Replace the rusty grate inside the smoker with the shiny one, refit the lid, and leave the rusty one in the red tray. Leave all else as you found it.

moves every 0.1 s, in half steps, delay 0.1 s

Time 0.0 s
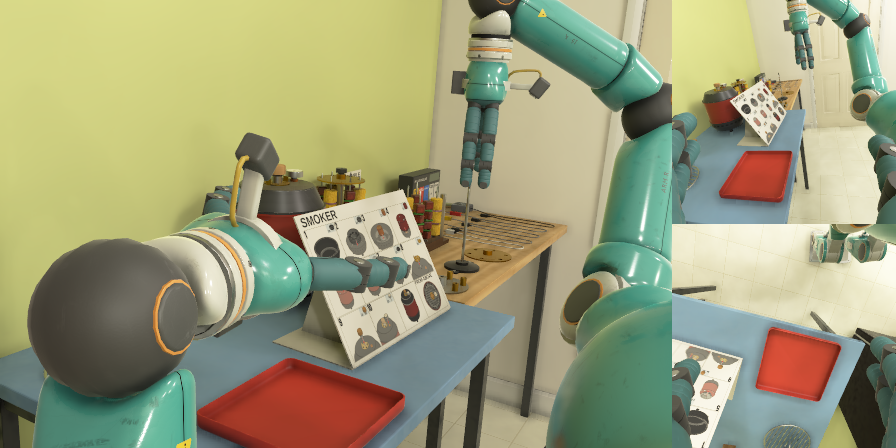C514 R550535481500600500476500403126t500425646i512574647m488574647e614513488 L494534376534507594591520465126t500575645i512426647m488426647e487602302

hold
R500494500e503492495 L502494501
R503480499e508476489 L503478499e504478497
R505462498501500503500e514458487 L505460498501500503500e507460495
R505450498e514448487 L505448498e509446496
R505442498e507442488 L505440498e508440498
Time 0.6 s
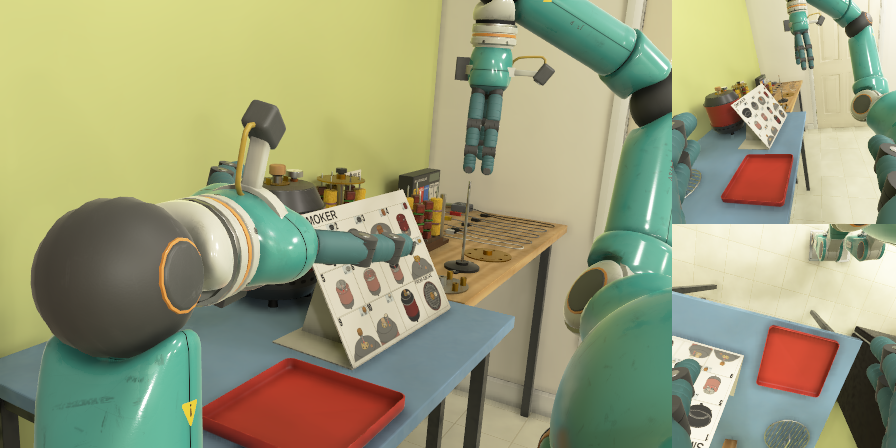C514 R551529481499600501476500403126t500425646i512574647m488574647e616509486 L495528376534507594591521465126t500575645i512426647m488426647e487597301

R503446499e506444489 L503446499500500500500e511444497
R500456500e510446490 L500456500e515452497
R500460500501500503500e512446491 L500460500e518456496
R498462499e512444491 L500462500e520456497
R496468500500500500500e507442490 L497470501e524462497
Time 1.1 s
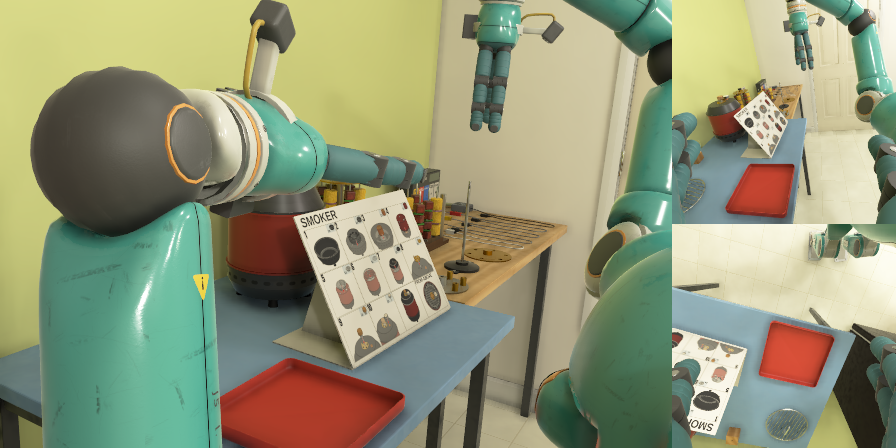C514 R551515481498600501476500403126t500425646i512574647m488574647e618493483 L496514376535507594591521465126t500575645i512426647m488426647e491582300

R492480502499500497500e504444493 L491484500e531472496
R489496503497500496500 L487500502499500497500e522490496
R492506502499500497500 L492508502
hold
hold
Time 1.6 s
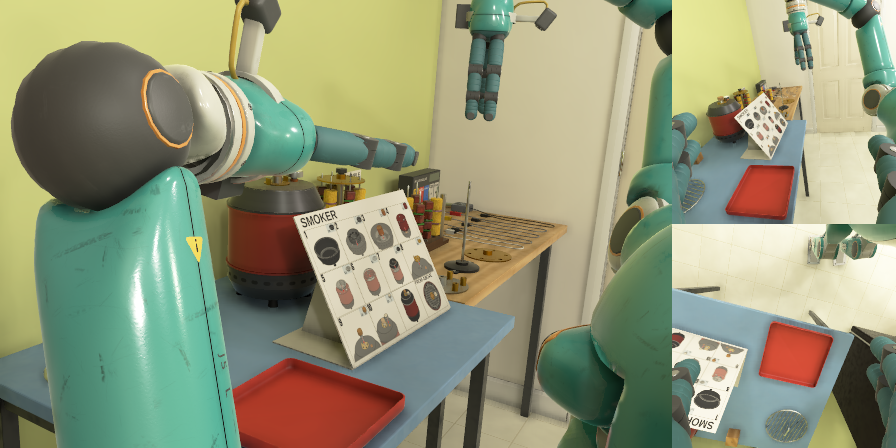C514 R549513481501600500476500403126t500425646i512574647m488574647e618483482 L494513376535507593591520464126t500575645i512426647m488426647e497577300

hold
E508534
hold
R500498500
hold
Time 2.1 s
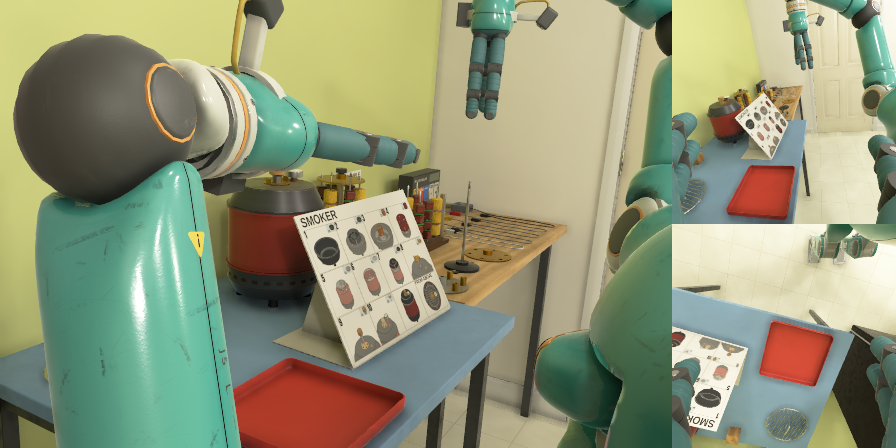C514 R550513481500600500476500403126t500425646i512574647m488574647e619483482 L494512376535507594591520465126t500575645i512426647m488426647e496577300

hold
hold
hold
B500499500
B501496499
B503493498
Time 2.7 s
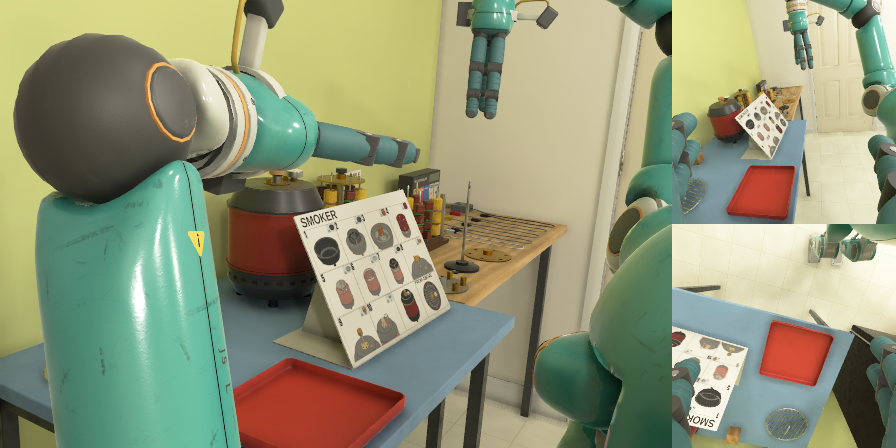C514 R550512481500600500476500403126t500425646i512574647m488574647e619483482 L494512376535507594591520465126t500575645i512426647m488426647e496577300

B504490497
B504487497
B505485496
B506482495
B507479495
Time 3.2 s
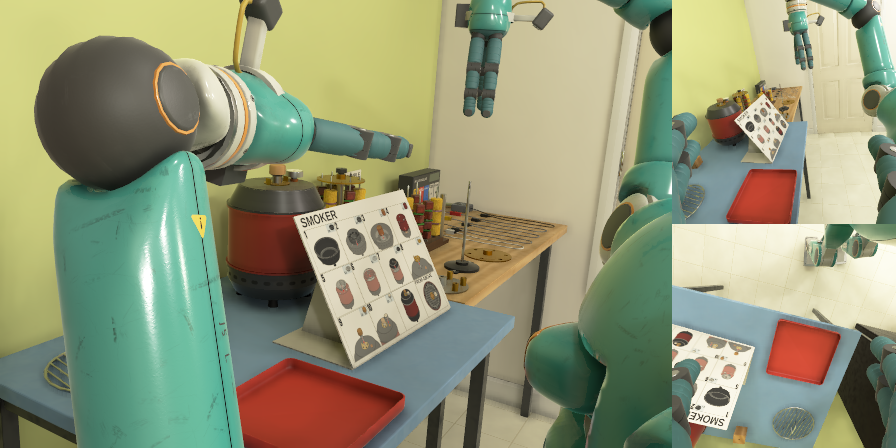C514 R551512489500600500474500403126t500425646i512574647m488574647e619483488 L494512384536507593591520463126t500575645i512426647m488426647e495577307

B508477495
B508475494
B509473493
B510470492
B510468492
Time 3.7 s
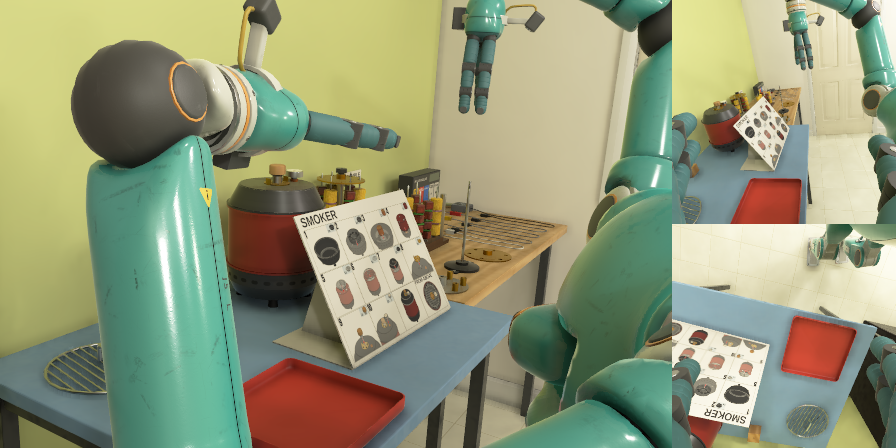C514 R552512504500600500472500404126t500425646i512574647m488574647e621483500 L493512400538507592590520461126t500575645i512426647m488426647e492577322

B511467491
B511466491
B512464491
B512462491
B513461490
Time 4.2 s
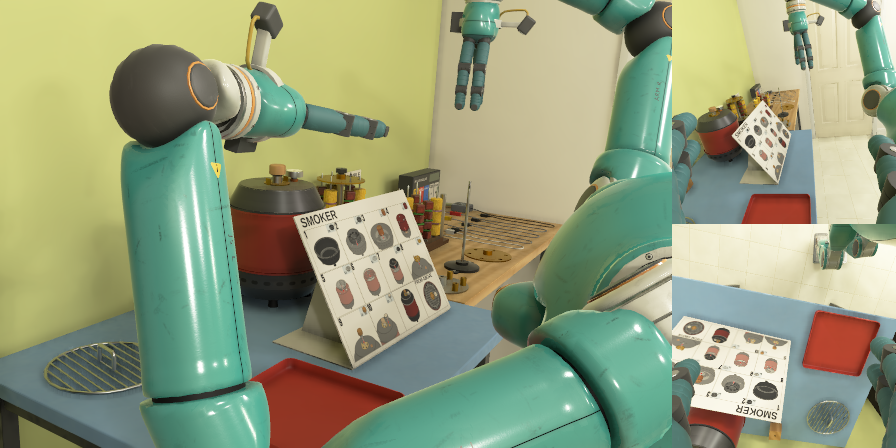C514 R555512524500600500469500405126t500425646i512574647m488574647e624483518 L493512423541507591589520458126t500575645i512426647m488426647e489577345

B513461490
B513461490
B513460490
B513459489
B513459489
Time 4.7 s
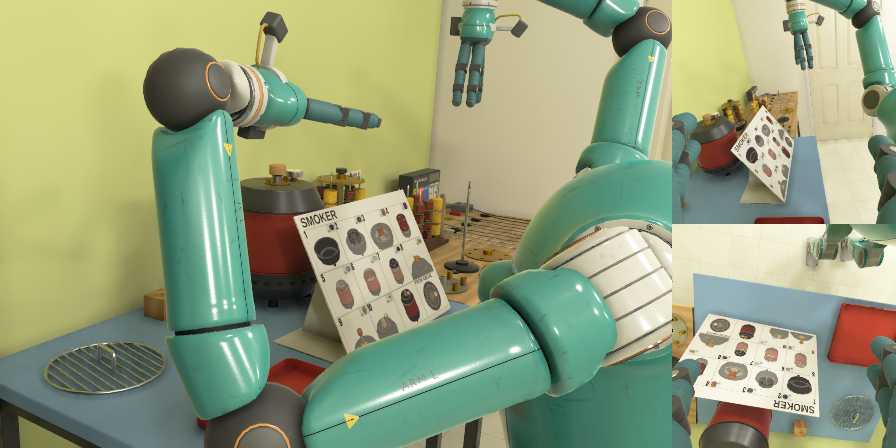C514 R559512548500600500466500406126t500425646i512574647m488574647e627483539 L493512449544507589587520455126t500575645i512426647m488426647e487577371

B513460490
B513460490
B513461490
B513462490
B512463490
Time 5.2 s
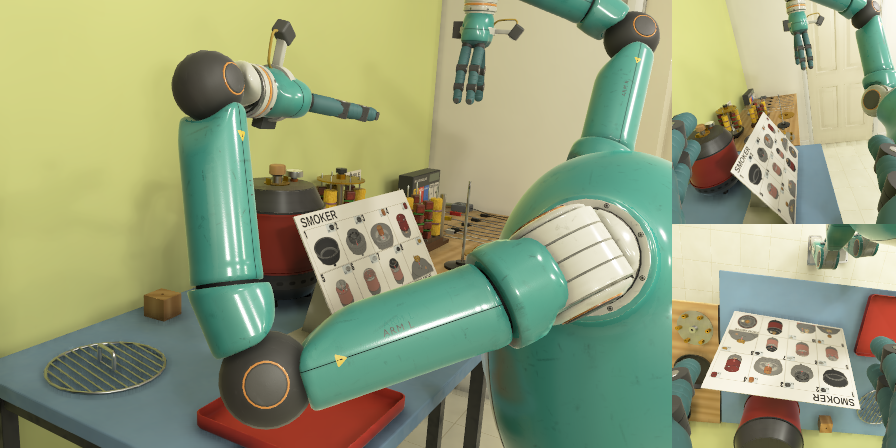C514 R565512572500600500462500408126t500425646i512574647m488574647e632483561 L494512476548507588585520452126t500575645i512426647m488426647e485577398

B512464491
B511465491
B511466492
B510468492
B510471492
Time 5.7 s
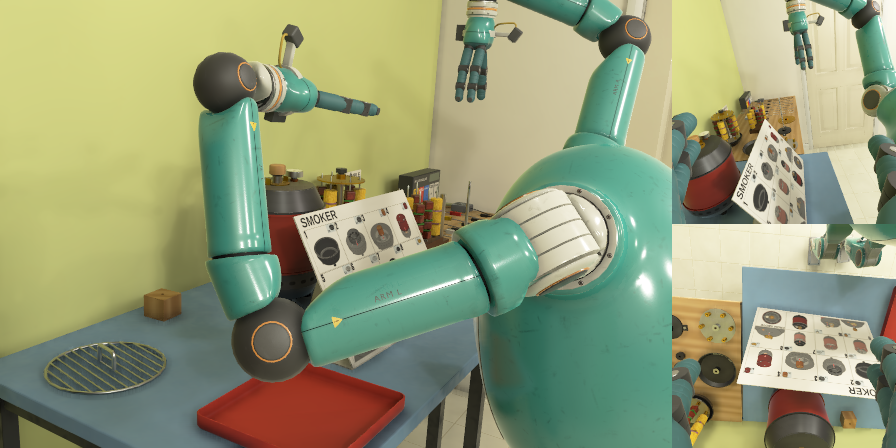C514 R570512593500600500459500409126t500425646i512574647m488574647e637483580 L497512499551507586584520449126t500575645i512426647m488426647e485577422

B509473493
B509475494
B508477494
B507479494
B506482495
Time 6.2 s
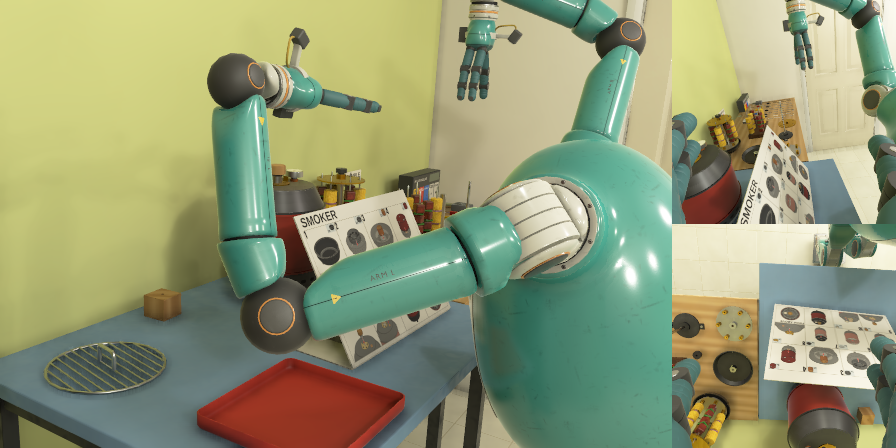C514 R574513608500600500457500410126t500425646i512574647m488574647e641483594 L499512517553507585582520447126t500575645i512426647m488426647e485577440

B505485496
B504488497
B503490498
B502493499
B501496499
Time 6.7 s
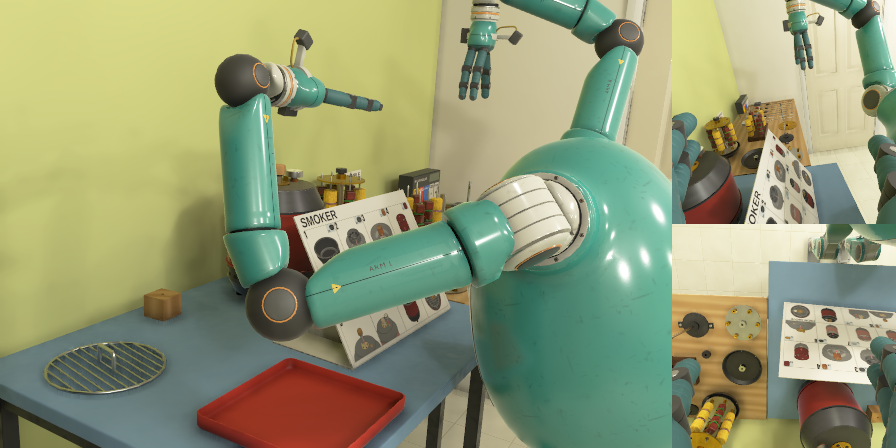C514 R577512616500600500455500410126t500425646i512574647m488574647e644483601 L500512525554507584582520446126t500575645i512426647m488426647e485577449

hold
B500499500
B501499500
B501498499
B501496499
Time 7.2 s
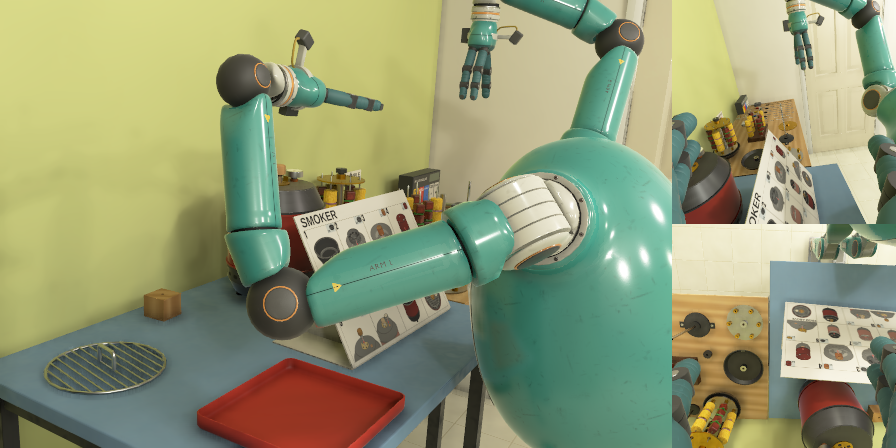C514 R577512617500600500455500411126t500425646i512574647m488574647e644483602 L500512526554507584581520446126t500575645i512426647m488426647e485577451

B501495499
B502495499
B502495498
B502494498
B503493498
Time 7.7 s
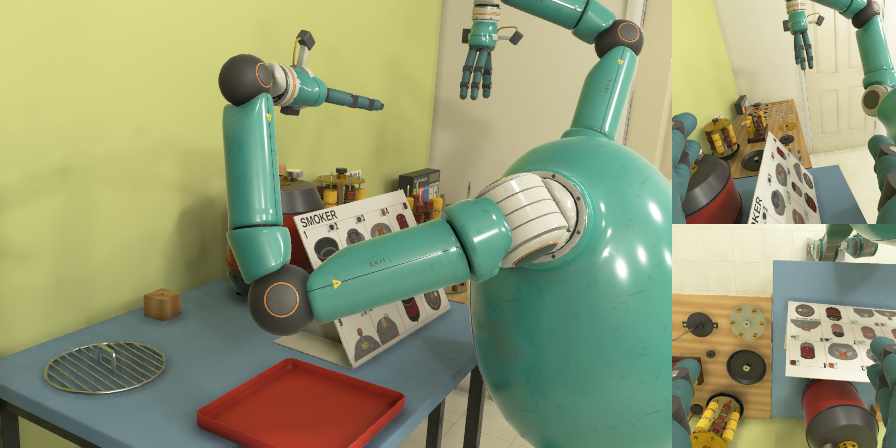C514 R578512620500600500455500411126t500425646i512574647m488574647e645483604 L500512529554507584581520445126t500575645i512426647m488426647e485577454

B503492498
B503491498
B503491498
B503491498
B503490498
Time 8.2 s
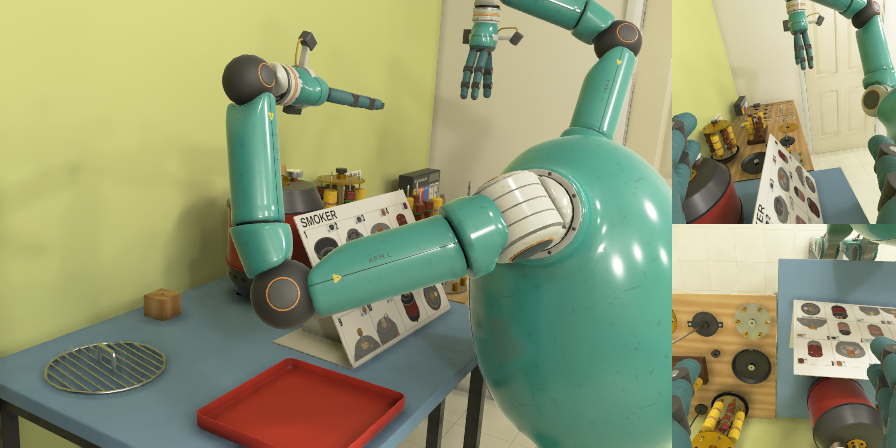C514 R579512625500600500454500411126t500425646i512574647m488574647e646483609 L501512535555507583581520445126t500575645i512426647m488426647e485577459

B503490497
B503490497
B503490497
B504490498
B504490498
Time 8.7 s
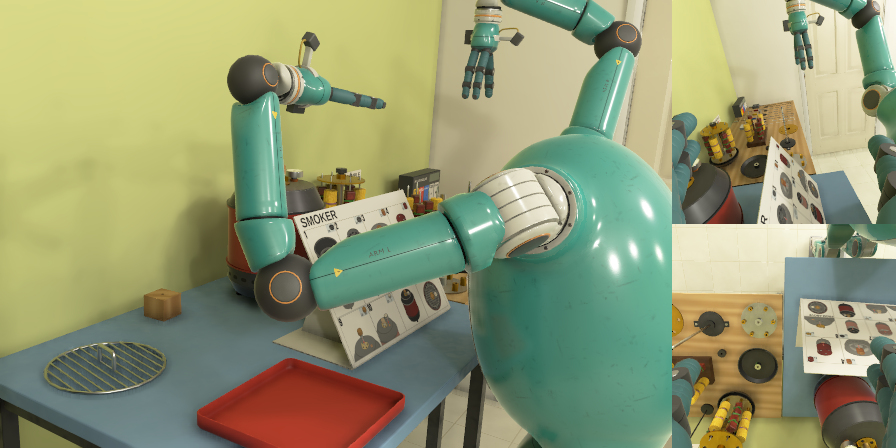C514 R581512630500600500453500412126t500425646i512574647m488574647e648483614 L503512541556507583580520444126t500575645i512426647m488426647e486577466

B504489497
B503489497
B503490497
B503491498
B503491498
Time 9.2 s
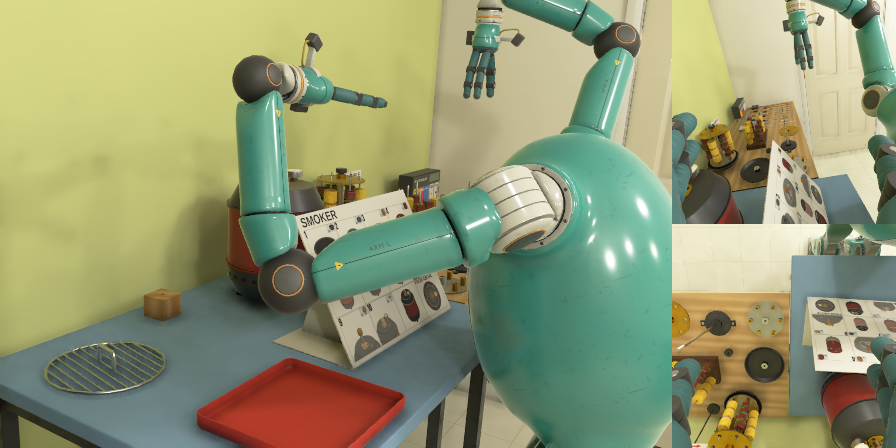C514 R584512636500600500452500412126t500425646i512574647m488574647e650483619 L504512548557507582580520443126t500575645i512426647m488426647e486577473

B503492498
B503492498
B502493498
B502493498
B502494498
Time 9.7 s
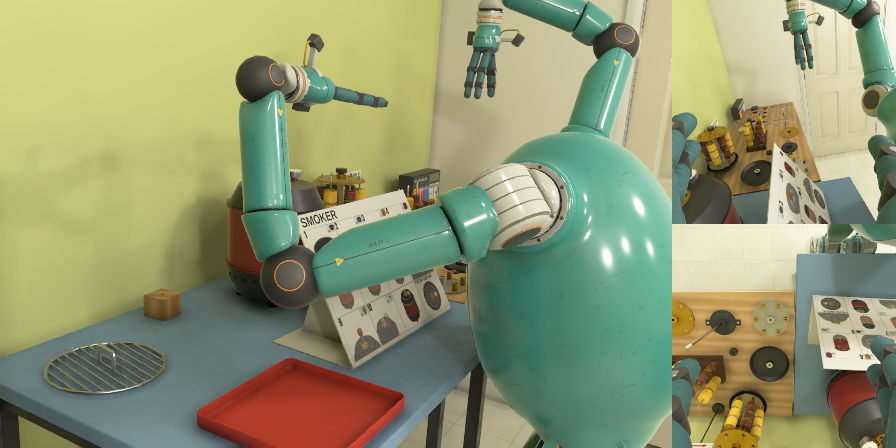C514 R585513641500600500452500412126t500425646i512574647m488574647e652483623 L505512553557507582579520442126t500575645i512426647m488426647e487577478

B502495499
B502496499
B501496499
hold
B501498500
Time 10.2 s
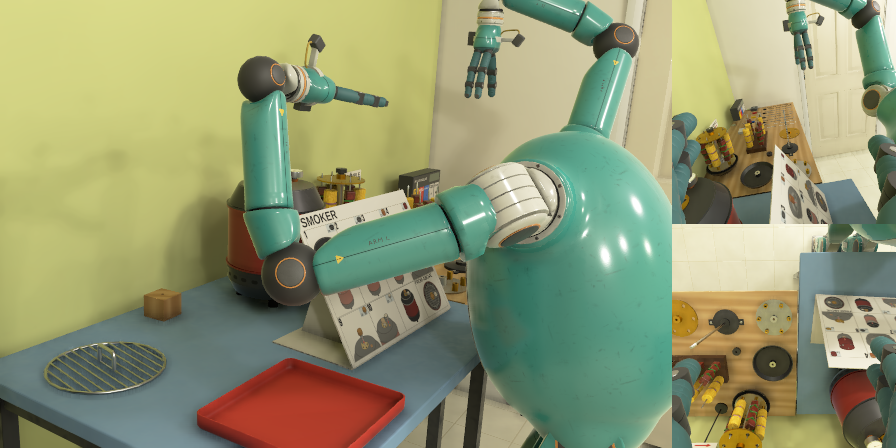C514 R586512643500600500451500413126t500425646i512574647m488574647e653483626 L505512556558507581579520442126t500575645i512426647m488426647e487577482

hold
hold
hold
hold
hold
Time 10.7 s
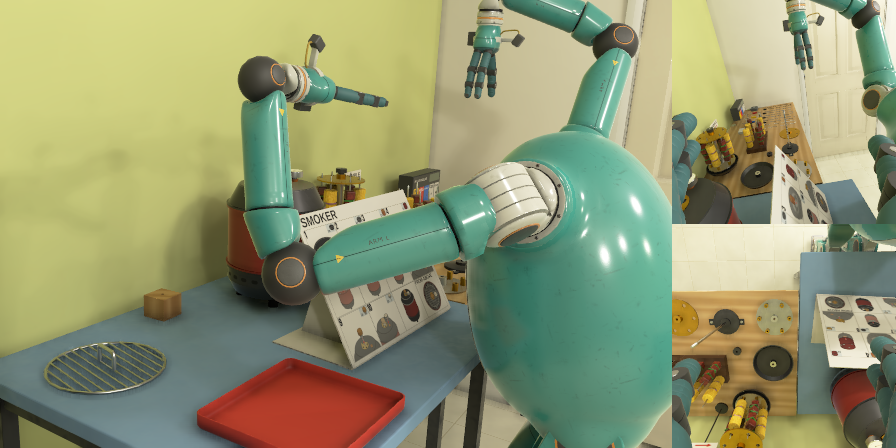C514 R586512644500600500451500413126t500425646i512574647m488574647e653483626 L505512556558507581579520442126t500575645i512426647m488426647e487577482

hold
hold
hold
hold
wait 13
E508500
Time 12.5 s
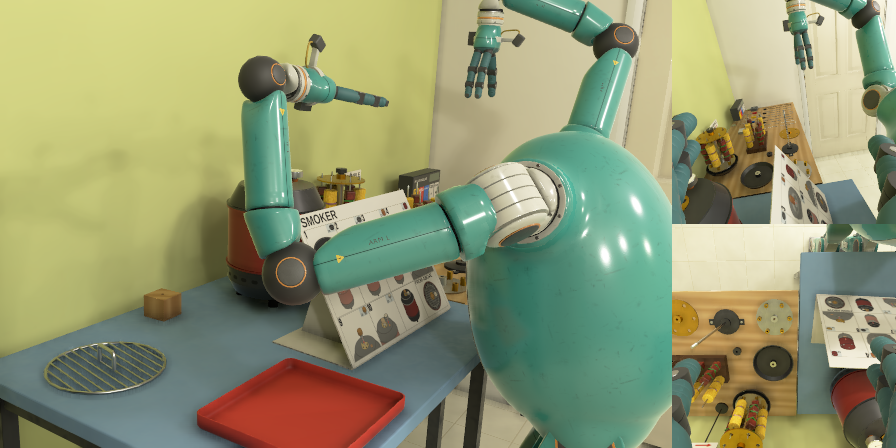C514 R586512644500600500451500413126t500425646i512574647m488574647e653483626 L505512556558507581579520442126t500575645i512426647m488426647e487577482

E528502
E557504
E589506
E618508
E640510
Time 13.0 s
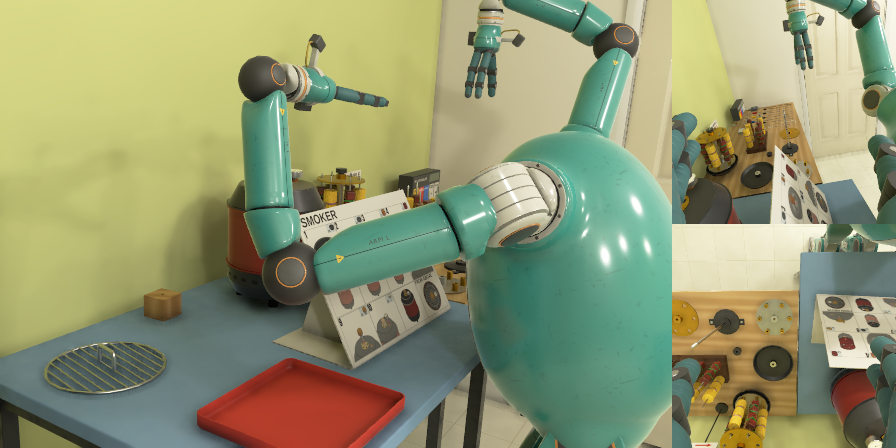C514 R586512644500600500451500413126t500425646i512574647m488574647e653483626 L505512556558507581579520442126t500575645i512426647m488426647e487577482

E654511
E658511
E652510
E636509
E612508
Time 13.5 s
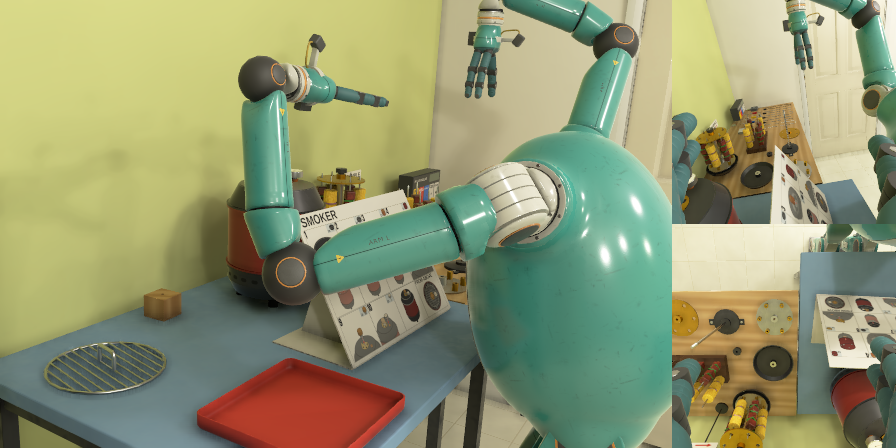C514 R586512644500600500451500413126t500425646i512574647m488574647e653483626 L505512556558507581579520442126t500575645i512426647m488426647e487577482

E581506
hold
hold
hold
hold
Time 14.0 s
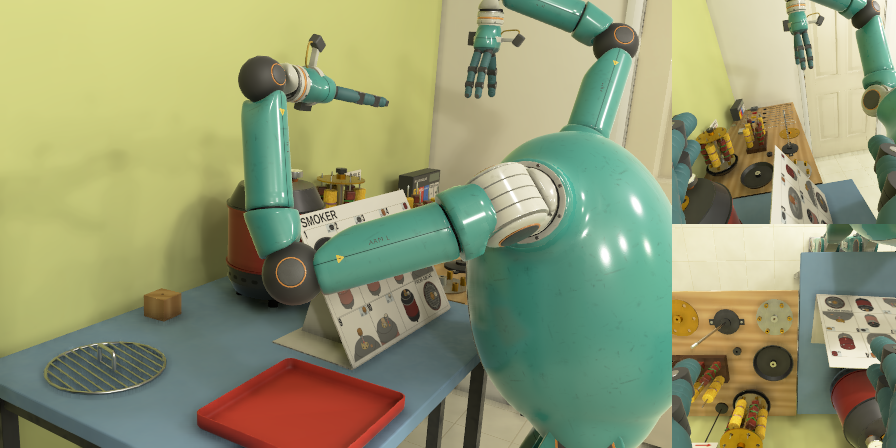C514 R586512644500600500451500413126t500425646i512574647m488574647e653483626 L505512556558507581579520442126t500575645i512426647m488426647e487577482

hold
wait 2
R504510500499488506500t500505500i500495500m500495500e517524528
R506520501501474514500t500512500i500488500m500488500e532550558
R508526503504454523500e541572573
R510524503507440529500t500510499i500490499m500490499e543582571
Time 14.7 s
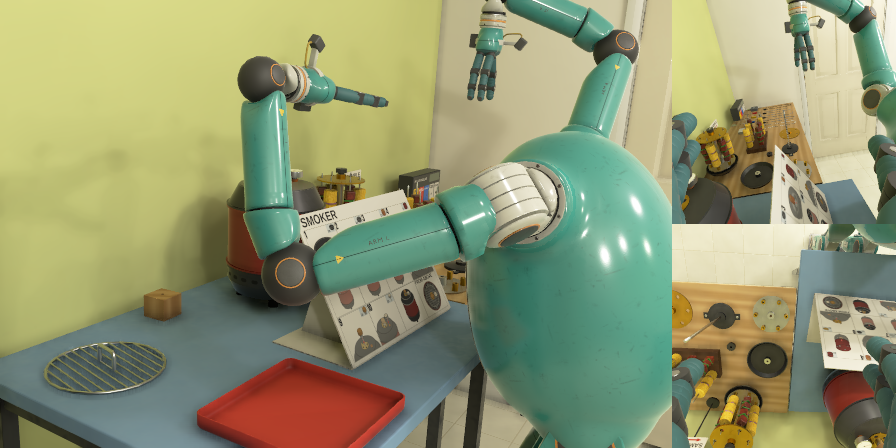C514 R586515644495600500460498409121t500430646i512568647m488568647e656488632 L505512556558507581579520442126t500575645i512426647m488426647e487577482

R506522503511442529500t500507500i500489500m500489500e538580560
R502518500513450528500t500506500i500489500m500489500e539562530
R502518498513454528500t500506500i500488500m500488500e546544499
R502518498515454530500t500506500i500489500m500489500e554540482
R500518500517454530500t500507500i500489500m500489500e557540476
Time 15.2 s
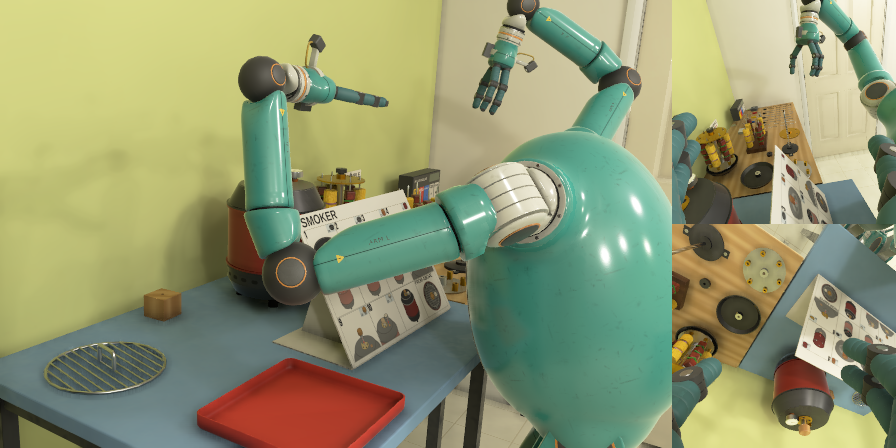C514 R586520644469595501509504400091t500443646i512551647m488551647e667506643 L505512557558507581579520442126t500575645i512426647m488426647e487577482

R496524502523450531500t500508500i500495500m500495500
R486532501529446533500t500509500i500495500m500495500
R472540499533442530500t500509500i500496500m500496500
R452542497534442520500t500509500i500496500m500496500
R436544495535444510500t500507499i500492499m500492499
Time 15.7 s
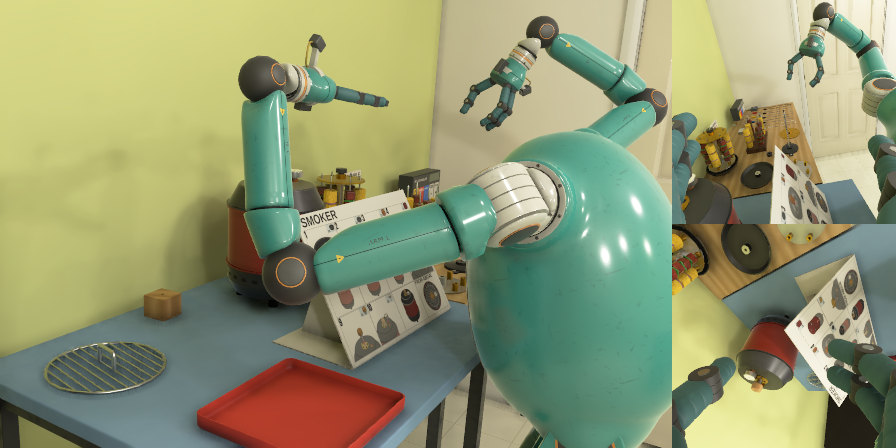C514 R582527643443582500549534419069t500455646i512541647m488541647e680518638 L505512556558507581579520442126t500575645i512426647m488426647e487577482

R424542494536444504500t500501500i500499500m500499500
R418536493536444500500t500510499i500492499m500492499
R414530493534446500500t500501500i500502500m500502500
R412526493534446502500
R410522492534444504500t500496500
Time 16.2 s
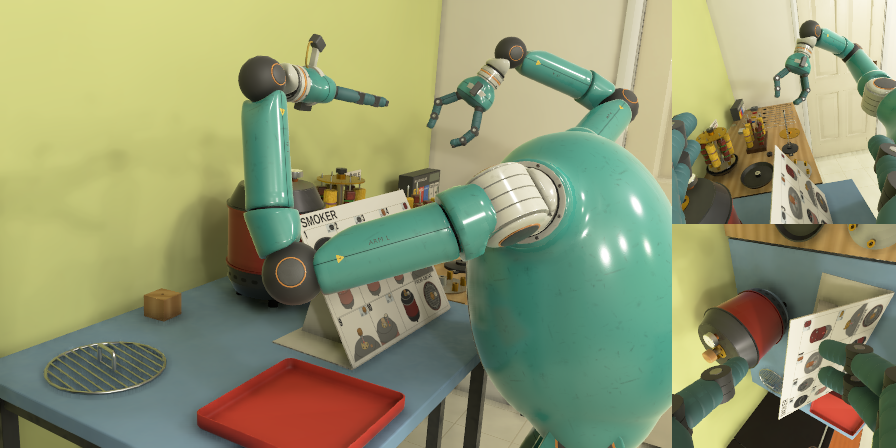C514 R562538641441581495578554469052t500465645i512534646m488534646e666518652 L505512556558507581579520442126t500575645i512426647m488426647e487577482

R410518492534444504500
R408514492536446504500
R408512492536446506500
R408510492534444506500
R410510492533444508500
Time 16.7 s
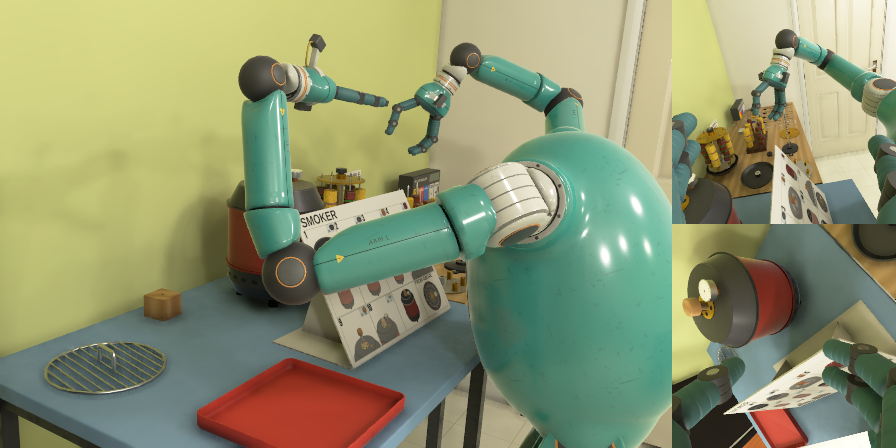C514 R538543639443582490577557529060t500461645i512538646m488538646e639520666 L505512557558507581579520442126t500575645i512426647m488426647e487577482

R410510492533444508500
R408508492533446508500e403512506
R408506492531444509500
R408506492531444509500
R408512492533444510500
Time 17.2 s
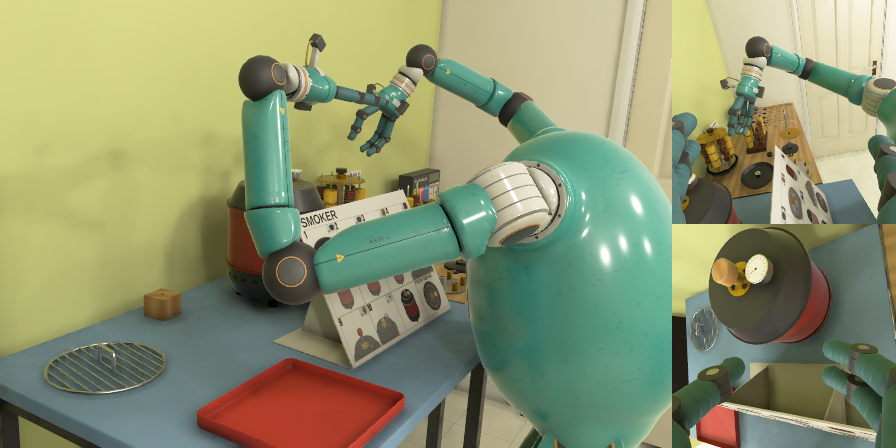C514 R513545636444582485545545578060t500461645i512538646m488538646e612524670 L505512556558507581579521442126t500575645i512426647m488426647e487577482

R409508490533444512500
R412506491533444512500
R418506493535444514500
R426506494535444514500
R438506495531450511500
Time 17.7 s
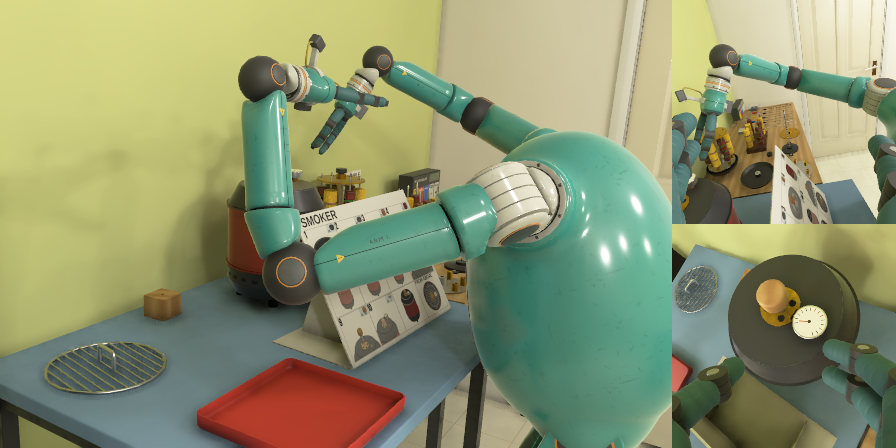C514 R489547634446582481494519598060t500461645i512538646m488538646e588528664 L505512556558507581579520442126t500575645i512426647m488426647e487577482

R452504495523464509500
R468502497513478507500
R486500499506490505500
hold
hold
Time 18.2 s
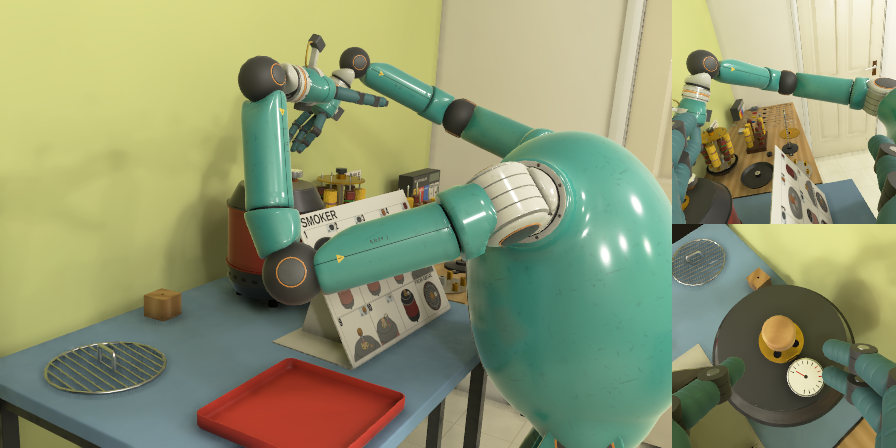C514 R478548633446582480465500594060t500461645i512538646m488538646e578529659 L505512556558507581579520442126t500575645i512426647m488426647e487577482

R494508495t500505500i500495500m500495500 Lt500492500i500508500m500508500
R487518491 Lt500488500i500512500m500512500
R477532486t500505500 Lt500489500i500511500m500511500
R471540485500502500500t500505500i500495500m500495500 Lt500491500i500511500m500511500
R471542487t500505500i500495500m500495500 Lt500493500i500511500m500511500
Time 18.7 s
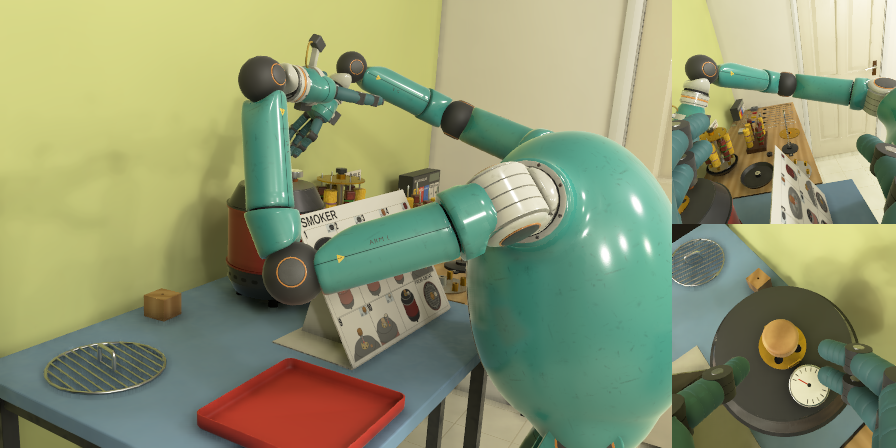C514 R476552631446582480465500594051t500465645i512534646m488534646e576531658 L505512556558507581579520442110t500564646i512437647m488437647e487577482

R475536489t500505500 L500502500t500494500i500511500m500511500
R481528492t500505500i500495500m500495500 L495508506492498495500t500494500i500511500m500511500
R487520495t500505500i500495500m500495500 L489518511485496490500t500494500i500511500m500511500
R494510497t500505500 L483524512479494488500t500493500i500511500m500511500
R498504500t500502500i500496500m500496500 L480530516473490485500t500492500i500511500m500511500
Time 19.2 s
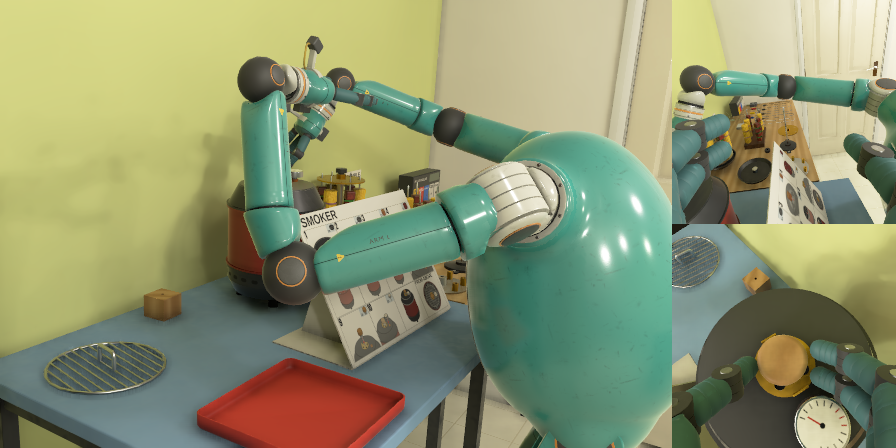C514 R470561628446582480466500594038t500472645i512527646m488527646e571535656 L504514558557510582580515442085t500555646i512452647m488452647e487576481

Rt500499500i500496500m500496500 L478532518468486480500t500491500i500512500m500512500
Ri500496500m500496500 L478534518464486476500t500491500i500512500m500512500
Ri500496500m500496500 L478532518464484476500t500491500i500506500m500506500
Ri500501500m500496500 L480532518462480476500t500491500i500506500m500506500
Rt500509498i500495499m500495499 L480530518462478476500t500489500
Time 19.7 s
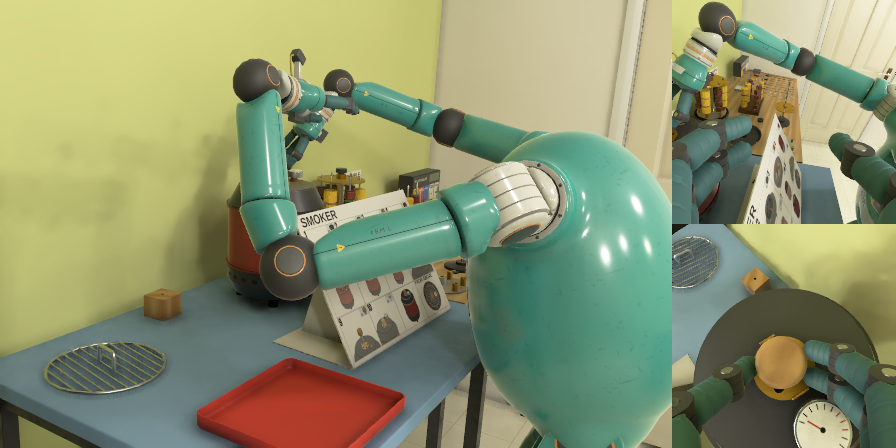C514 R469561628446582480466500594034t500472646i512522647m488522646e571535656 L498523562550524583586483453057t500543646i512468647m488468647e486572476

Rt500527490i500481493m500482493 L480528516462476476500t500496500i500501500m500501500
Rt500540479i500469486m500471486 L482526516464474476500t500488497i500511497m500511497
R500496500m500470486 L484526516466474476500t500496500i500501500m500501500
R500484500t500539479i500468486m500469486 L484526514467474474500t500488497i500508498m500508498
R502464500t500540477i500467484m500468485 L482526514467472474500t500500501i500496501m500496501
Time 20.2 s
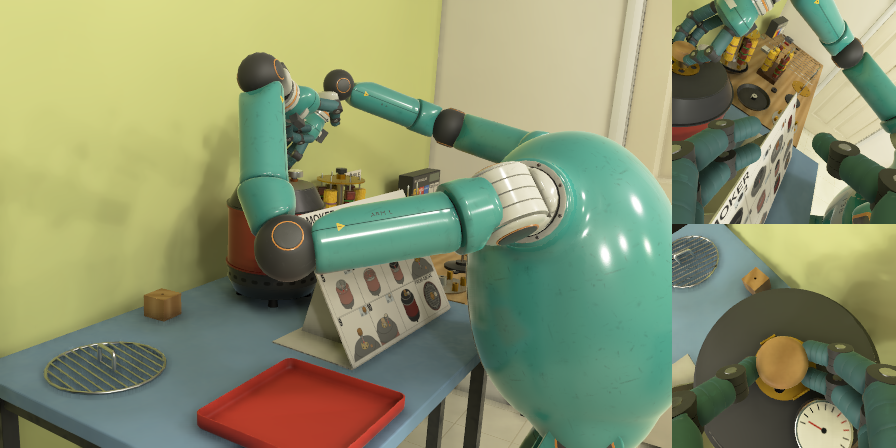C514 R469561628446582480466500594028t500475645i512521646m488520646e571535656 L493531567539542582586452484036t500529645i512476646m488476646e485564472

R508432501t500542475i500464482m500465483 L484526514468468477500
R519410506m500466483 L484526514470468479500
R548418521500506502500e537456516 L484526514472466479500
R575440536500512500500 L484526514472464477500
R592458546500516500500 L486528517472464477500
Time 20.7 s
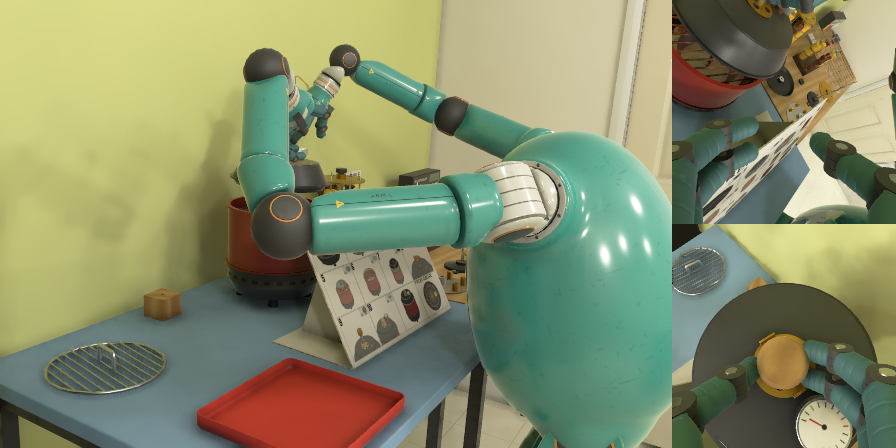C514 R474546630445582481467500595027t500476644i512521646m488519646e574527656 L487538570527558577572435523039t500529646i512472647m488472647e484555471

R596460544500518500500 L484526516474464479500
R596466542500522500500 L482528516476462481500
R594466542500522500500 L482530516476460481500
R594464544500522498500 L482530516478458482500
R594464544500522498500 L482532518480458482500
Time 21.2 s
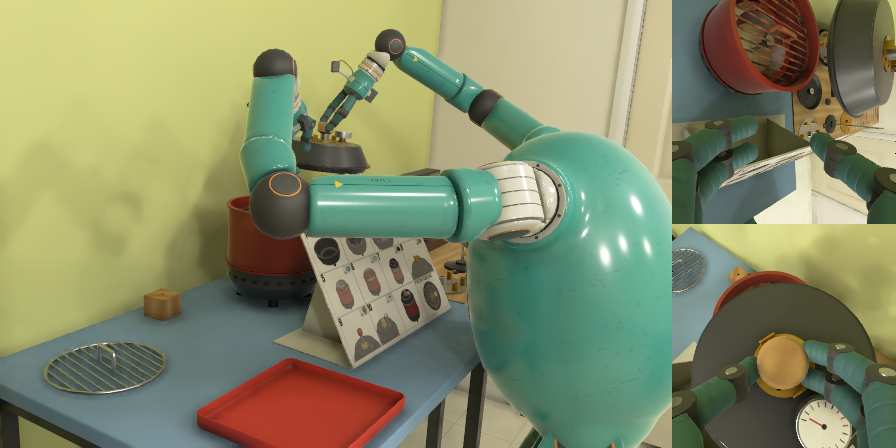C514 R499536642443581492485499599027t500476644i512521646m488519646e597523666 L482546575513571569544433560039t500529646i512472647m488472647e483549474

R594466544500522500500 L480534520482458484500
R594466544500522500500 L480534520483460486500
R590466542498518500500 L480534518485464488500
R583468537500514500500 L480532516487468489500
R565476529500510498500 L482528514491474491500
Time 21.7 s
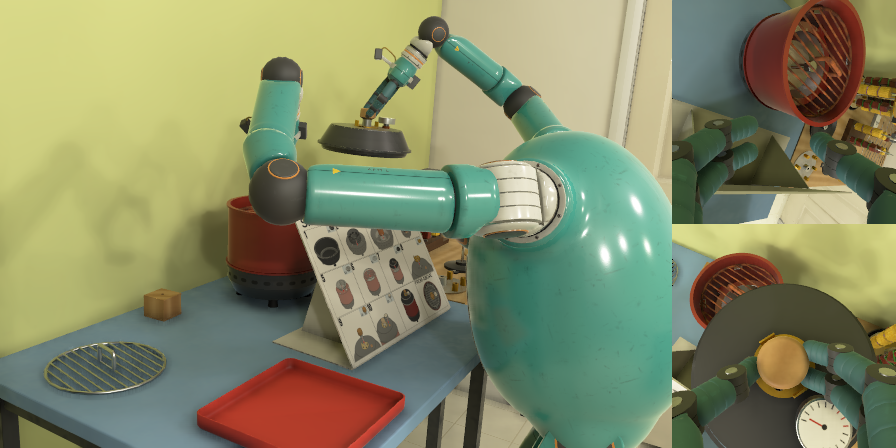C514 R523527655442581503505500600027t500476644i512521646m488519646e619519668 L477555580500581559509441580039t500529646i512472647m488472647e482546480

R544480521500506498500 L485522512492480495500
R521488510500502500500 L491514507496488498500
hold
hold
hold
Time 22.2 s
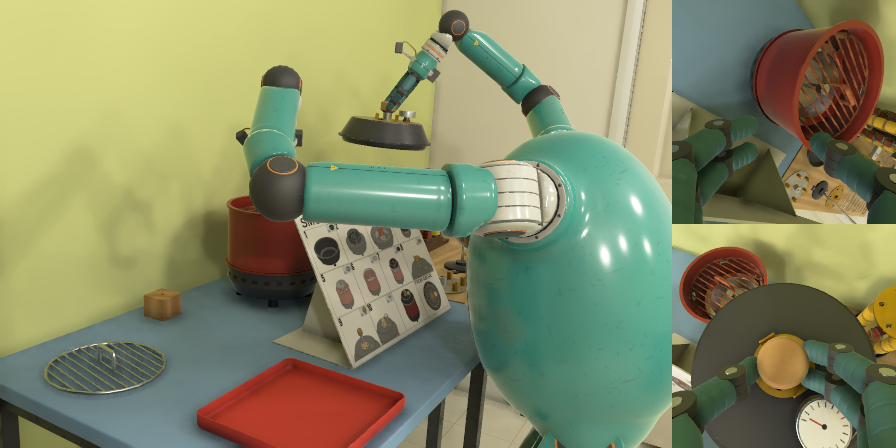C514 R533524660443582506510500599027t500476644i512521646m488519646e628519668 L473560582496584554493446584039t500529646i512472647m488472647e481546484

hold
hold
L502504520500492500500
L502510542500482500500
Ri500463480 L503516571500468500500
L505520587500454500500
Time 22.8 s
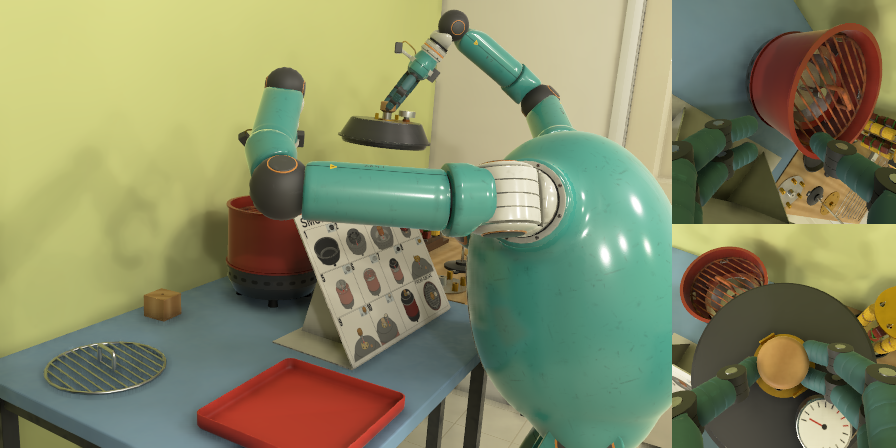C514 R533524660443582506510500599027t500476644i512521646m488519646e628519668 L473561586492584554488446583040t500529646i512472647m488472647e481546487

L506522595502444500500
L504522593502440502500
R502496498 L506522593500442502500
L506522591500446500500
L504518577502460500500
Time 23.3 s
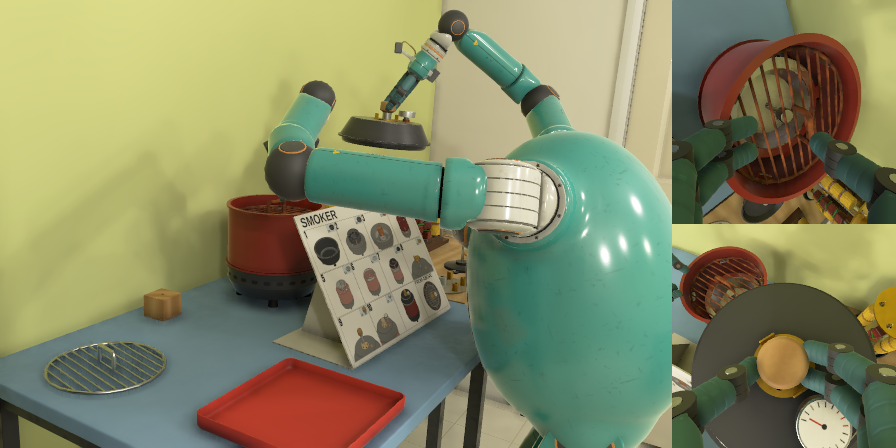C514 R533524660443582506510500599027t500476644i512521646m488519646e628518668 L474567611467583544451445568040t500529646i512472647m488472647e485543514

L502514555502474502500
L501506528
L501502508500496500500
hold
L500500498
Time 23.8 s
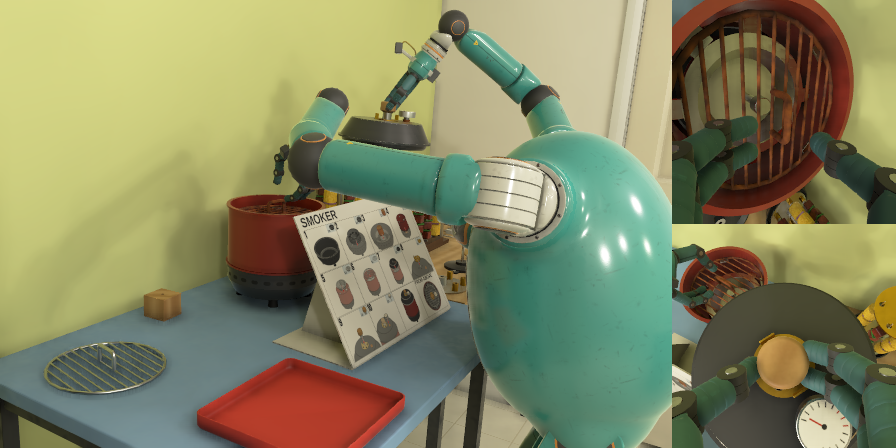C514 R533524660443582506510500599027t500476644i512521646m488519646e628518668 L474570623458583537438444555040t500529646i512472647m488472647e492542529

L498500500t500495500i500504500m500504500
L494504503i500505500m500505500
L487512509t500495500i500505500m500505500
L480522516502502500500t500495500i500505500m500505500
L476530520t500495500i500505500m500505500
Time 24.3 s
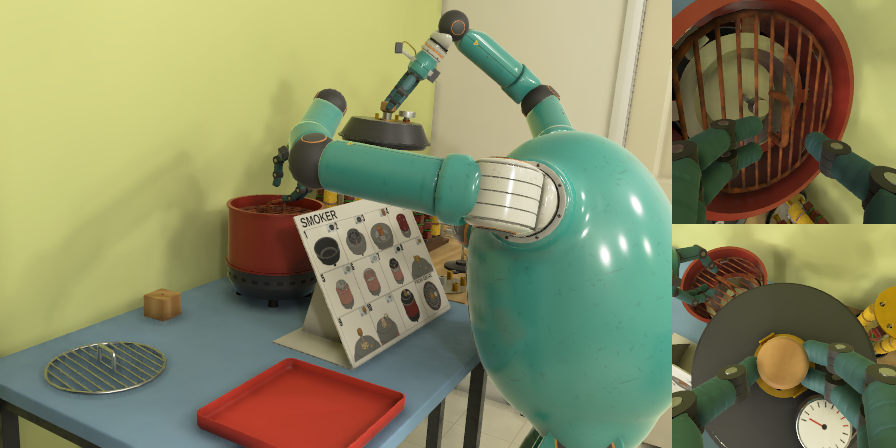C514 R533524660443582506510500599027t500476644i512521646m488519646e628518668 L472571624458583537438444555031t500524646i512476647m488476647e492542530

L478532520t500495500i500505500m500505500
L482530516t500495500i500505500m500505500
L489524511t500495500i500505500m500505500
L491518507t500495500i500505500m500505500
L496510504t500495500i500505500m500505500
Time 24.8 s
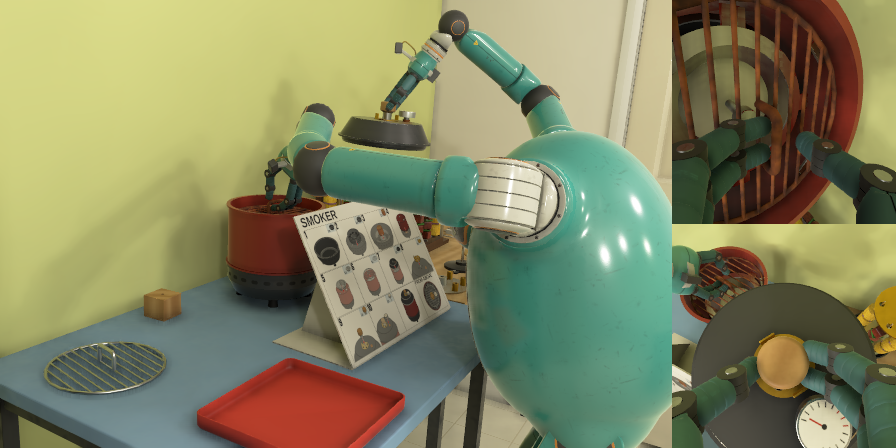C514 R533524660443582506510500599027t500476644i512521646m488519646e628519668 L467579629458583538438444555017t500517646i512483647m488483647e494546533

Lt500495500i500505500m500505500
Lt500495500i500505500m500505500
Lt500495500i500505500m500505500
Lt500495500i500505500m500505500
L500496498t500495500i500505500m500505500
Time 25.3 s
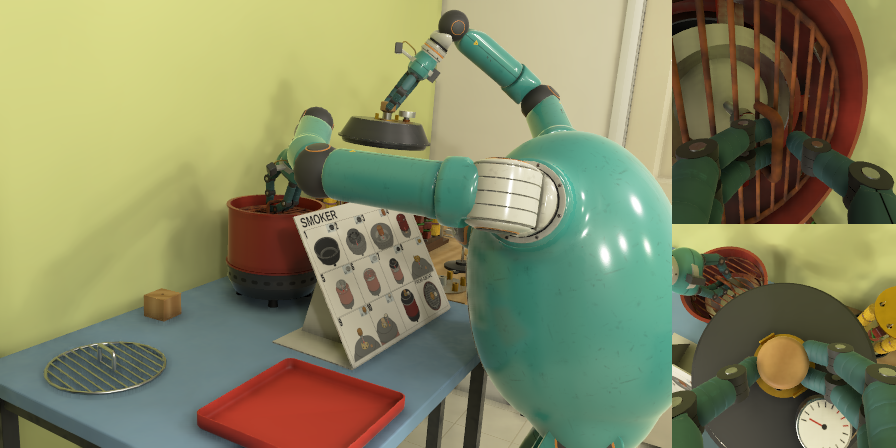C514 R533524660443582506510500599027t500476644i512521646m488519646e628518668 L466580629458583538438444555003t500510646i512490647m488490647e495546533

L500486498t500499500i500501500m500501500
L500472500t500495498i500504499m500504499
L500454500t500492496i500507497m500507497
L502442500t500488494i500511495m500511495
L500446498
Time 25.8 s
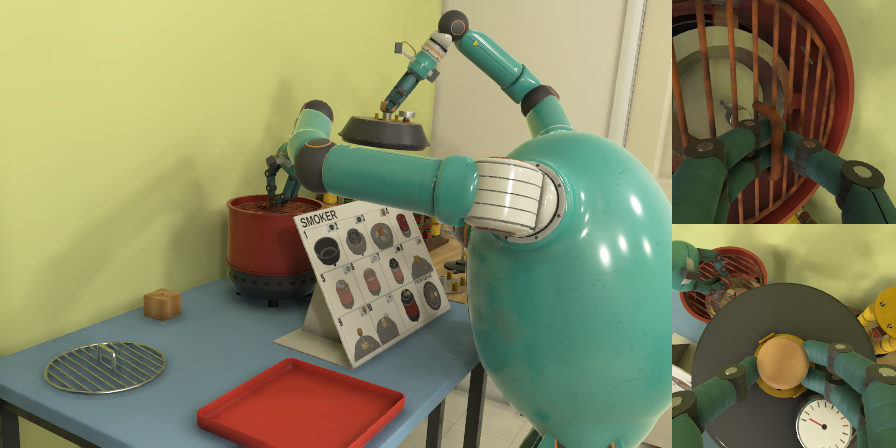C514 R533524660443582506510500599027t500476644i512521646m488519646e628519668 L466575629458583538438444555000t500504644i512494647m488493647e495543534

L500460498t500491495i500509496m500510496
L500480498
L500492500m500509496
hold
hold
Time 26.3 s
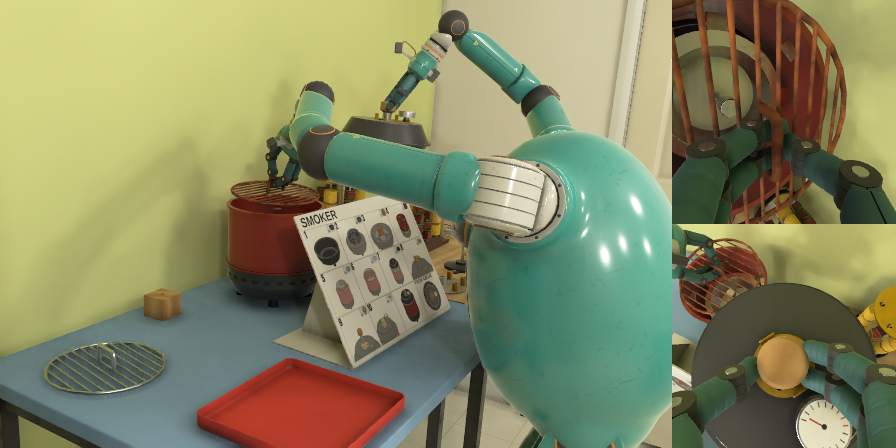C514 R533524660443582506510500599027t500476644i512521646m488519646e628519668 L466566629458583538438444555000t500502643i512495646m488495646e496539535

hold
Le500490500
Le498476496
L502498498e499464494
Le501462494
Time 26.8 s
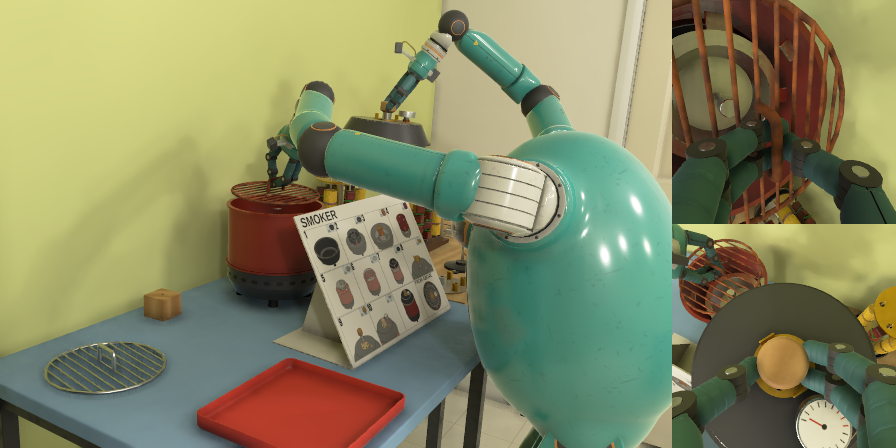C514 R533524660443582506510500599027t500476644i512521646m488519646e628519668 L466566629458583538438444555000t500502643i512495646m488495646e496536534

Le503460494
hold
hold
hold
hold
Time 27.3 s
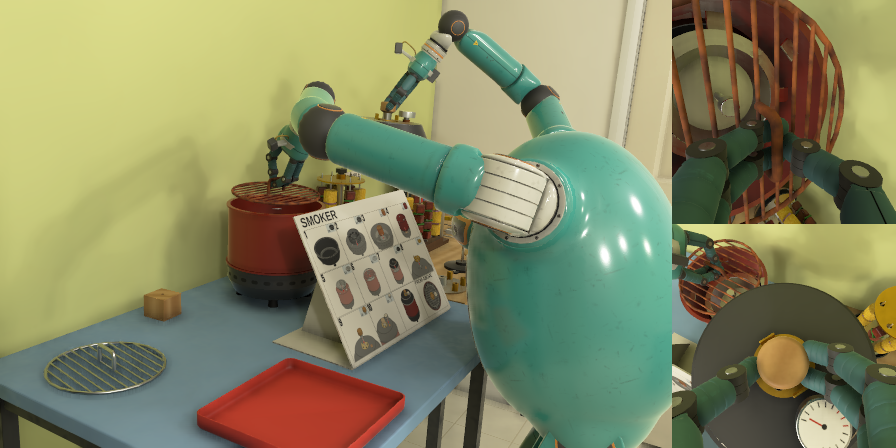C514 R533524660443582506510500599027t500476644i512521646m488519646e628519668 L466566629458583538438444555000t500502643i512495646m488495646e496530533

L494488485500502500500
L485478468
L476466443500504500500
L472462423500508500500e466478422
L476462405500510500500
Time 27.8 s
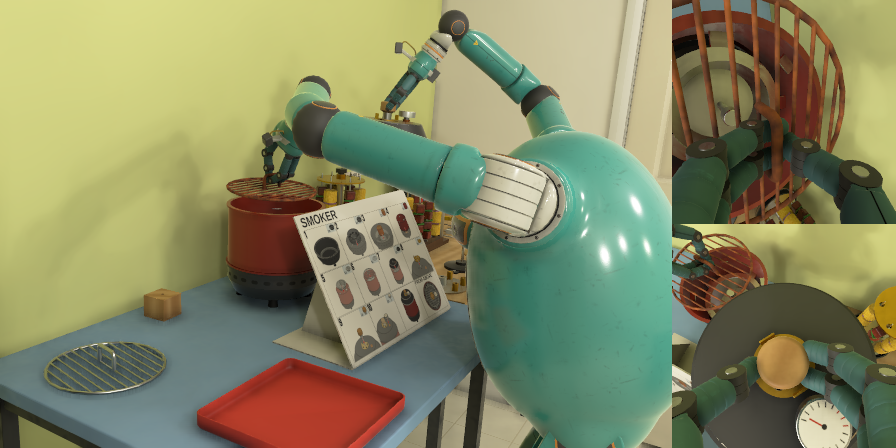C514 R533524660443582506510500599027t500476644i512521646m488519646e628519668 L464563623459583538439444556000t500502643i512495646m488495646e493528527

L487468396500510500500
L498476391500510500500
L504480392500512500500
Rt500541476i500462479 L510488390498512500500
L516494391498512498500
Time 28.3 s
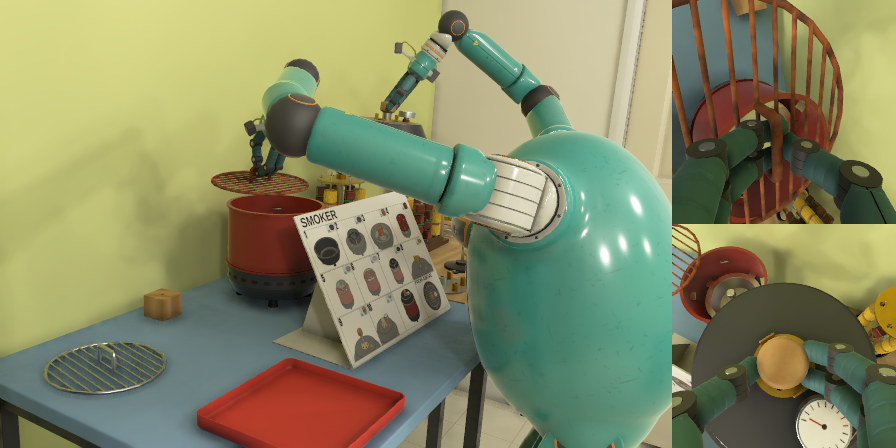C514 R533524660443582506510500600027t500476644i512521646m488519646e628519668 L461555596462582543445443561000t500502643i512495646m488495646e484525498

L520496391498512498500
L520496391500512500500
L520496391500512500500e526496386
Re504494498 L520498389498514500500e536492387
L522498392498514500500e546496388
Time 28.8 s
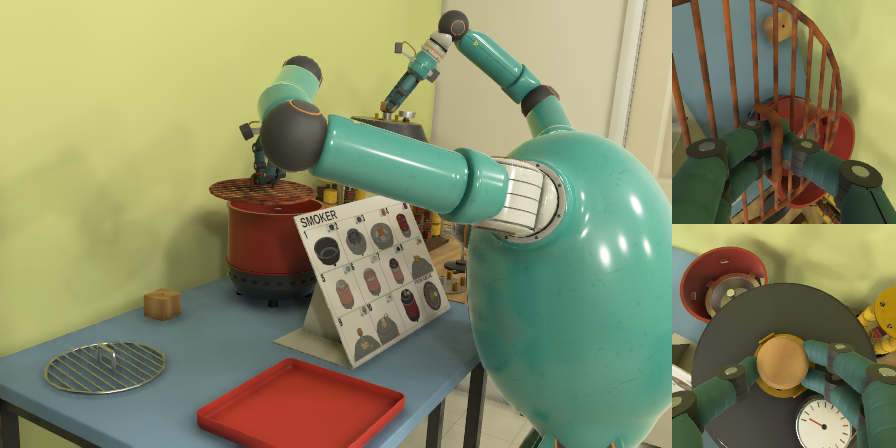C514 R533524660443582506510500600027t500476644i512521646m488519646e628519668 L465555567467582546452443567000t500502643i512495646m488495646e487525467

L522496392500514498500e558494390
L520500391500514498500e572490391
L520502391498514500500
L523512394498516500500
L525520396500516500500
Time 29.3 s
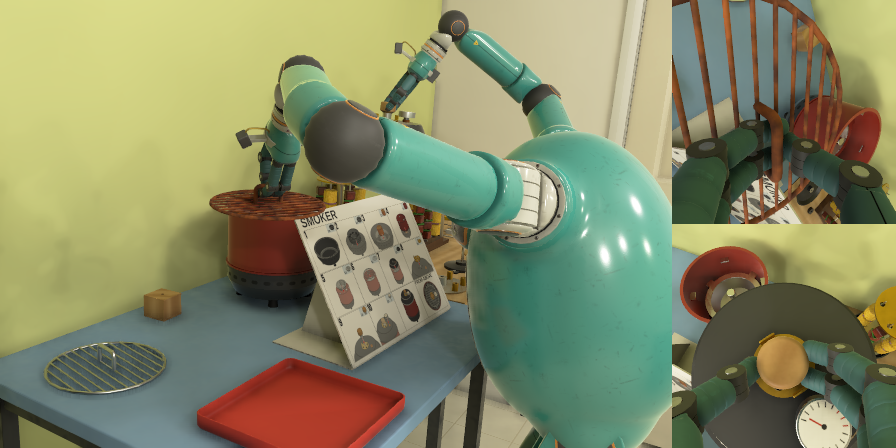C514 R533524660443582506510500600027t500476644i512521646m488519646e629518667 L471556538474583550461444573000t500502643i512495646m488495646e504523438

L527536400500516498500
L530550409498516498500
L531564419498516500500
L530574429500514500500
L531582439500514500500e561494478
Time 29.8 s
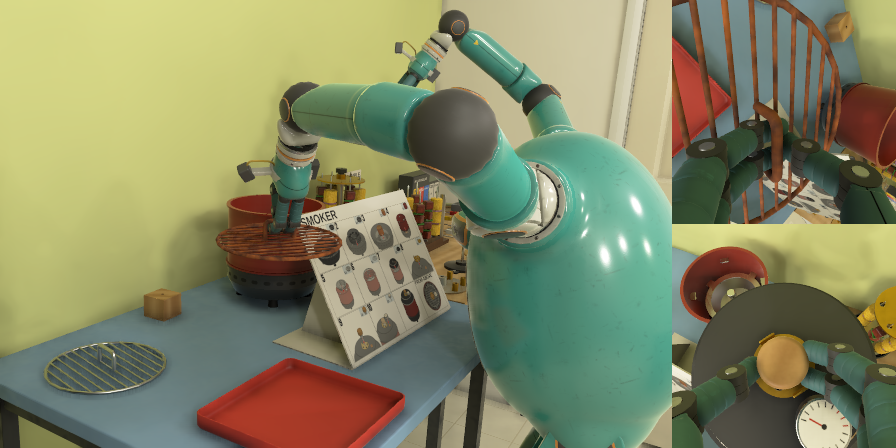C514 R533524660443582506510500600027t500476644i512521646m488519646e629518667 L479567513482583553472444578000t500502643i512495646m488495646e532517420

L532588445498512500500e544500485
L531592451498510500500
L531594453498510500500
L531592455500510500500
L529592455500508500500
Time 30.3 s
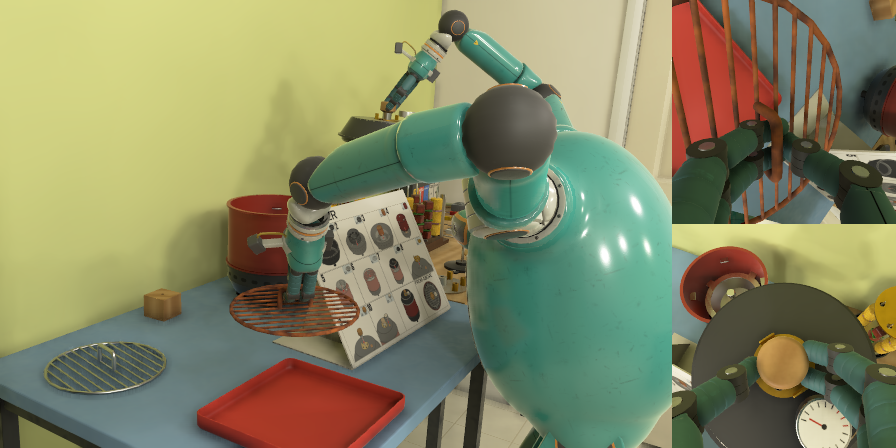C514 R533524660443582506510500599027t500476644i512521646m488519646e629518667 L487591498487583555480444580000t500502643i512495646m488495646e543516417

L526592461500506500500
L521588470498504500500
L512570483
L505548494500502500500
L500524498
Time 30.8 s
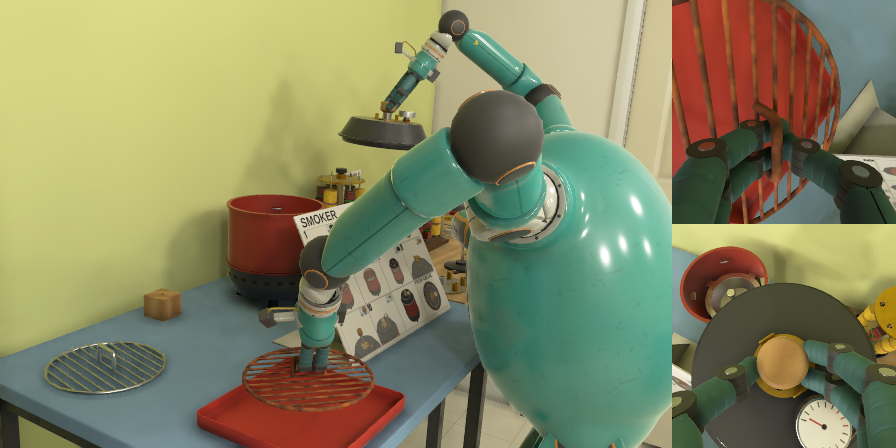C514 R533524660443582506510500599027t500476644i512521646m488519646e629518667 L493615490490583555484444581000t500502643i512495646m488495646e539518417

hold
hold
L502498500498500500500
hold
hold
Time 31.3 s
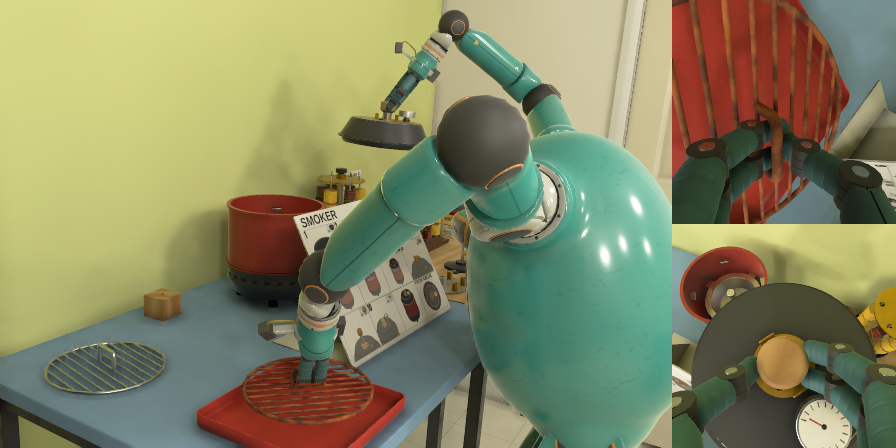C514 R533524660443582506510500599027t500476644i512521646m488519646e629518667 L493618490490583555484444581000t500502643i512495646m488495646e536519417

L496502498
L494510495
L496518498
L498526498
L498530498
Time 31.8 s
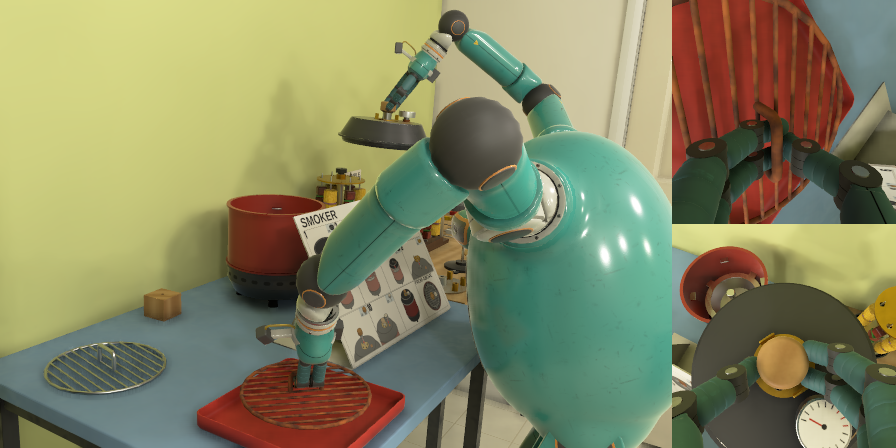C514 R533524660443582506510500599027t500476644i512521646m488519646e629518667 L492620489490583555484444582000t500502643i512495646m488495646e534520418

L498532498
Rt500541477i500462478 L500530500
L502524498
L502518498
L500512498
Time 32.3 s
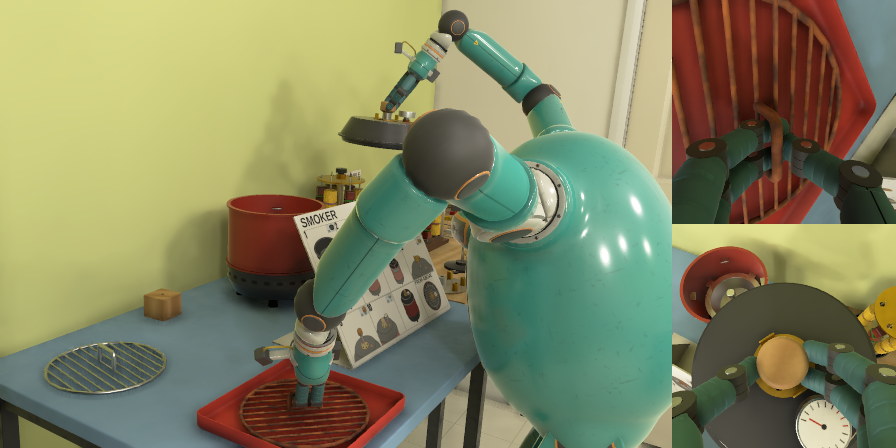C514 R533524660443582506510500599027t500476644i512521646m488519646e629518667 L492628489490583555484444582000t500502643i512495646m488495646e528523419

L500508498
hold
hold
hold
L500494498502500500500t500495497i500505497m500505497
L500490498t500508501i500494500m500494500
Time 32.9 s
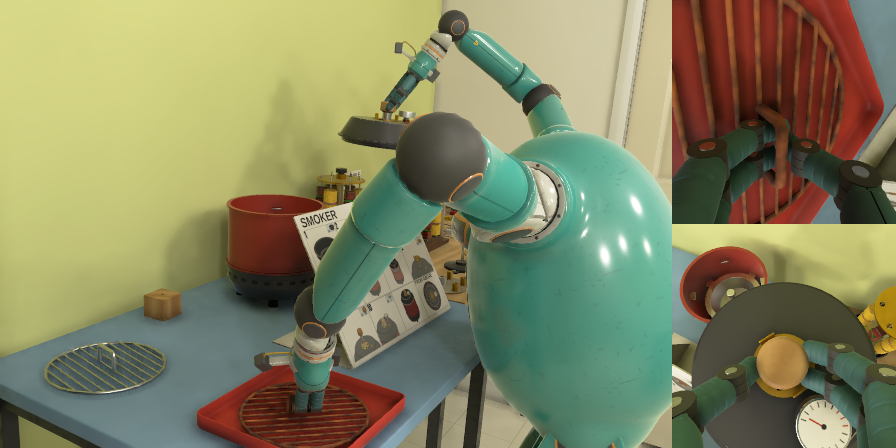C514 R533524660443582506510500599027t500476644i512521646m488519646e629518667 L492630489490583555485444582000t500502643i512496646m488496646e527524420

L500490498t500522502i500481501m500481501
L502492498t500526502i500477501m500477501
hold
L500496498
L500494498
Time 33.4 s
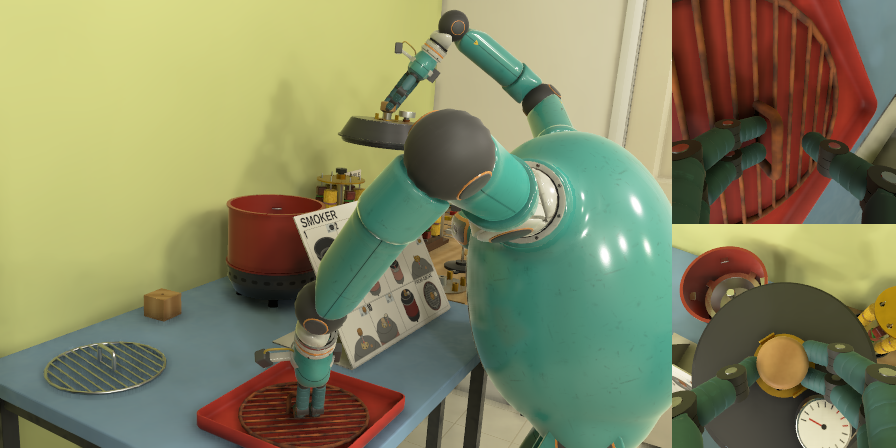C514 R533524660443582506510500599027t500476644i512521646m488519646e629518667 L492628489490583555485444581032t500525645i512476647m488476647e529523419

L500492496
L501484492e523496490
L500472484
L493456473498498500500
L476444463496494498500
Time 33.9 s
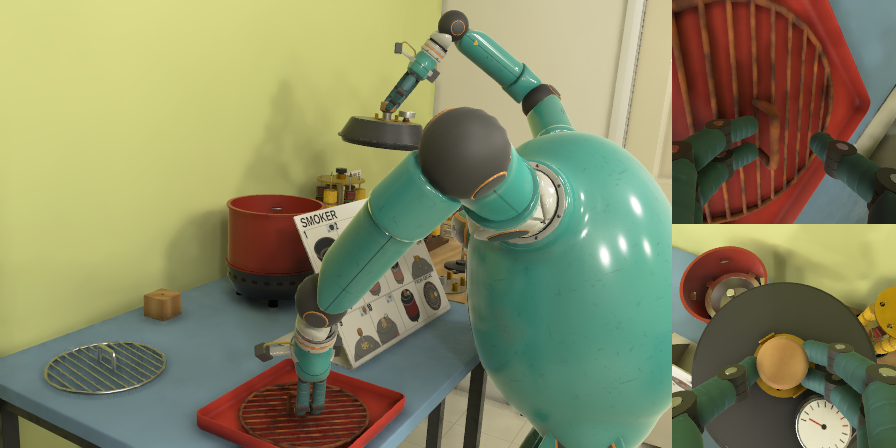C514 R533524660443582506510500600027t500476644i512521646m488519646e629518667 L492624487490583555484444581039t500529645i512472647m488472647e533522417

L437454465493482493500
L398472475489468489500
L381484483488460485500
L377484485486454484500
L379480483485448486500
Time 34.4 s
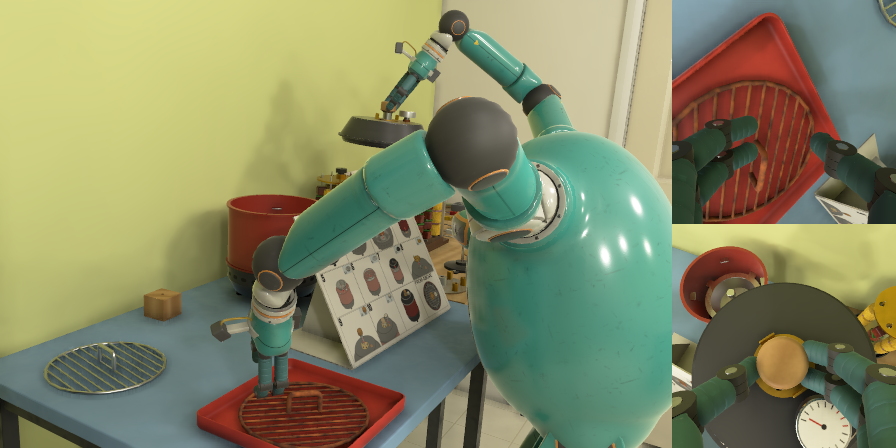C514 R533524660443582506510500599027t500476644i512521646m488519646e629518667 L473614479486587546464452580039t500529645i512472647m488472647e532520419

L381480485485442488500
L386482490483436490500
L392486496483432492500
L401488506484430496500
L410492517486430501500e432526553
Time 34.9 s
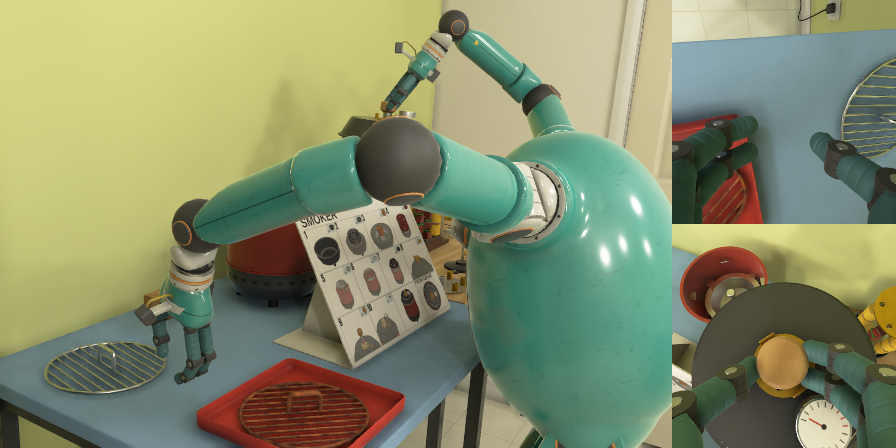C514 R533524660443582506510500599027t500476644i512521646m488519646e629518667 L441609475478595524422468553039t500529645i512472647m488472647e514527427

L421496528488430503500e431520561
L427498539487430507500
L436506550487430509500
L441508562491430513500
L448512577492430517500
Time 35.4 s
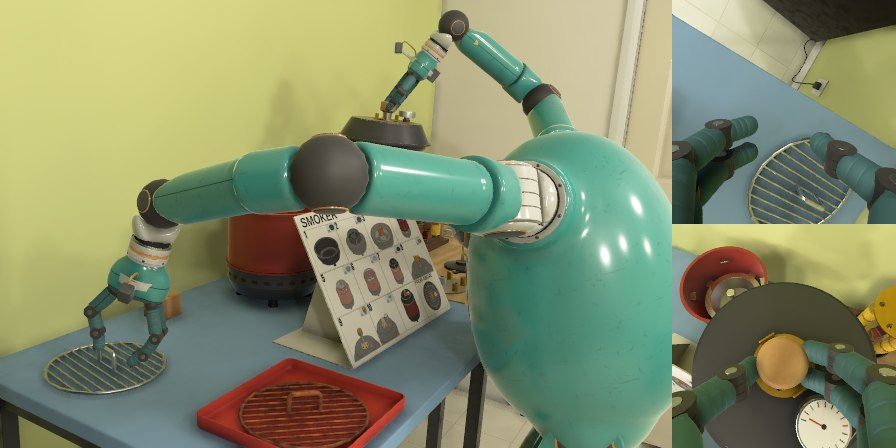C514 R533524660443582506510500599027t500476644i512521646m488519646e629518667 L420608483469595495405469499039t500529645i512472647m488472647e496534444

L454514592492432519500
L462520607492438521500
L472524616493444523500
L483526617494454521500
L490524612496464518500
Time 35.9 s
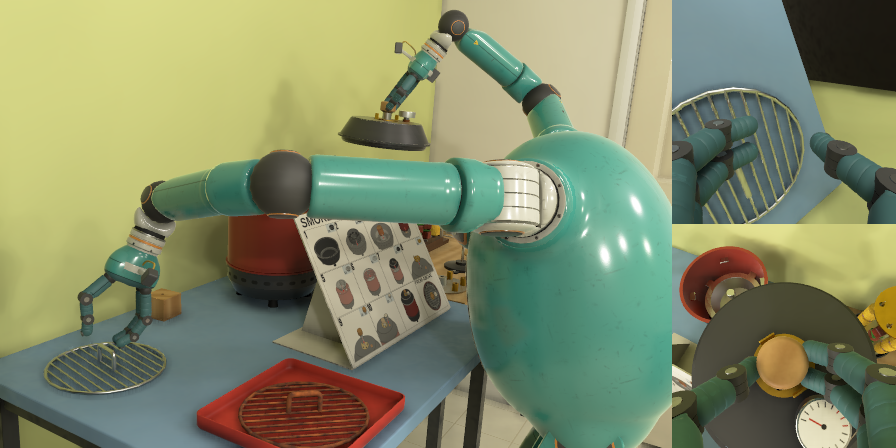C514 R533524660443582506510500599027t500476644i512521646m488519646e629518667 L408612508464588469427452451039t500529645i512472647m488472647e482543477

Ri500462477m500467484 L497520586499476512500
L500514558499484508500
L499508528
hold
L500500498
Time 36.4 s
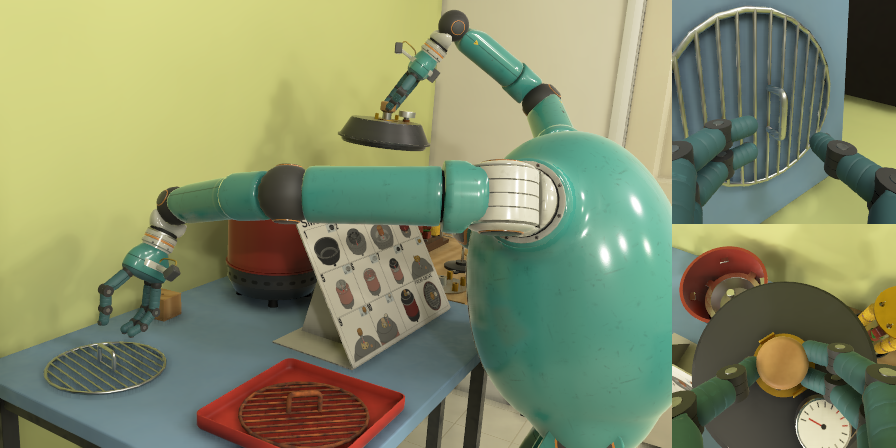C514 R533524660443582506510500599027t500476644i512521646m488519646e629518667 L406616528463583459445445438039t500529645i512472647m488472647e483552503

hold
hold
L497506494t500496500i500504500m500504500
L494514485498500500500t500495500i500505500m500505500
L490524479i500505500m500505500
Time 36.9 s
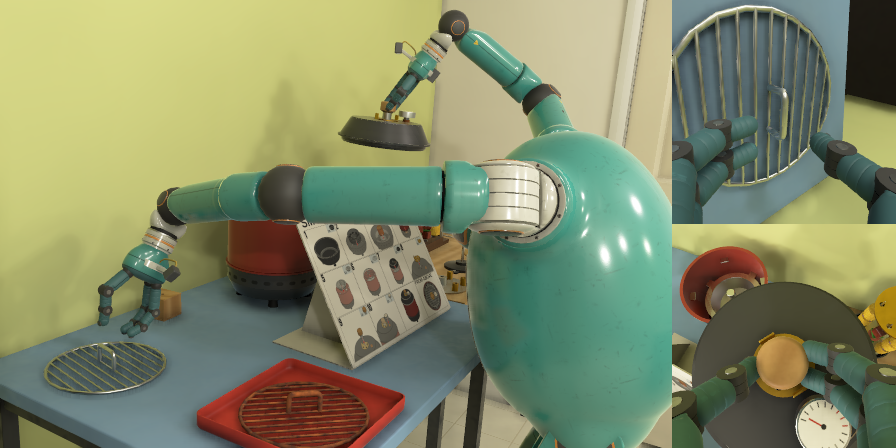C514 R533524660443582506510500599027t500476644i512521646m488519646e629518667 L406617527463583459444445438039t500528645i512473647m488473647e483552503

L486532476t500495500i500505500m500505500
L486534478t500495500i500505500m500505500
L488530483i500505500m500505500
L489524487t500495500i500505500m500505500
L493518491t500496500i500505500m500505500
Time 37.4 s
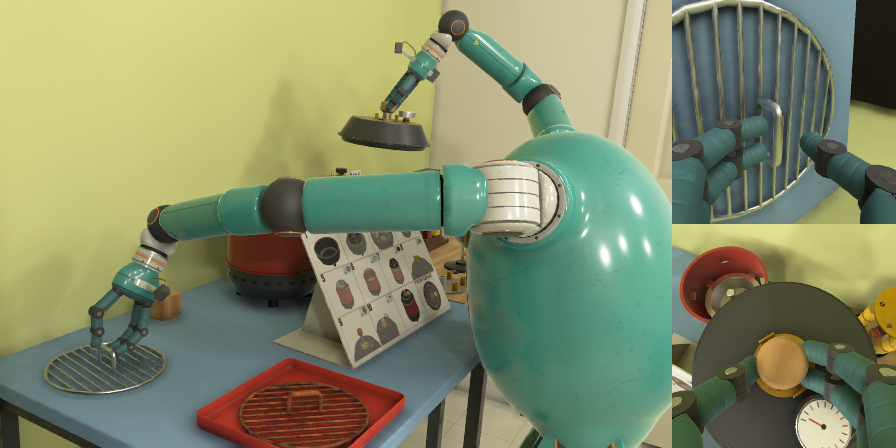C514 R533524660443582506510500599027t500476644i512521646m488519646e629518667 L403624522463583458444444439023t500521645i512480647m488480647e483557504

L496510496t500496500i500505500m500505500
Lt500496500i500505500m500505500
L500500498t500496500i500505500m500505500
Lt500496500i500505500m500505500
Lt500496500i500505500m500505500
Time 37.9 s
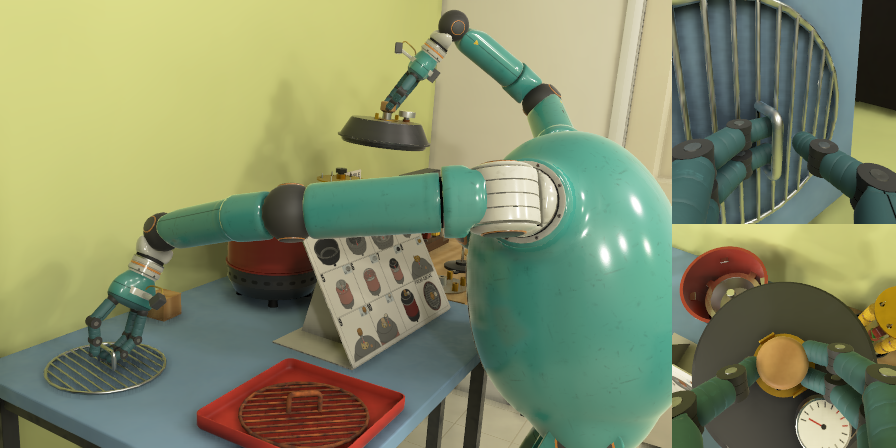C514 R533524660443582506510500599027t500476644i512521646m488519646e629518667 L402627521463583458444444439010t500515645i512487647m488487647e484559505

L500498500t500496500i500505500m500505500
L500486500t500496500i500505500m500505500
L500472500t500496500i500501500m500505500
L498452500t500496500m500501499
L500442500t500499499i500503498m500503498
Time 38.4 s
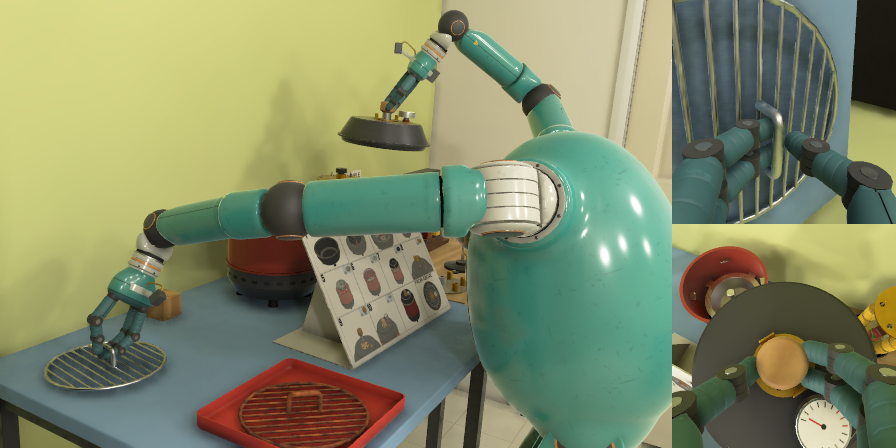C514 R533524660443582506510500599027t500476644i512521646m488519646e629518667 L402624521463583458444444439000t500509645i512492647m488492648e483558504

L500446500t500496498i500507497m500506497
L502462500t500492496i500511496m500509496
L500480500t500491495i500511495m500510495
Li500508497m500509496
L502496500t500492496i500508497
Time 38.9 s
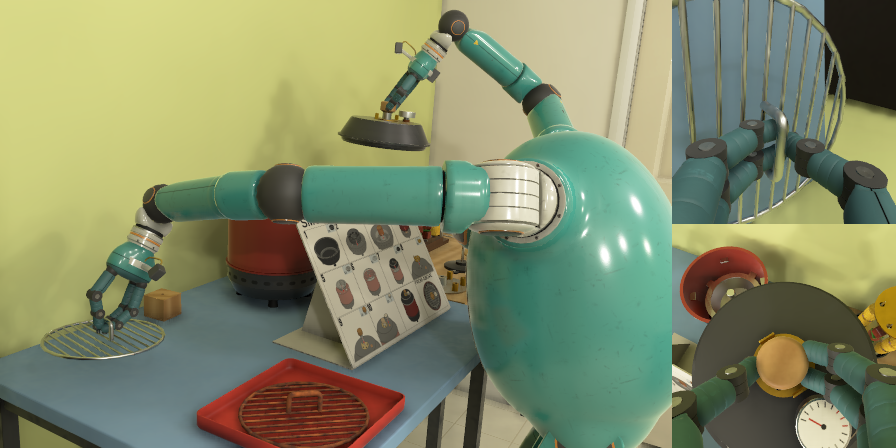C514 R533524660443582506510500599027t500476644i512521646m488519646e629518667 L402614521463583458444444439000t500504644i512496646m488496646e482551501

Lm500508497
hold
hold
L504488515500502500500
L511474531500506500500
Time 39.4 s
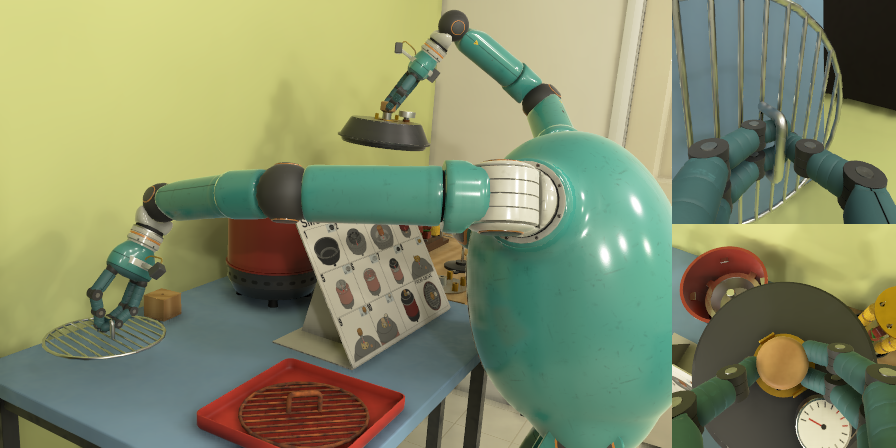C514 R533524660443582506510500599027t500476644i512521646m488519646e629518667 L402613521463583458444444439000t500504643i512497646m488497646e482551501

L520454554500514500500
L527440569500520500500
L530430580500526500500i500508496
L531430582500530500500e505450509
L531430584502534500500
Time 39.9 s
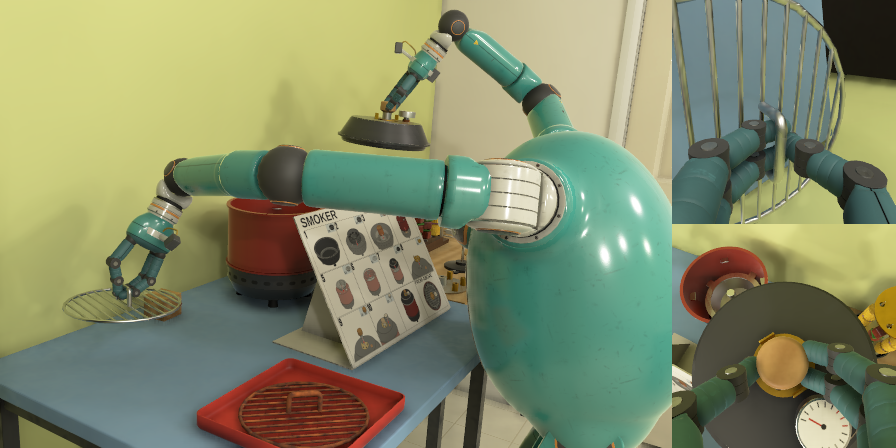C514 R533524660443582506510500599027t500476644i512521646m488519646e629518667 L407601536457583464436444447000t500504643i512497646m488497646e482543503

L531430582502536500500
L533430584500538500500
L535434584500540500500
L539438587500542500500
L543442585502544500500
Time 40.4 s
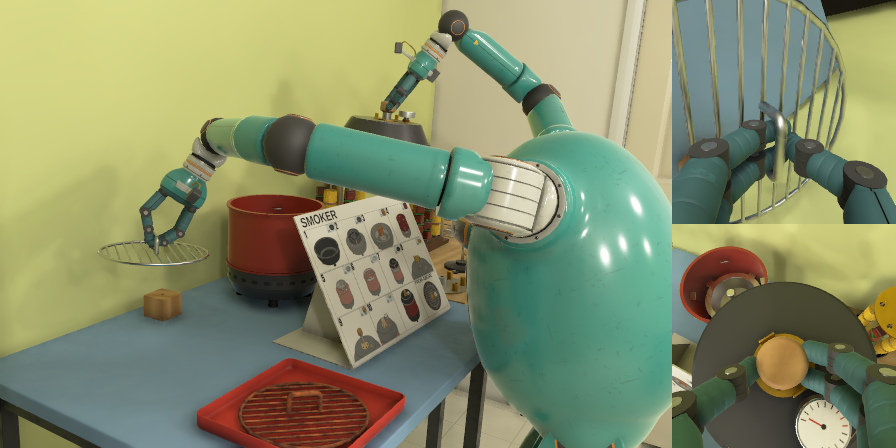C514 R533524660443582506510500599027t500476644i512521646m488519646e629518667 L415583559447583480422444472000t500504643i512497645m488497646e484532506

L547450585502546500500
L549456584500546500500
L553464586500546500500
L557468587502546498500
L563476585502544498500
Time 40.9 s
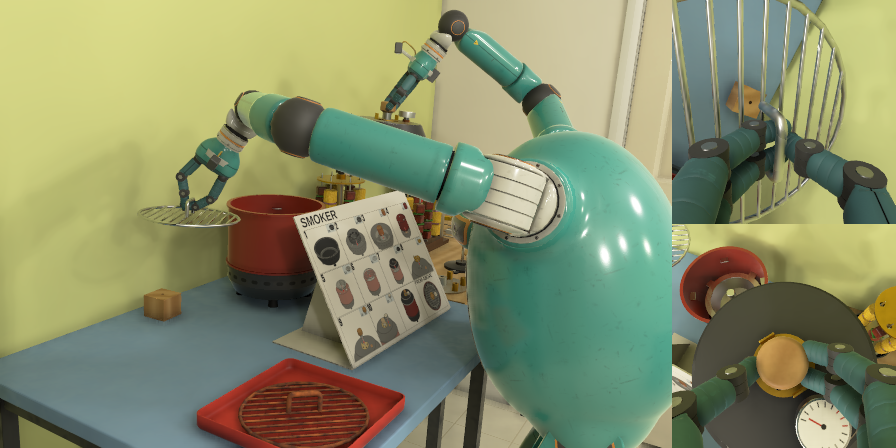C514 R533524660443582506510500599027t500476644i512521646m488519646e629518667 L428571583443582503418443506000t500504643i512497645m488497646e487526510

L567482586500542500500
L569488586500542500500
L571494586502538500500
L571502584502534500500
L574506580500532500500e521500547
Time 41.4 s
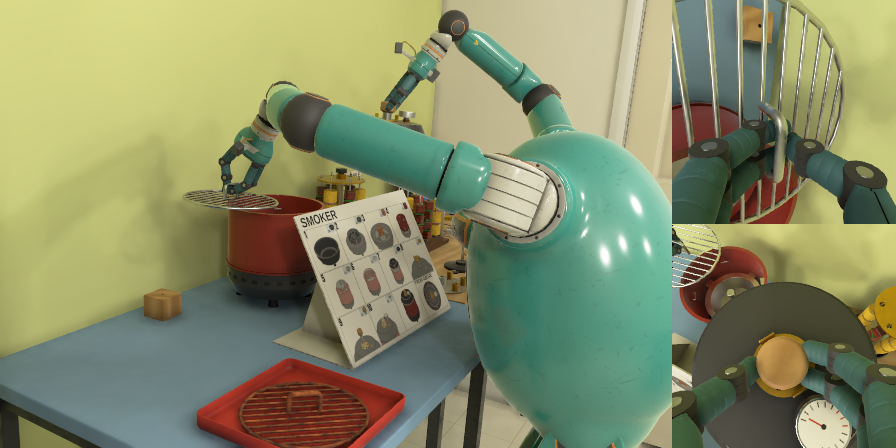C514 R533524660443582506510500599027t500476644i512521646m488519646e629518667 L446567607449583525426444537000t500504643i512497645m488497646e490525519

L572506578500528500500
L569504574502524500500
L554506558500516498500
L536502538500510500500
L518500518
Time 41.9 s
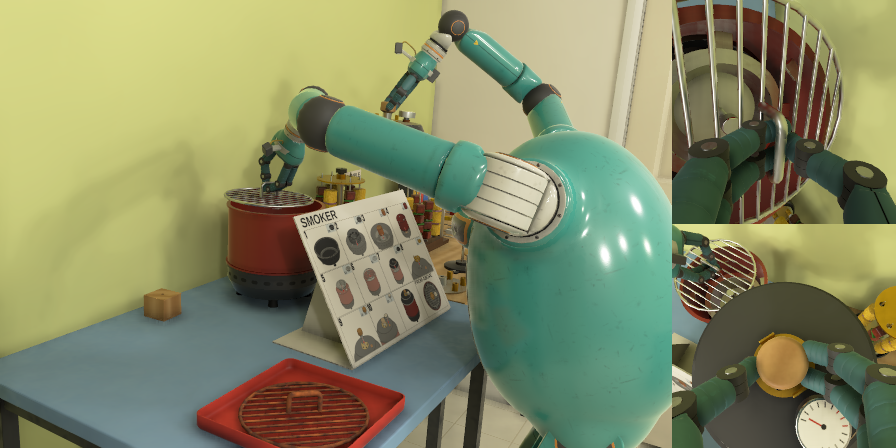C514 R533524660443582506510500599027t500476644i512521646m488519646e629518667 L464569627457583535437444553000t500504643i512497645m488497645e496526532

L506498505502502500500
L500498498
hold
hold
L502502496
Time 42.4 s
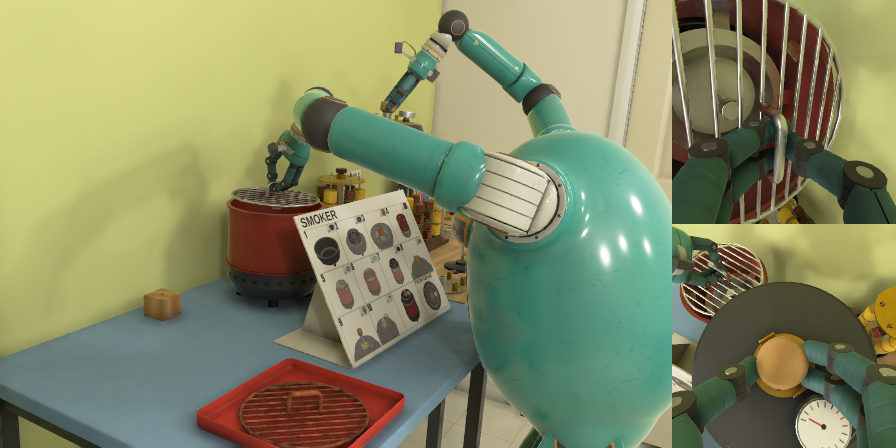C514 R533524660443582506510500600027t500476644i512521646m488519646e629518667 L466569629457582537438443555000t500504643i512497645m488497645e497526533

Rt500541478i500461476 L505508494
L505518494
L503524494
L502528496
L502530498
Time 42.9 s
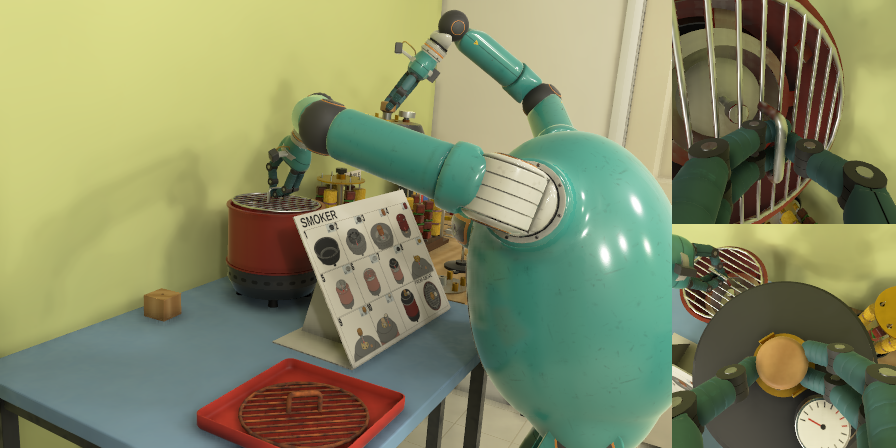C514 R533524660443582506510500599027t500475645i512520646m488519646e629518667 L467573629457583537438444555000t500504643i512497645m488497645e496528532

L502528500
L500522498
L500516498
L500512498
L502506500m500508497
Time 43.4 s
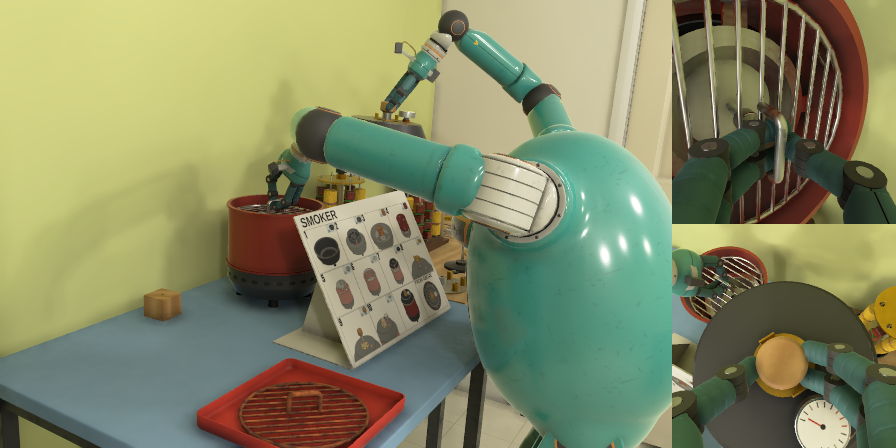C514 R533524660443582506510500599027t500475645i512520646m488519646e629518667 L467580628457582537438443555000t500504643i512497645m488497645e495531532

hold
Li500507497
L500502498t500492496
L500500498
L500496498t500500499i500499499m500499499
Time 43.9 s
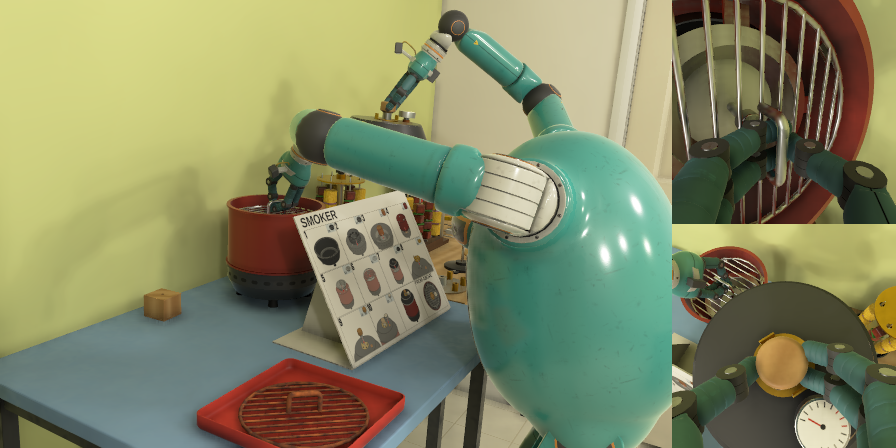C514 R533524660443582506510500599027t500475645i512520646m488519646e629518667 L467581628457583537438444555000t500504643i512498645m488498646e495532532

L502492498t500514502i500485501m500485501
L502492498t500524502i500476501m500476501
L502494498t500523502i500477501m500477501
L502496498i500485501
L502496498
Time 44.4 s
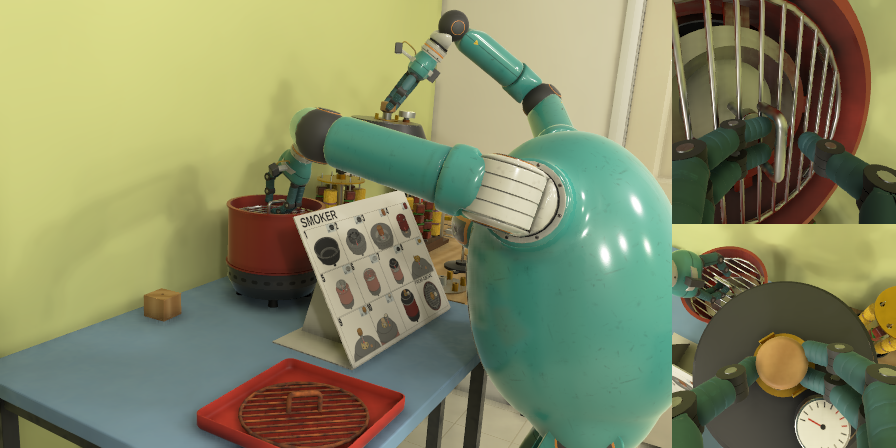C514 R533524660443582506510500599027t500475645i512520646m488519646e629518667 L467580628457583537438444555027t500523645i512479646m488479647e495531532

L502494498
L502492498i500497500m500497500
L505486494i500498500m500499500
L509478491i500499500
L518464486
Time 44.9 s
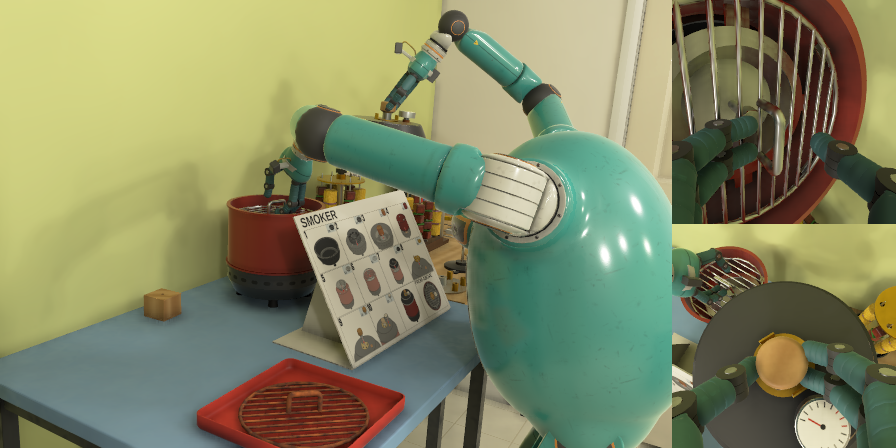C514 R533524660443582506510500599027t500475645i512520646m488519646e629518667 L468578628457583537438444555040t500529645i512472647m488472646e495530531

L522454480
L520456482
L516468486
L509482493
hold
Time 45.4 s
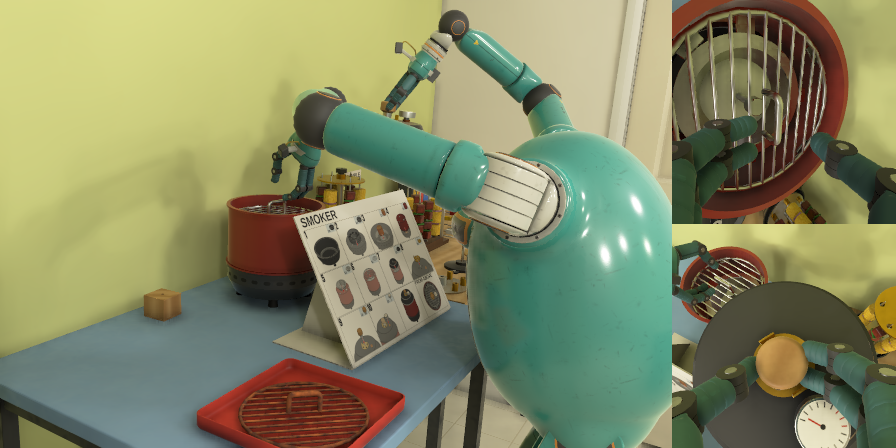C514 R533524660443582506510500600027t500475645i512520646m488519646e629518667 L473568624457582537438443555040t500529645i512472647m488472646e494524527

hold
R487500493500498500500 L486496482
R470508483500496500500 L468492464
R445518472500492500500 L444486440
R427524464500490498500 L428482422
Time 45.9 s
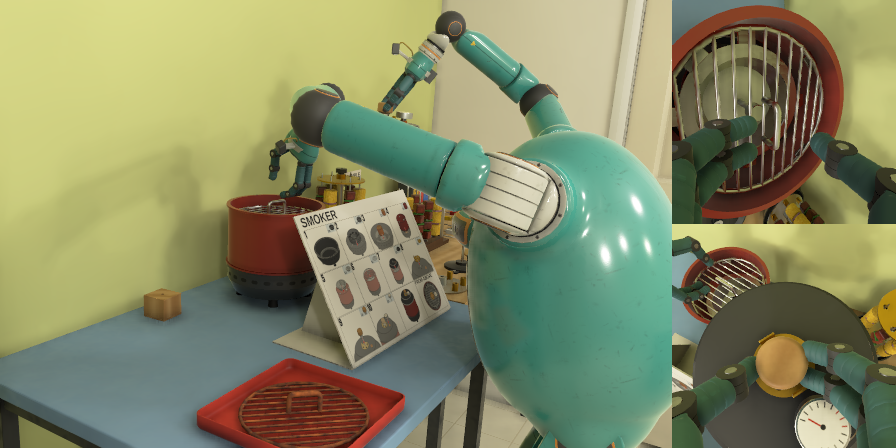C514 R530525659443582505509500600027t500475645i512520646m488519646e626518668 L470567620457583537438443555040t500529645i512472647m488472646e492523523

R416526459502486498500 L419478411e473490417
R412528456502482498500 L417478409
R412530456500480498500 L419478409
R412528456500480498500 L425480416
R410528456502480498500 L441486435
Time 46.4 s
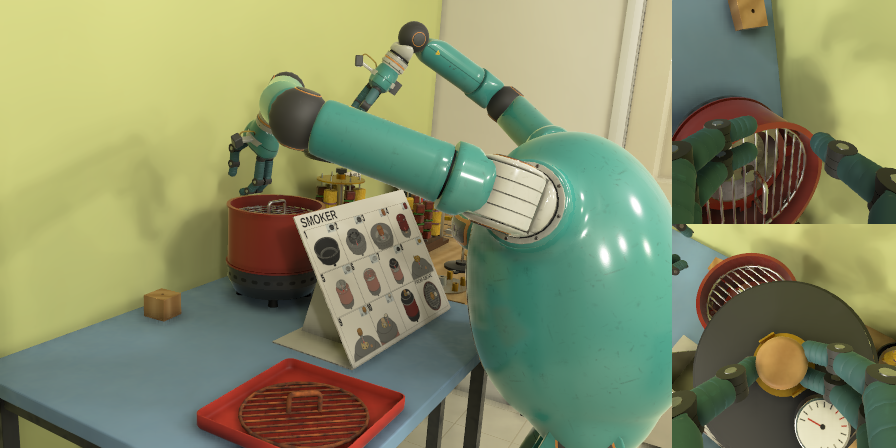C514 R508534648445583498494499600027t500475645i512520646m488519646e604521667 L449562597458583537438444555040t500529645i512472647m488472646e486522502

R410528456502480498500 L459490455
R412528456500480498500 L478494478
R412530458500480498500
R412530458502482498500
R416532459502486498500
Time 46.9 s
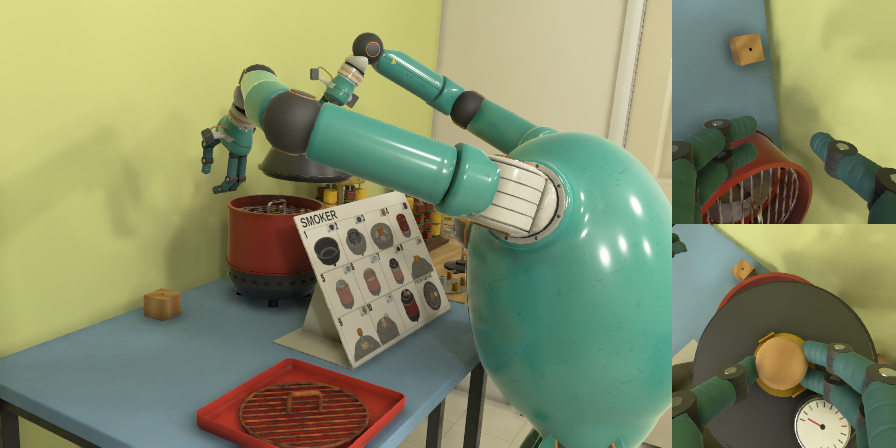C514 R484543636449585488476499597027t500475645i512520646m488519646e580525659 L439559587458583537438444555040t500529645i512472647m488472646e485523494

R437544467500492500500
R460554480500496500500
R485548494
R498532498e503512506
R504522500e509506509
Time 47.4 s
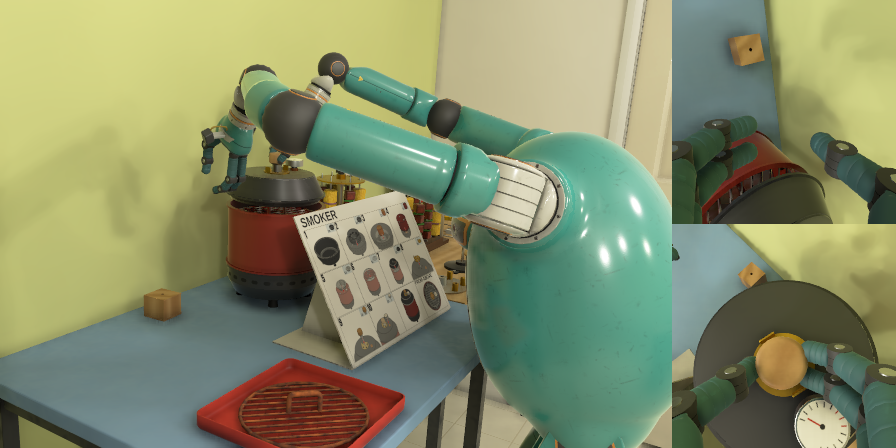C514 R469556628452586485468499595027t500475645i512520646m488518646e567530652 L439559587458583537438444555040t500529645i512472647m488472646e485523494

R502520500
R502518498
R502518500
R500514502
hold
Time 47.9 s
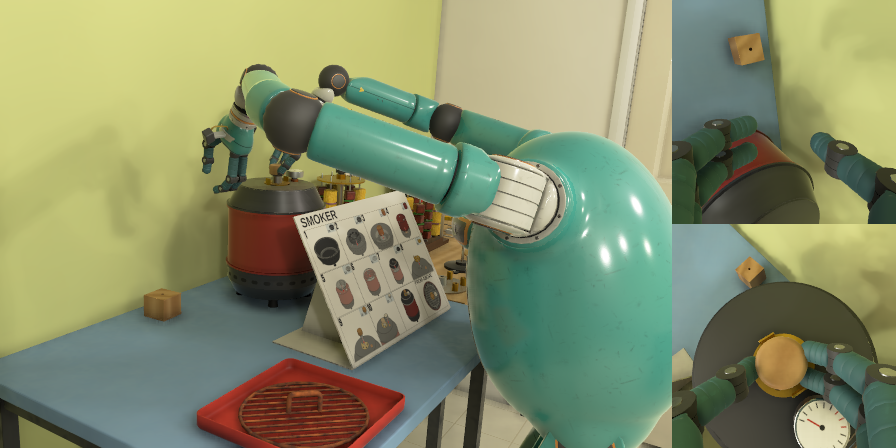C514 R469561628451586485468499595027t500475645i512520645m488518645e569532653 L440559587458583537438444555040t500529645i512472647m488472646e485523494

hold
R500508500t500523492i500479491m500483494
R500506500t500499500i500499500m500499500
R500504500t500499500i500501500m500501500
R500502500t500498500i500502500m500503500
Rt500498500i500503500m500504500
R502498500t500493500i500509500m500512500
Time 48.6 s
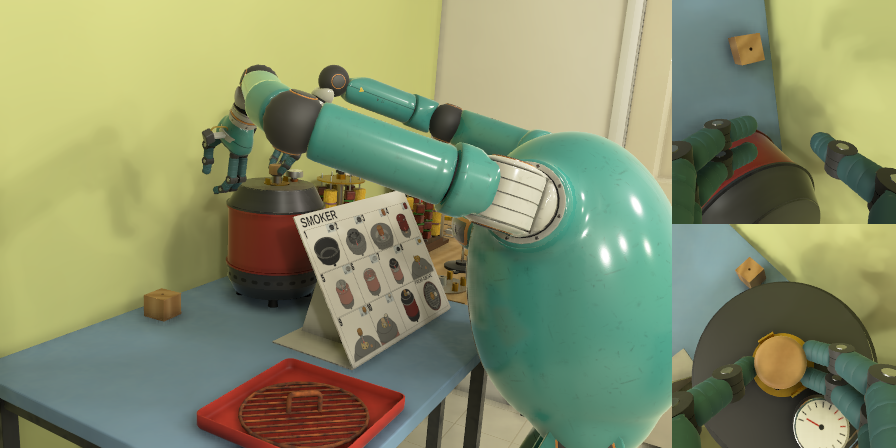C514 R469561628451586485468499595032t500472645i512522646m488520646e569532653 L439560587458583537438444555040t500529645i512472647m488472646e485523494

R506490503t500482500i500519500m500521500
R514478503t500484500i500518500
R523462507t500491500i500513500m500513500
R533446510
R537434510
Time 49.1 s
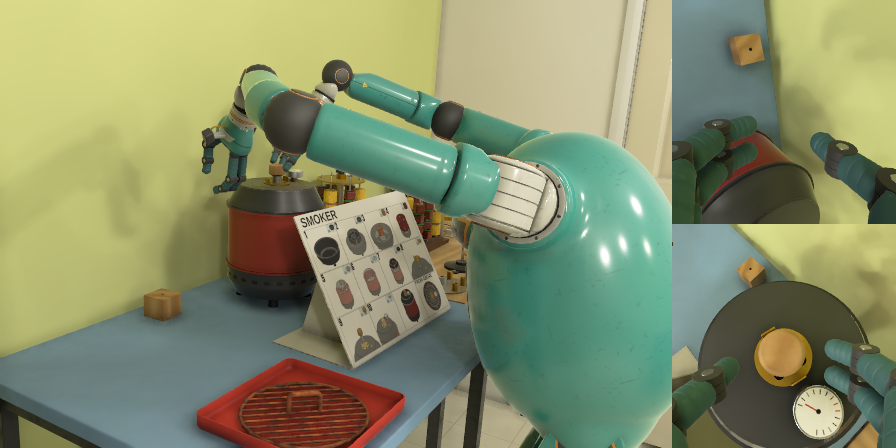C514 R472557629451586485468498595068t500456645i512540646m488541646e570530654 L439559587458583537438444555040t500529645i512472647m488472646e485523494

R535428510
R525438507
R513456505
R506478503
R502492500
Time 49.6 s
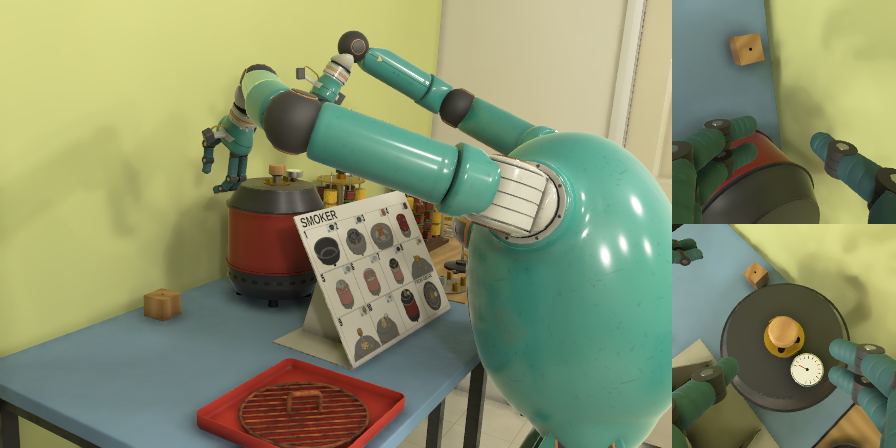C514 R480541631451586485469499595070t500456645i512542646m488543646e575523655 L440559587458583537438444555040t500529645i512472647m488472646e485523494

hold
hold
hold
hold
hold
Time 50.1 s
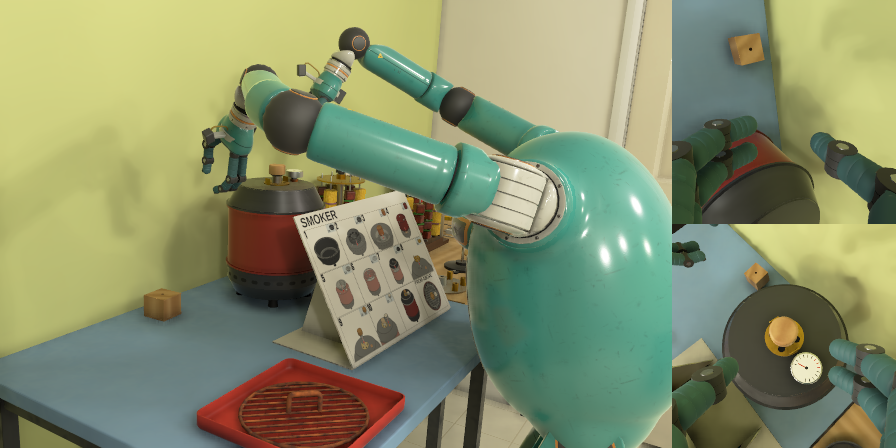C514 R480540631451586485468499595070t500456645i512542646m488543646e575522655 L439559587458583537438444555040t500529645i512472647m488472646e485523494

hold
hold
hold
hold
hold
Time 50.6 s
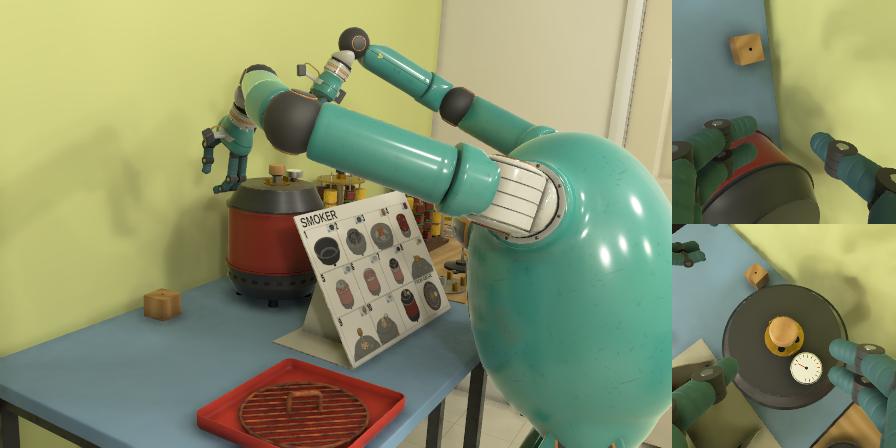C514 R480540631451586485468499595070t500456645i512542646m488543646e575522655 L439559587458583537438444555040t500529645i512472647m488472646e485523494

done
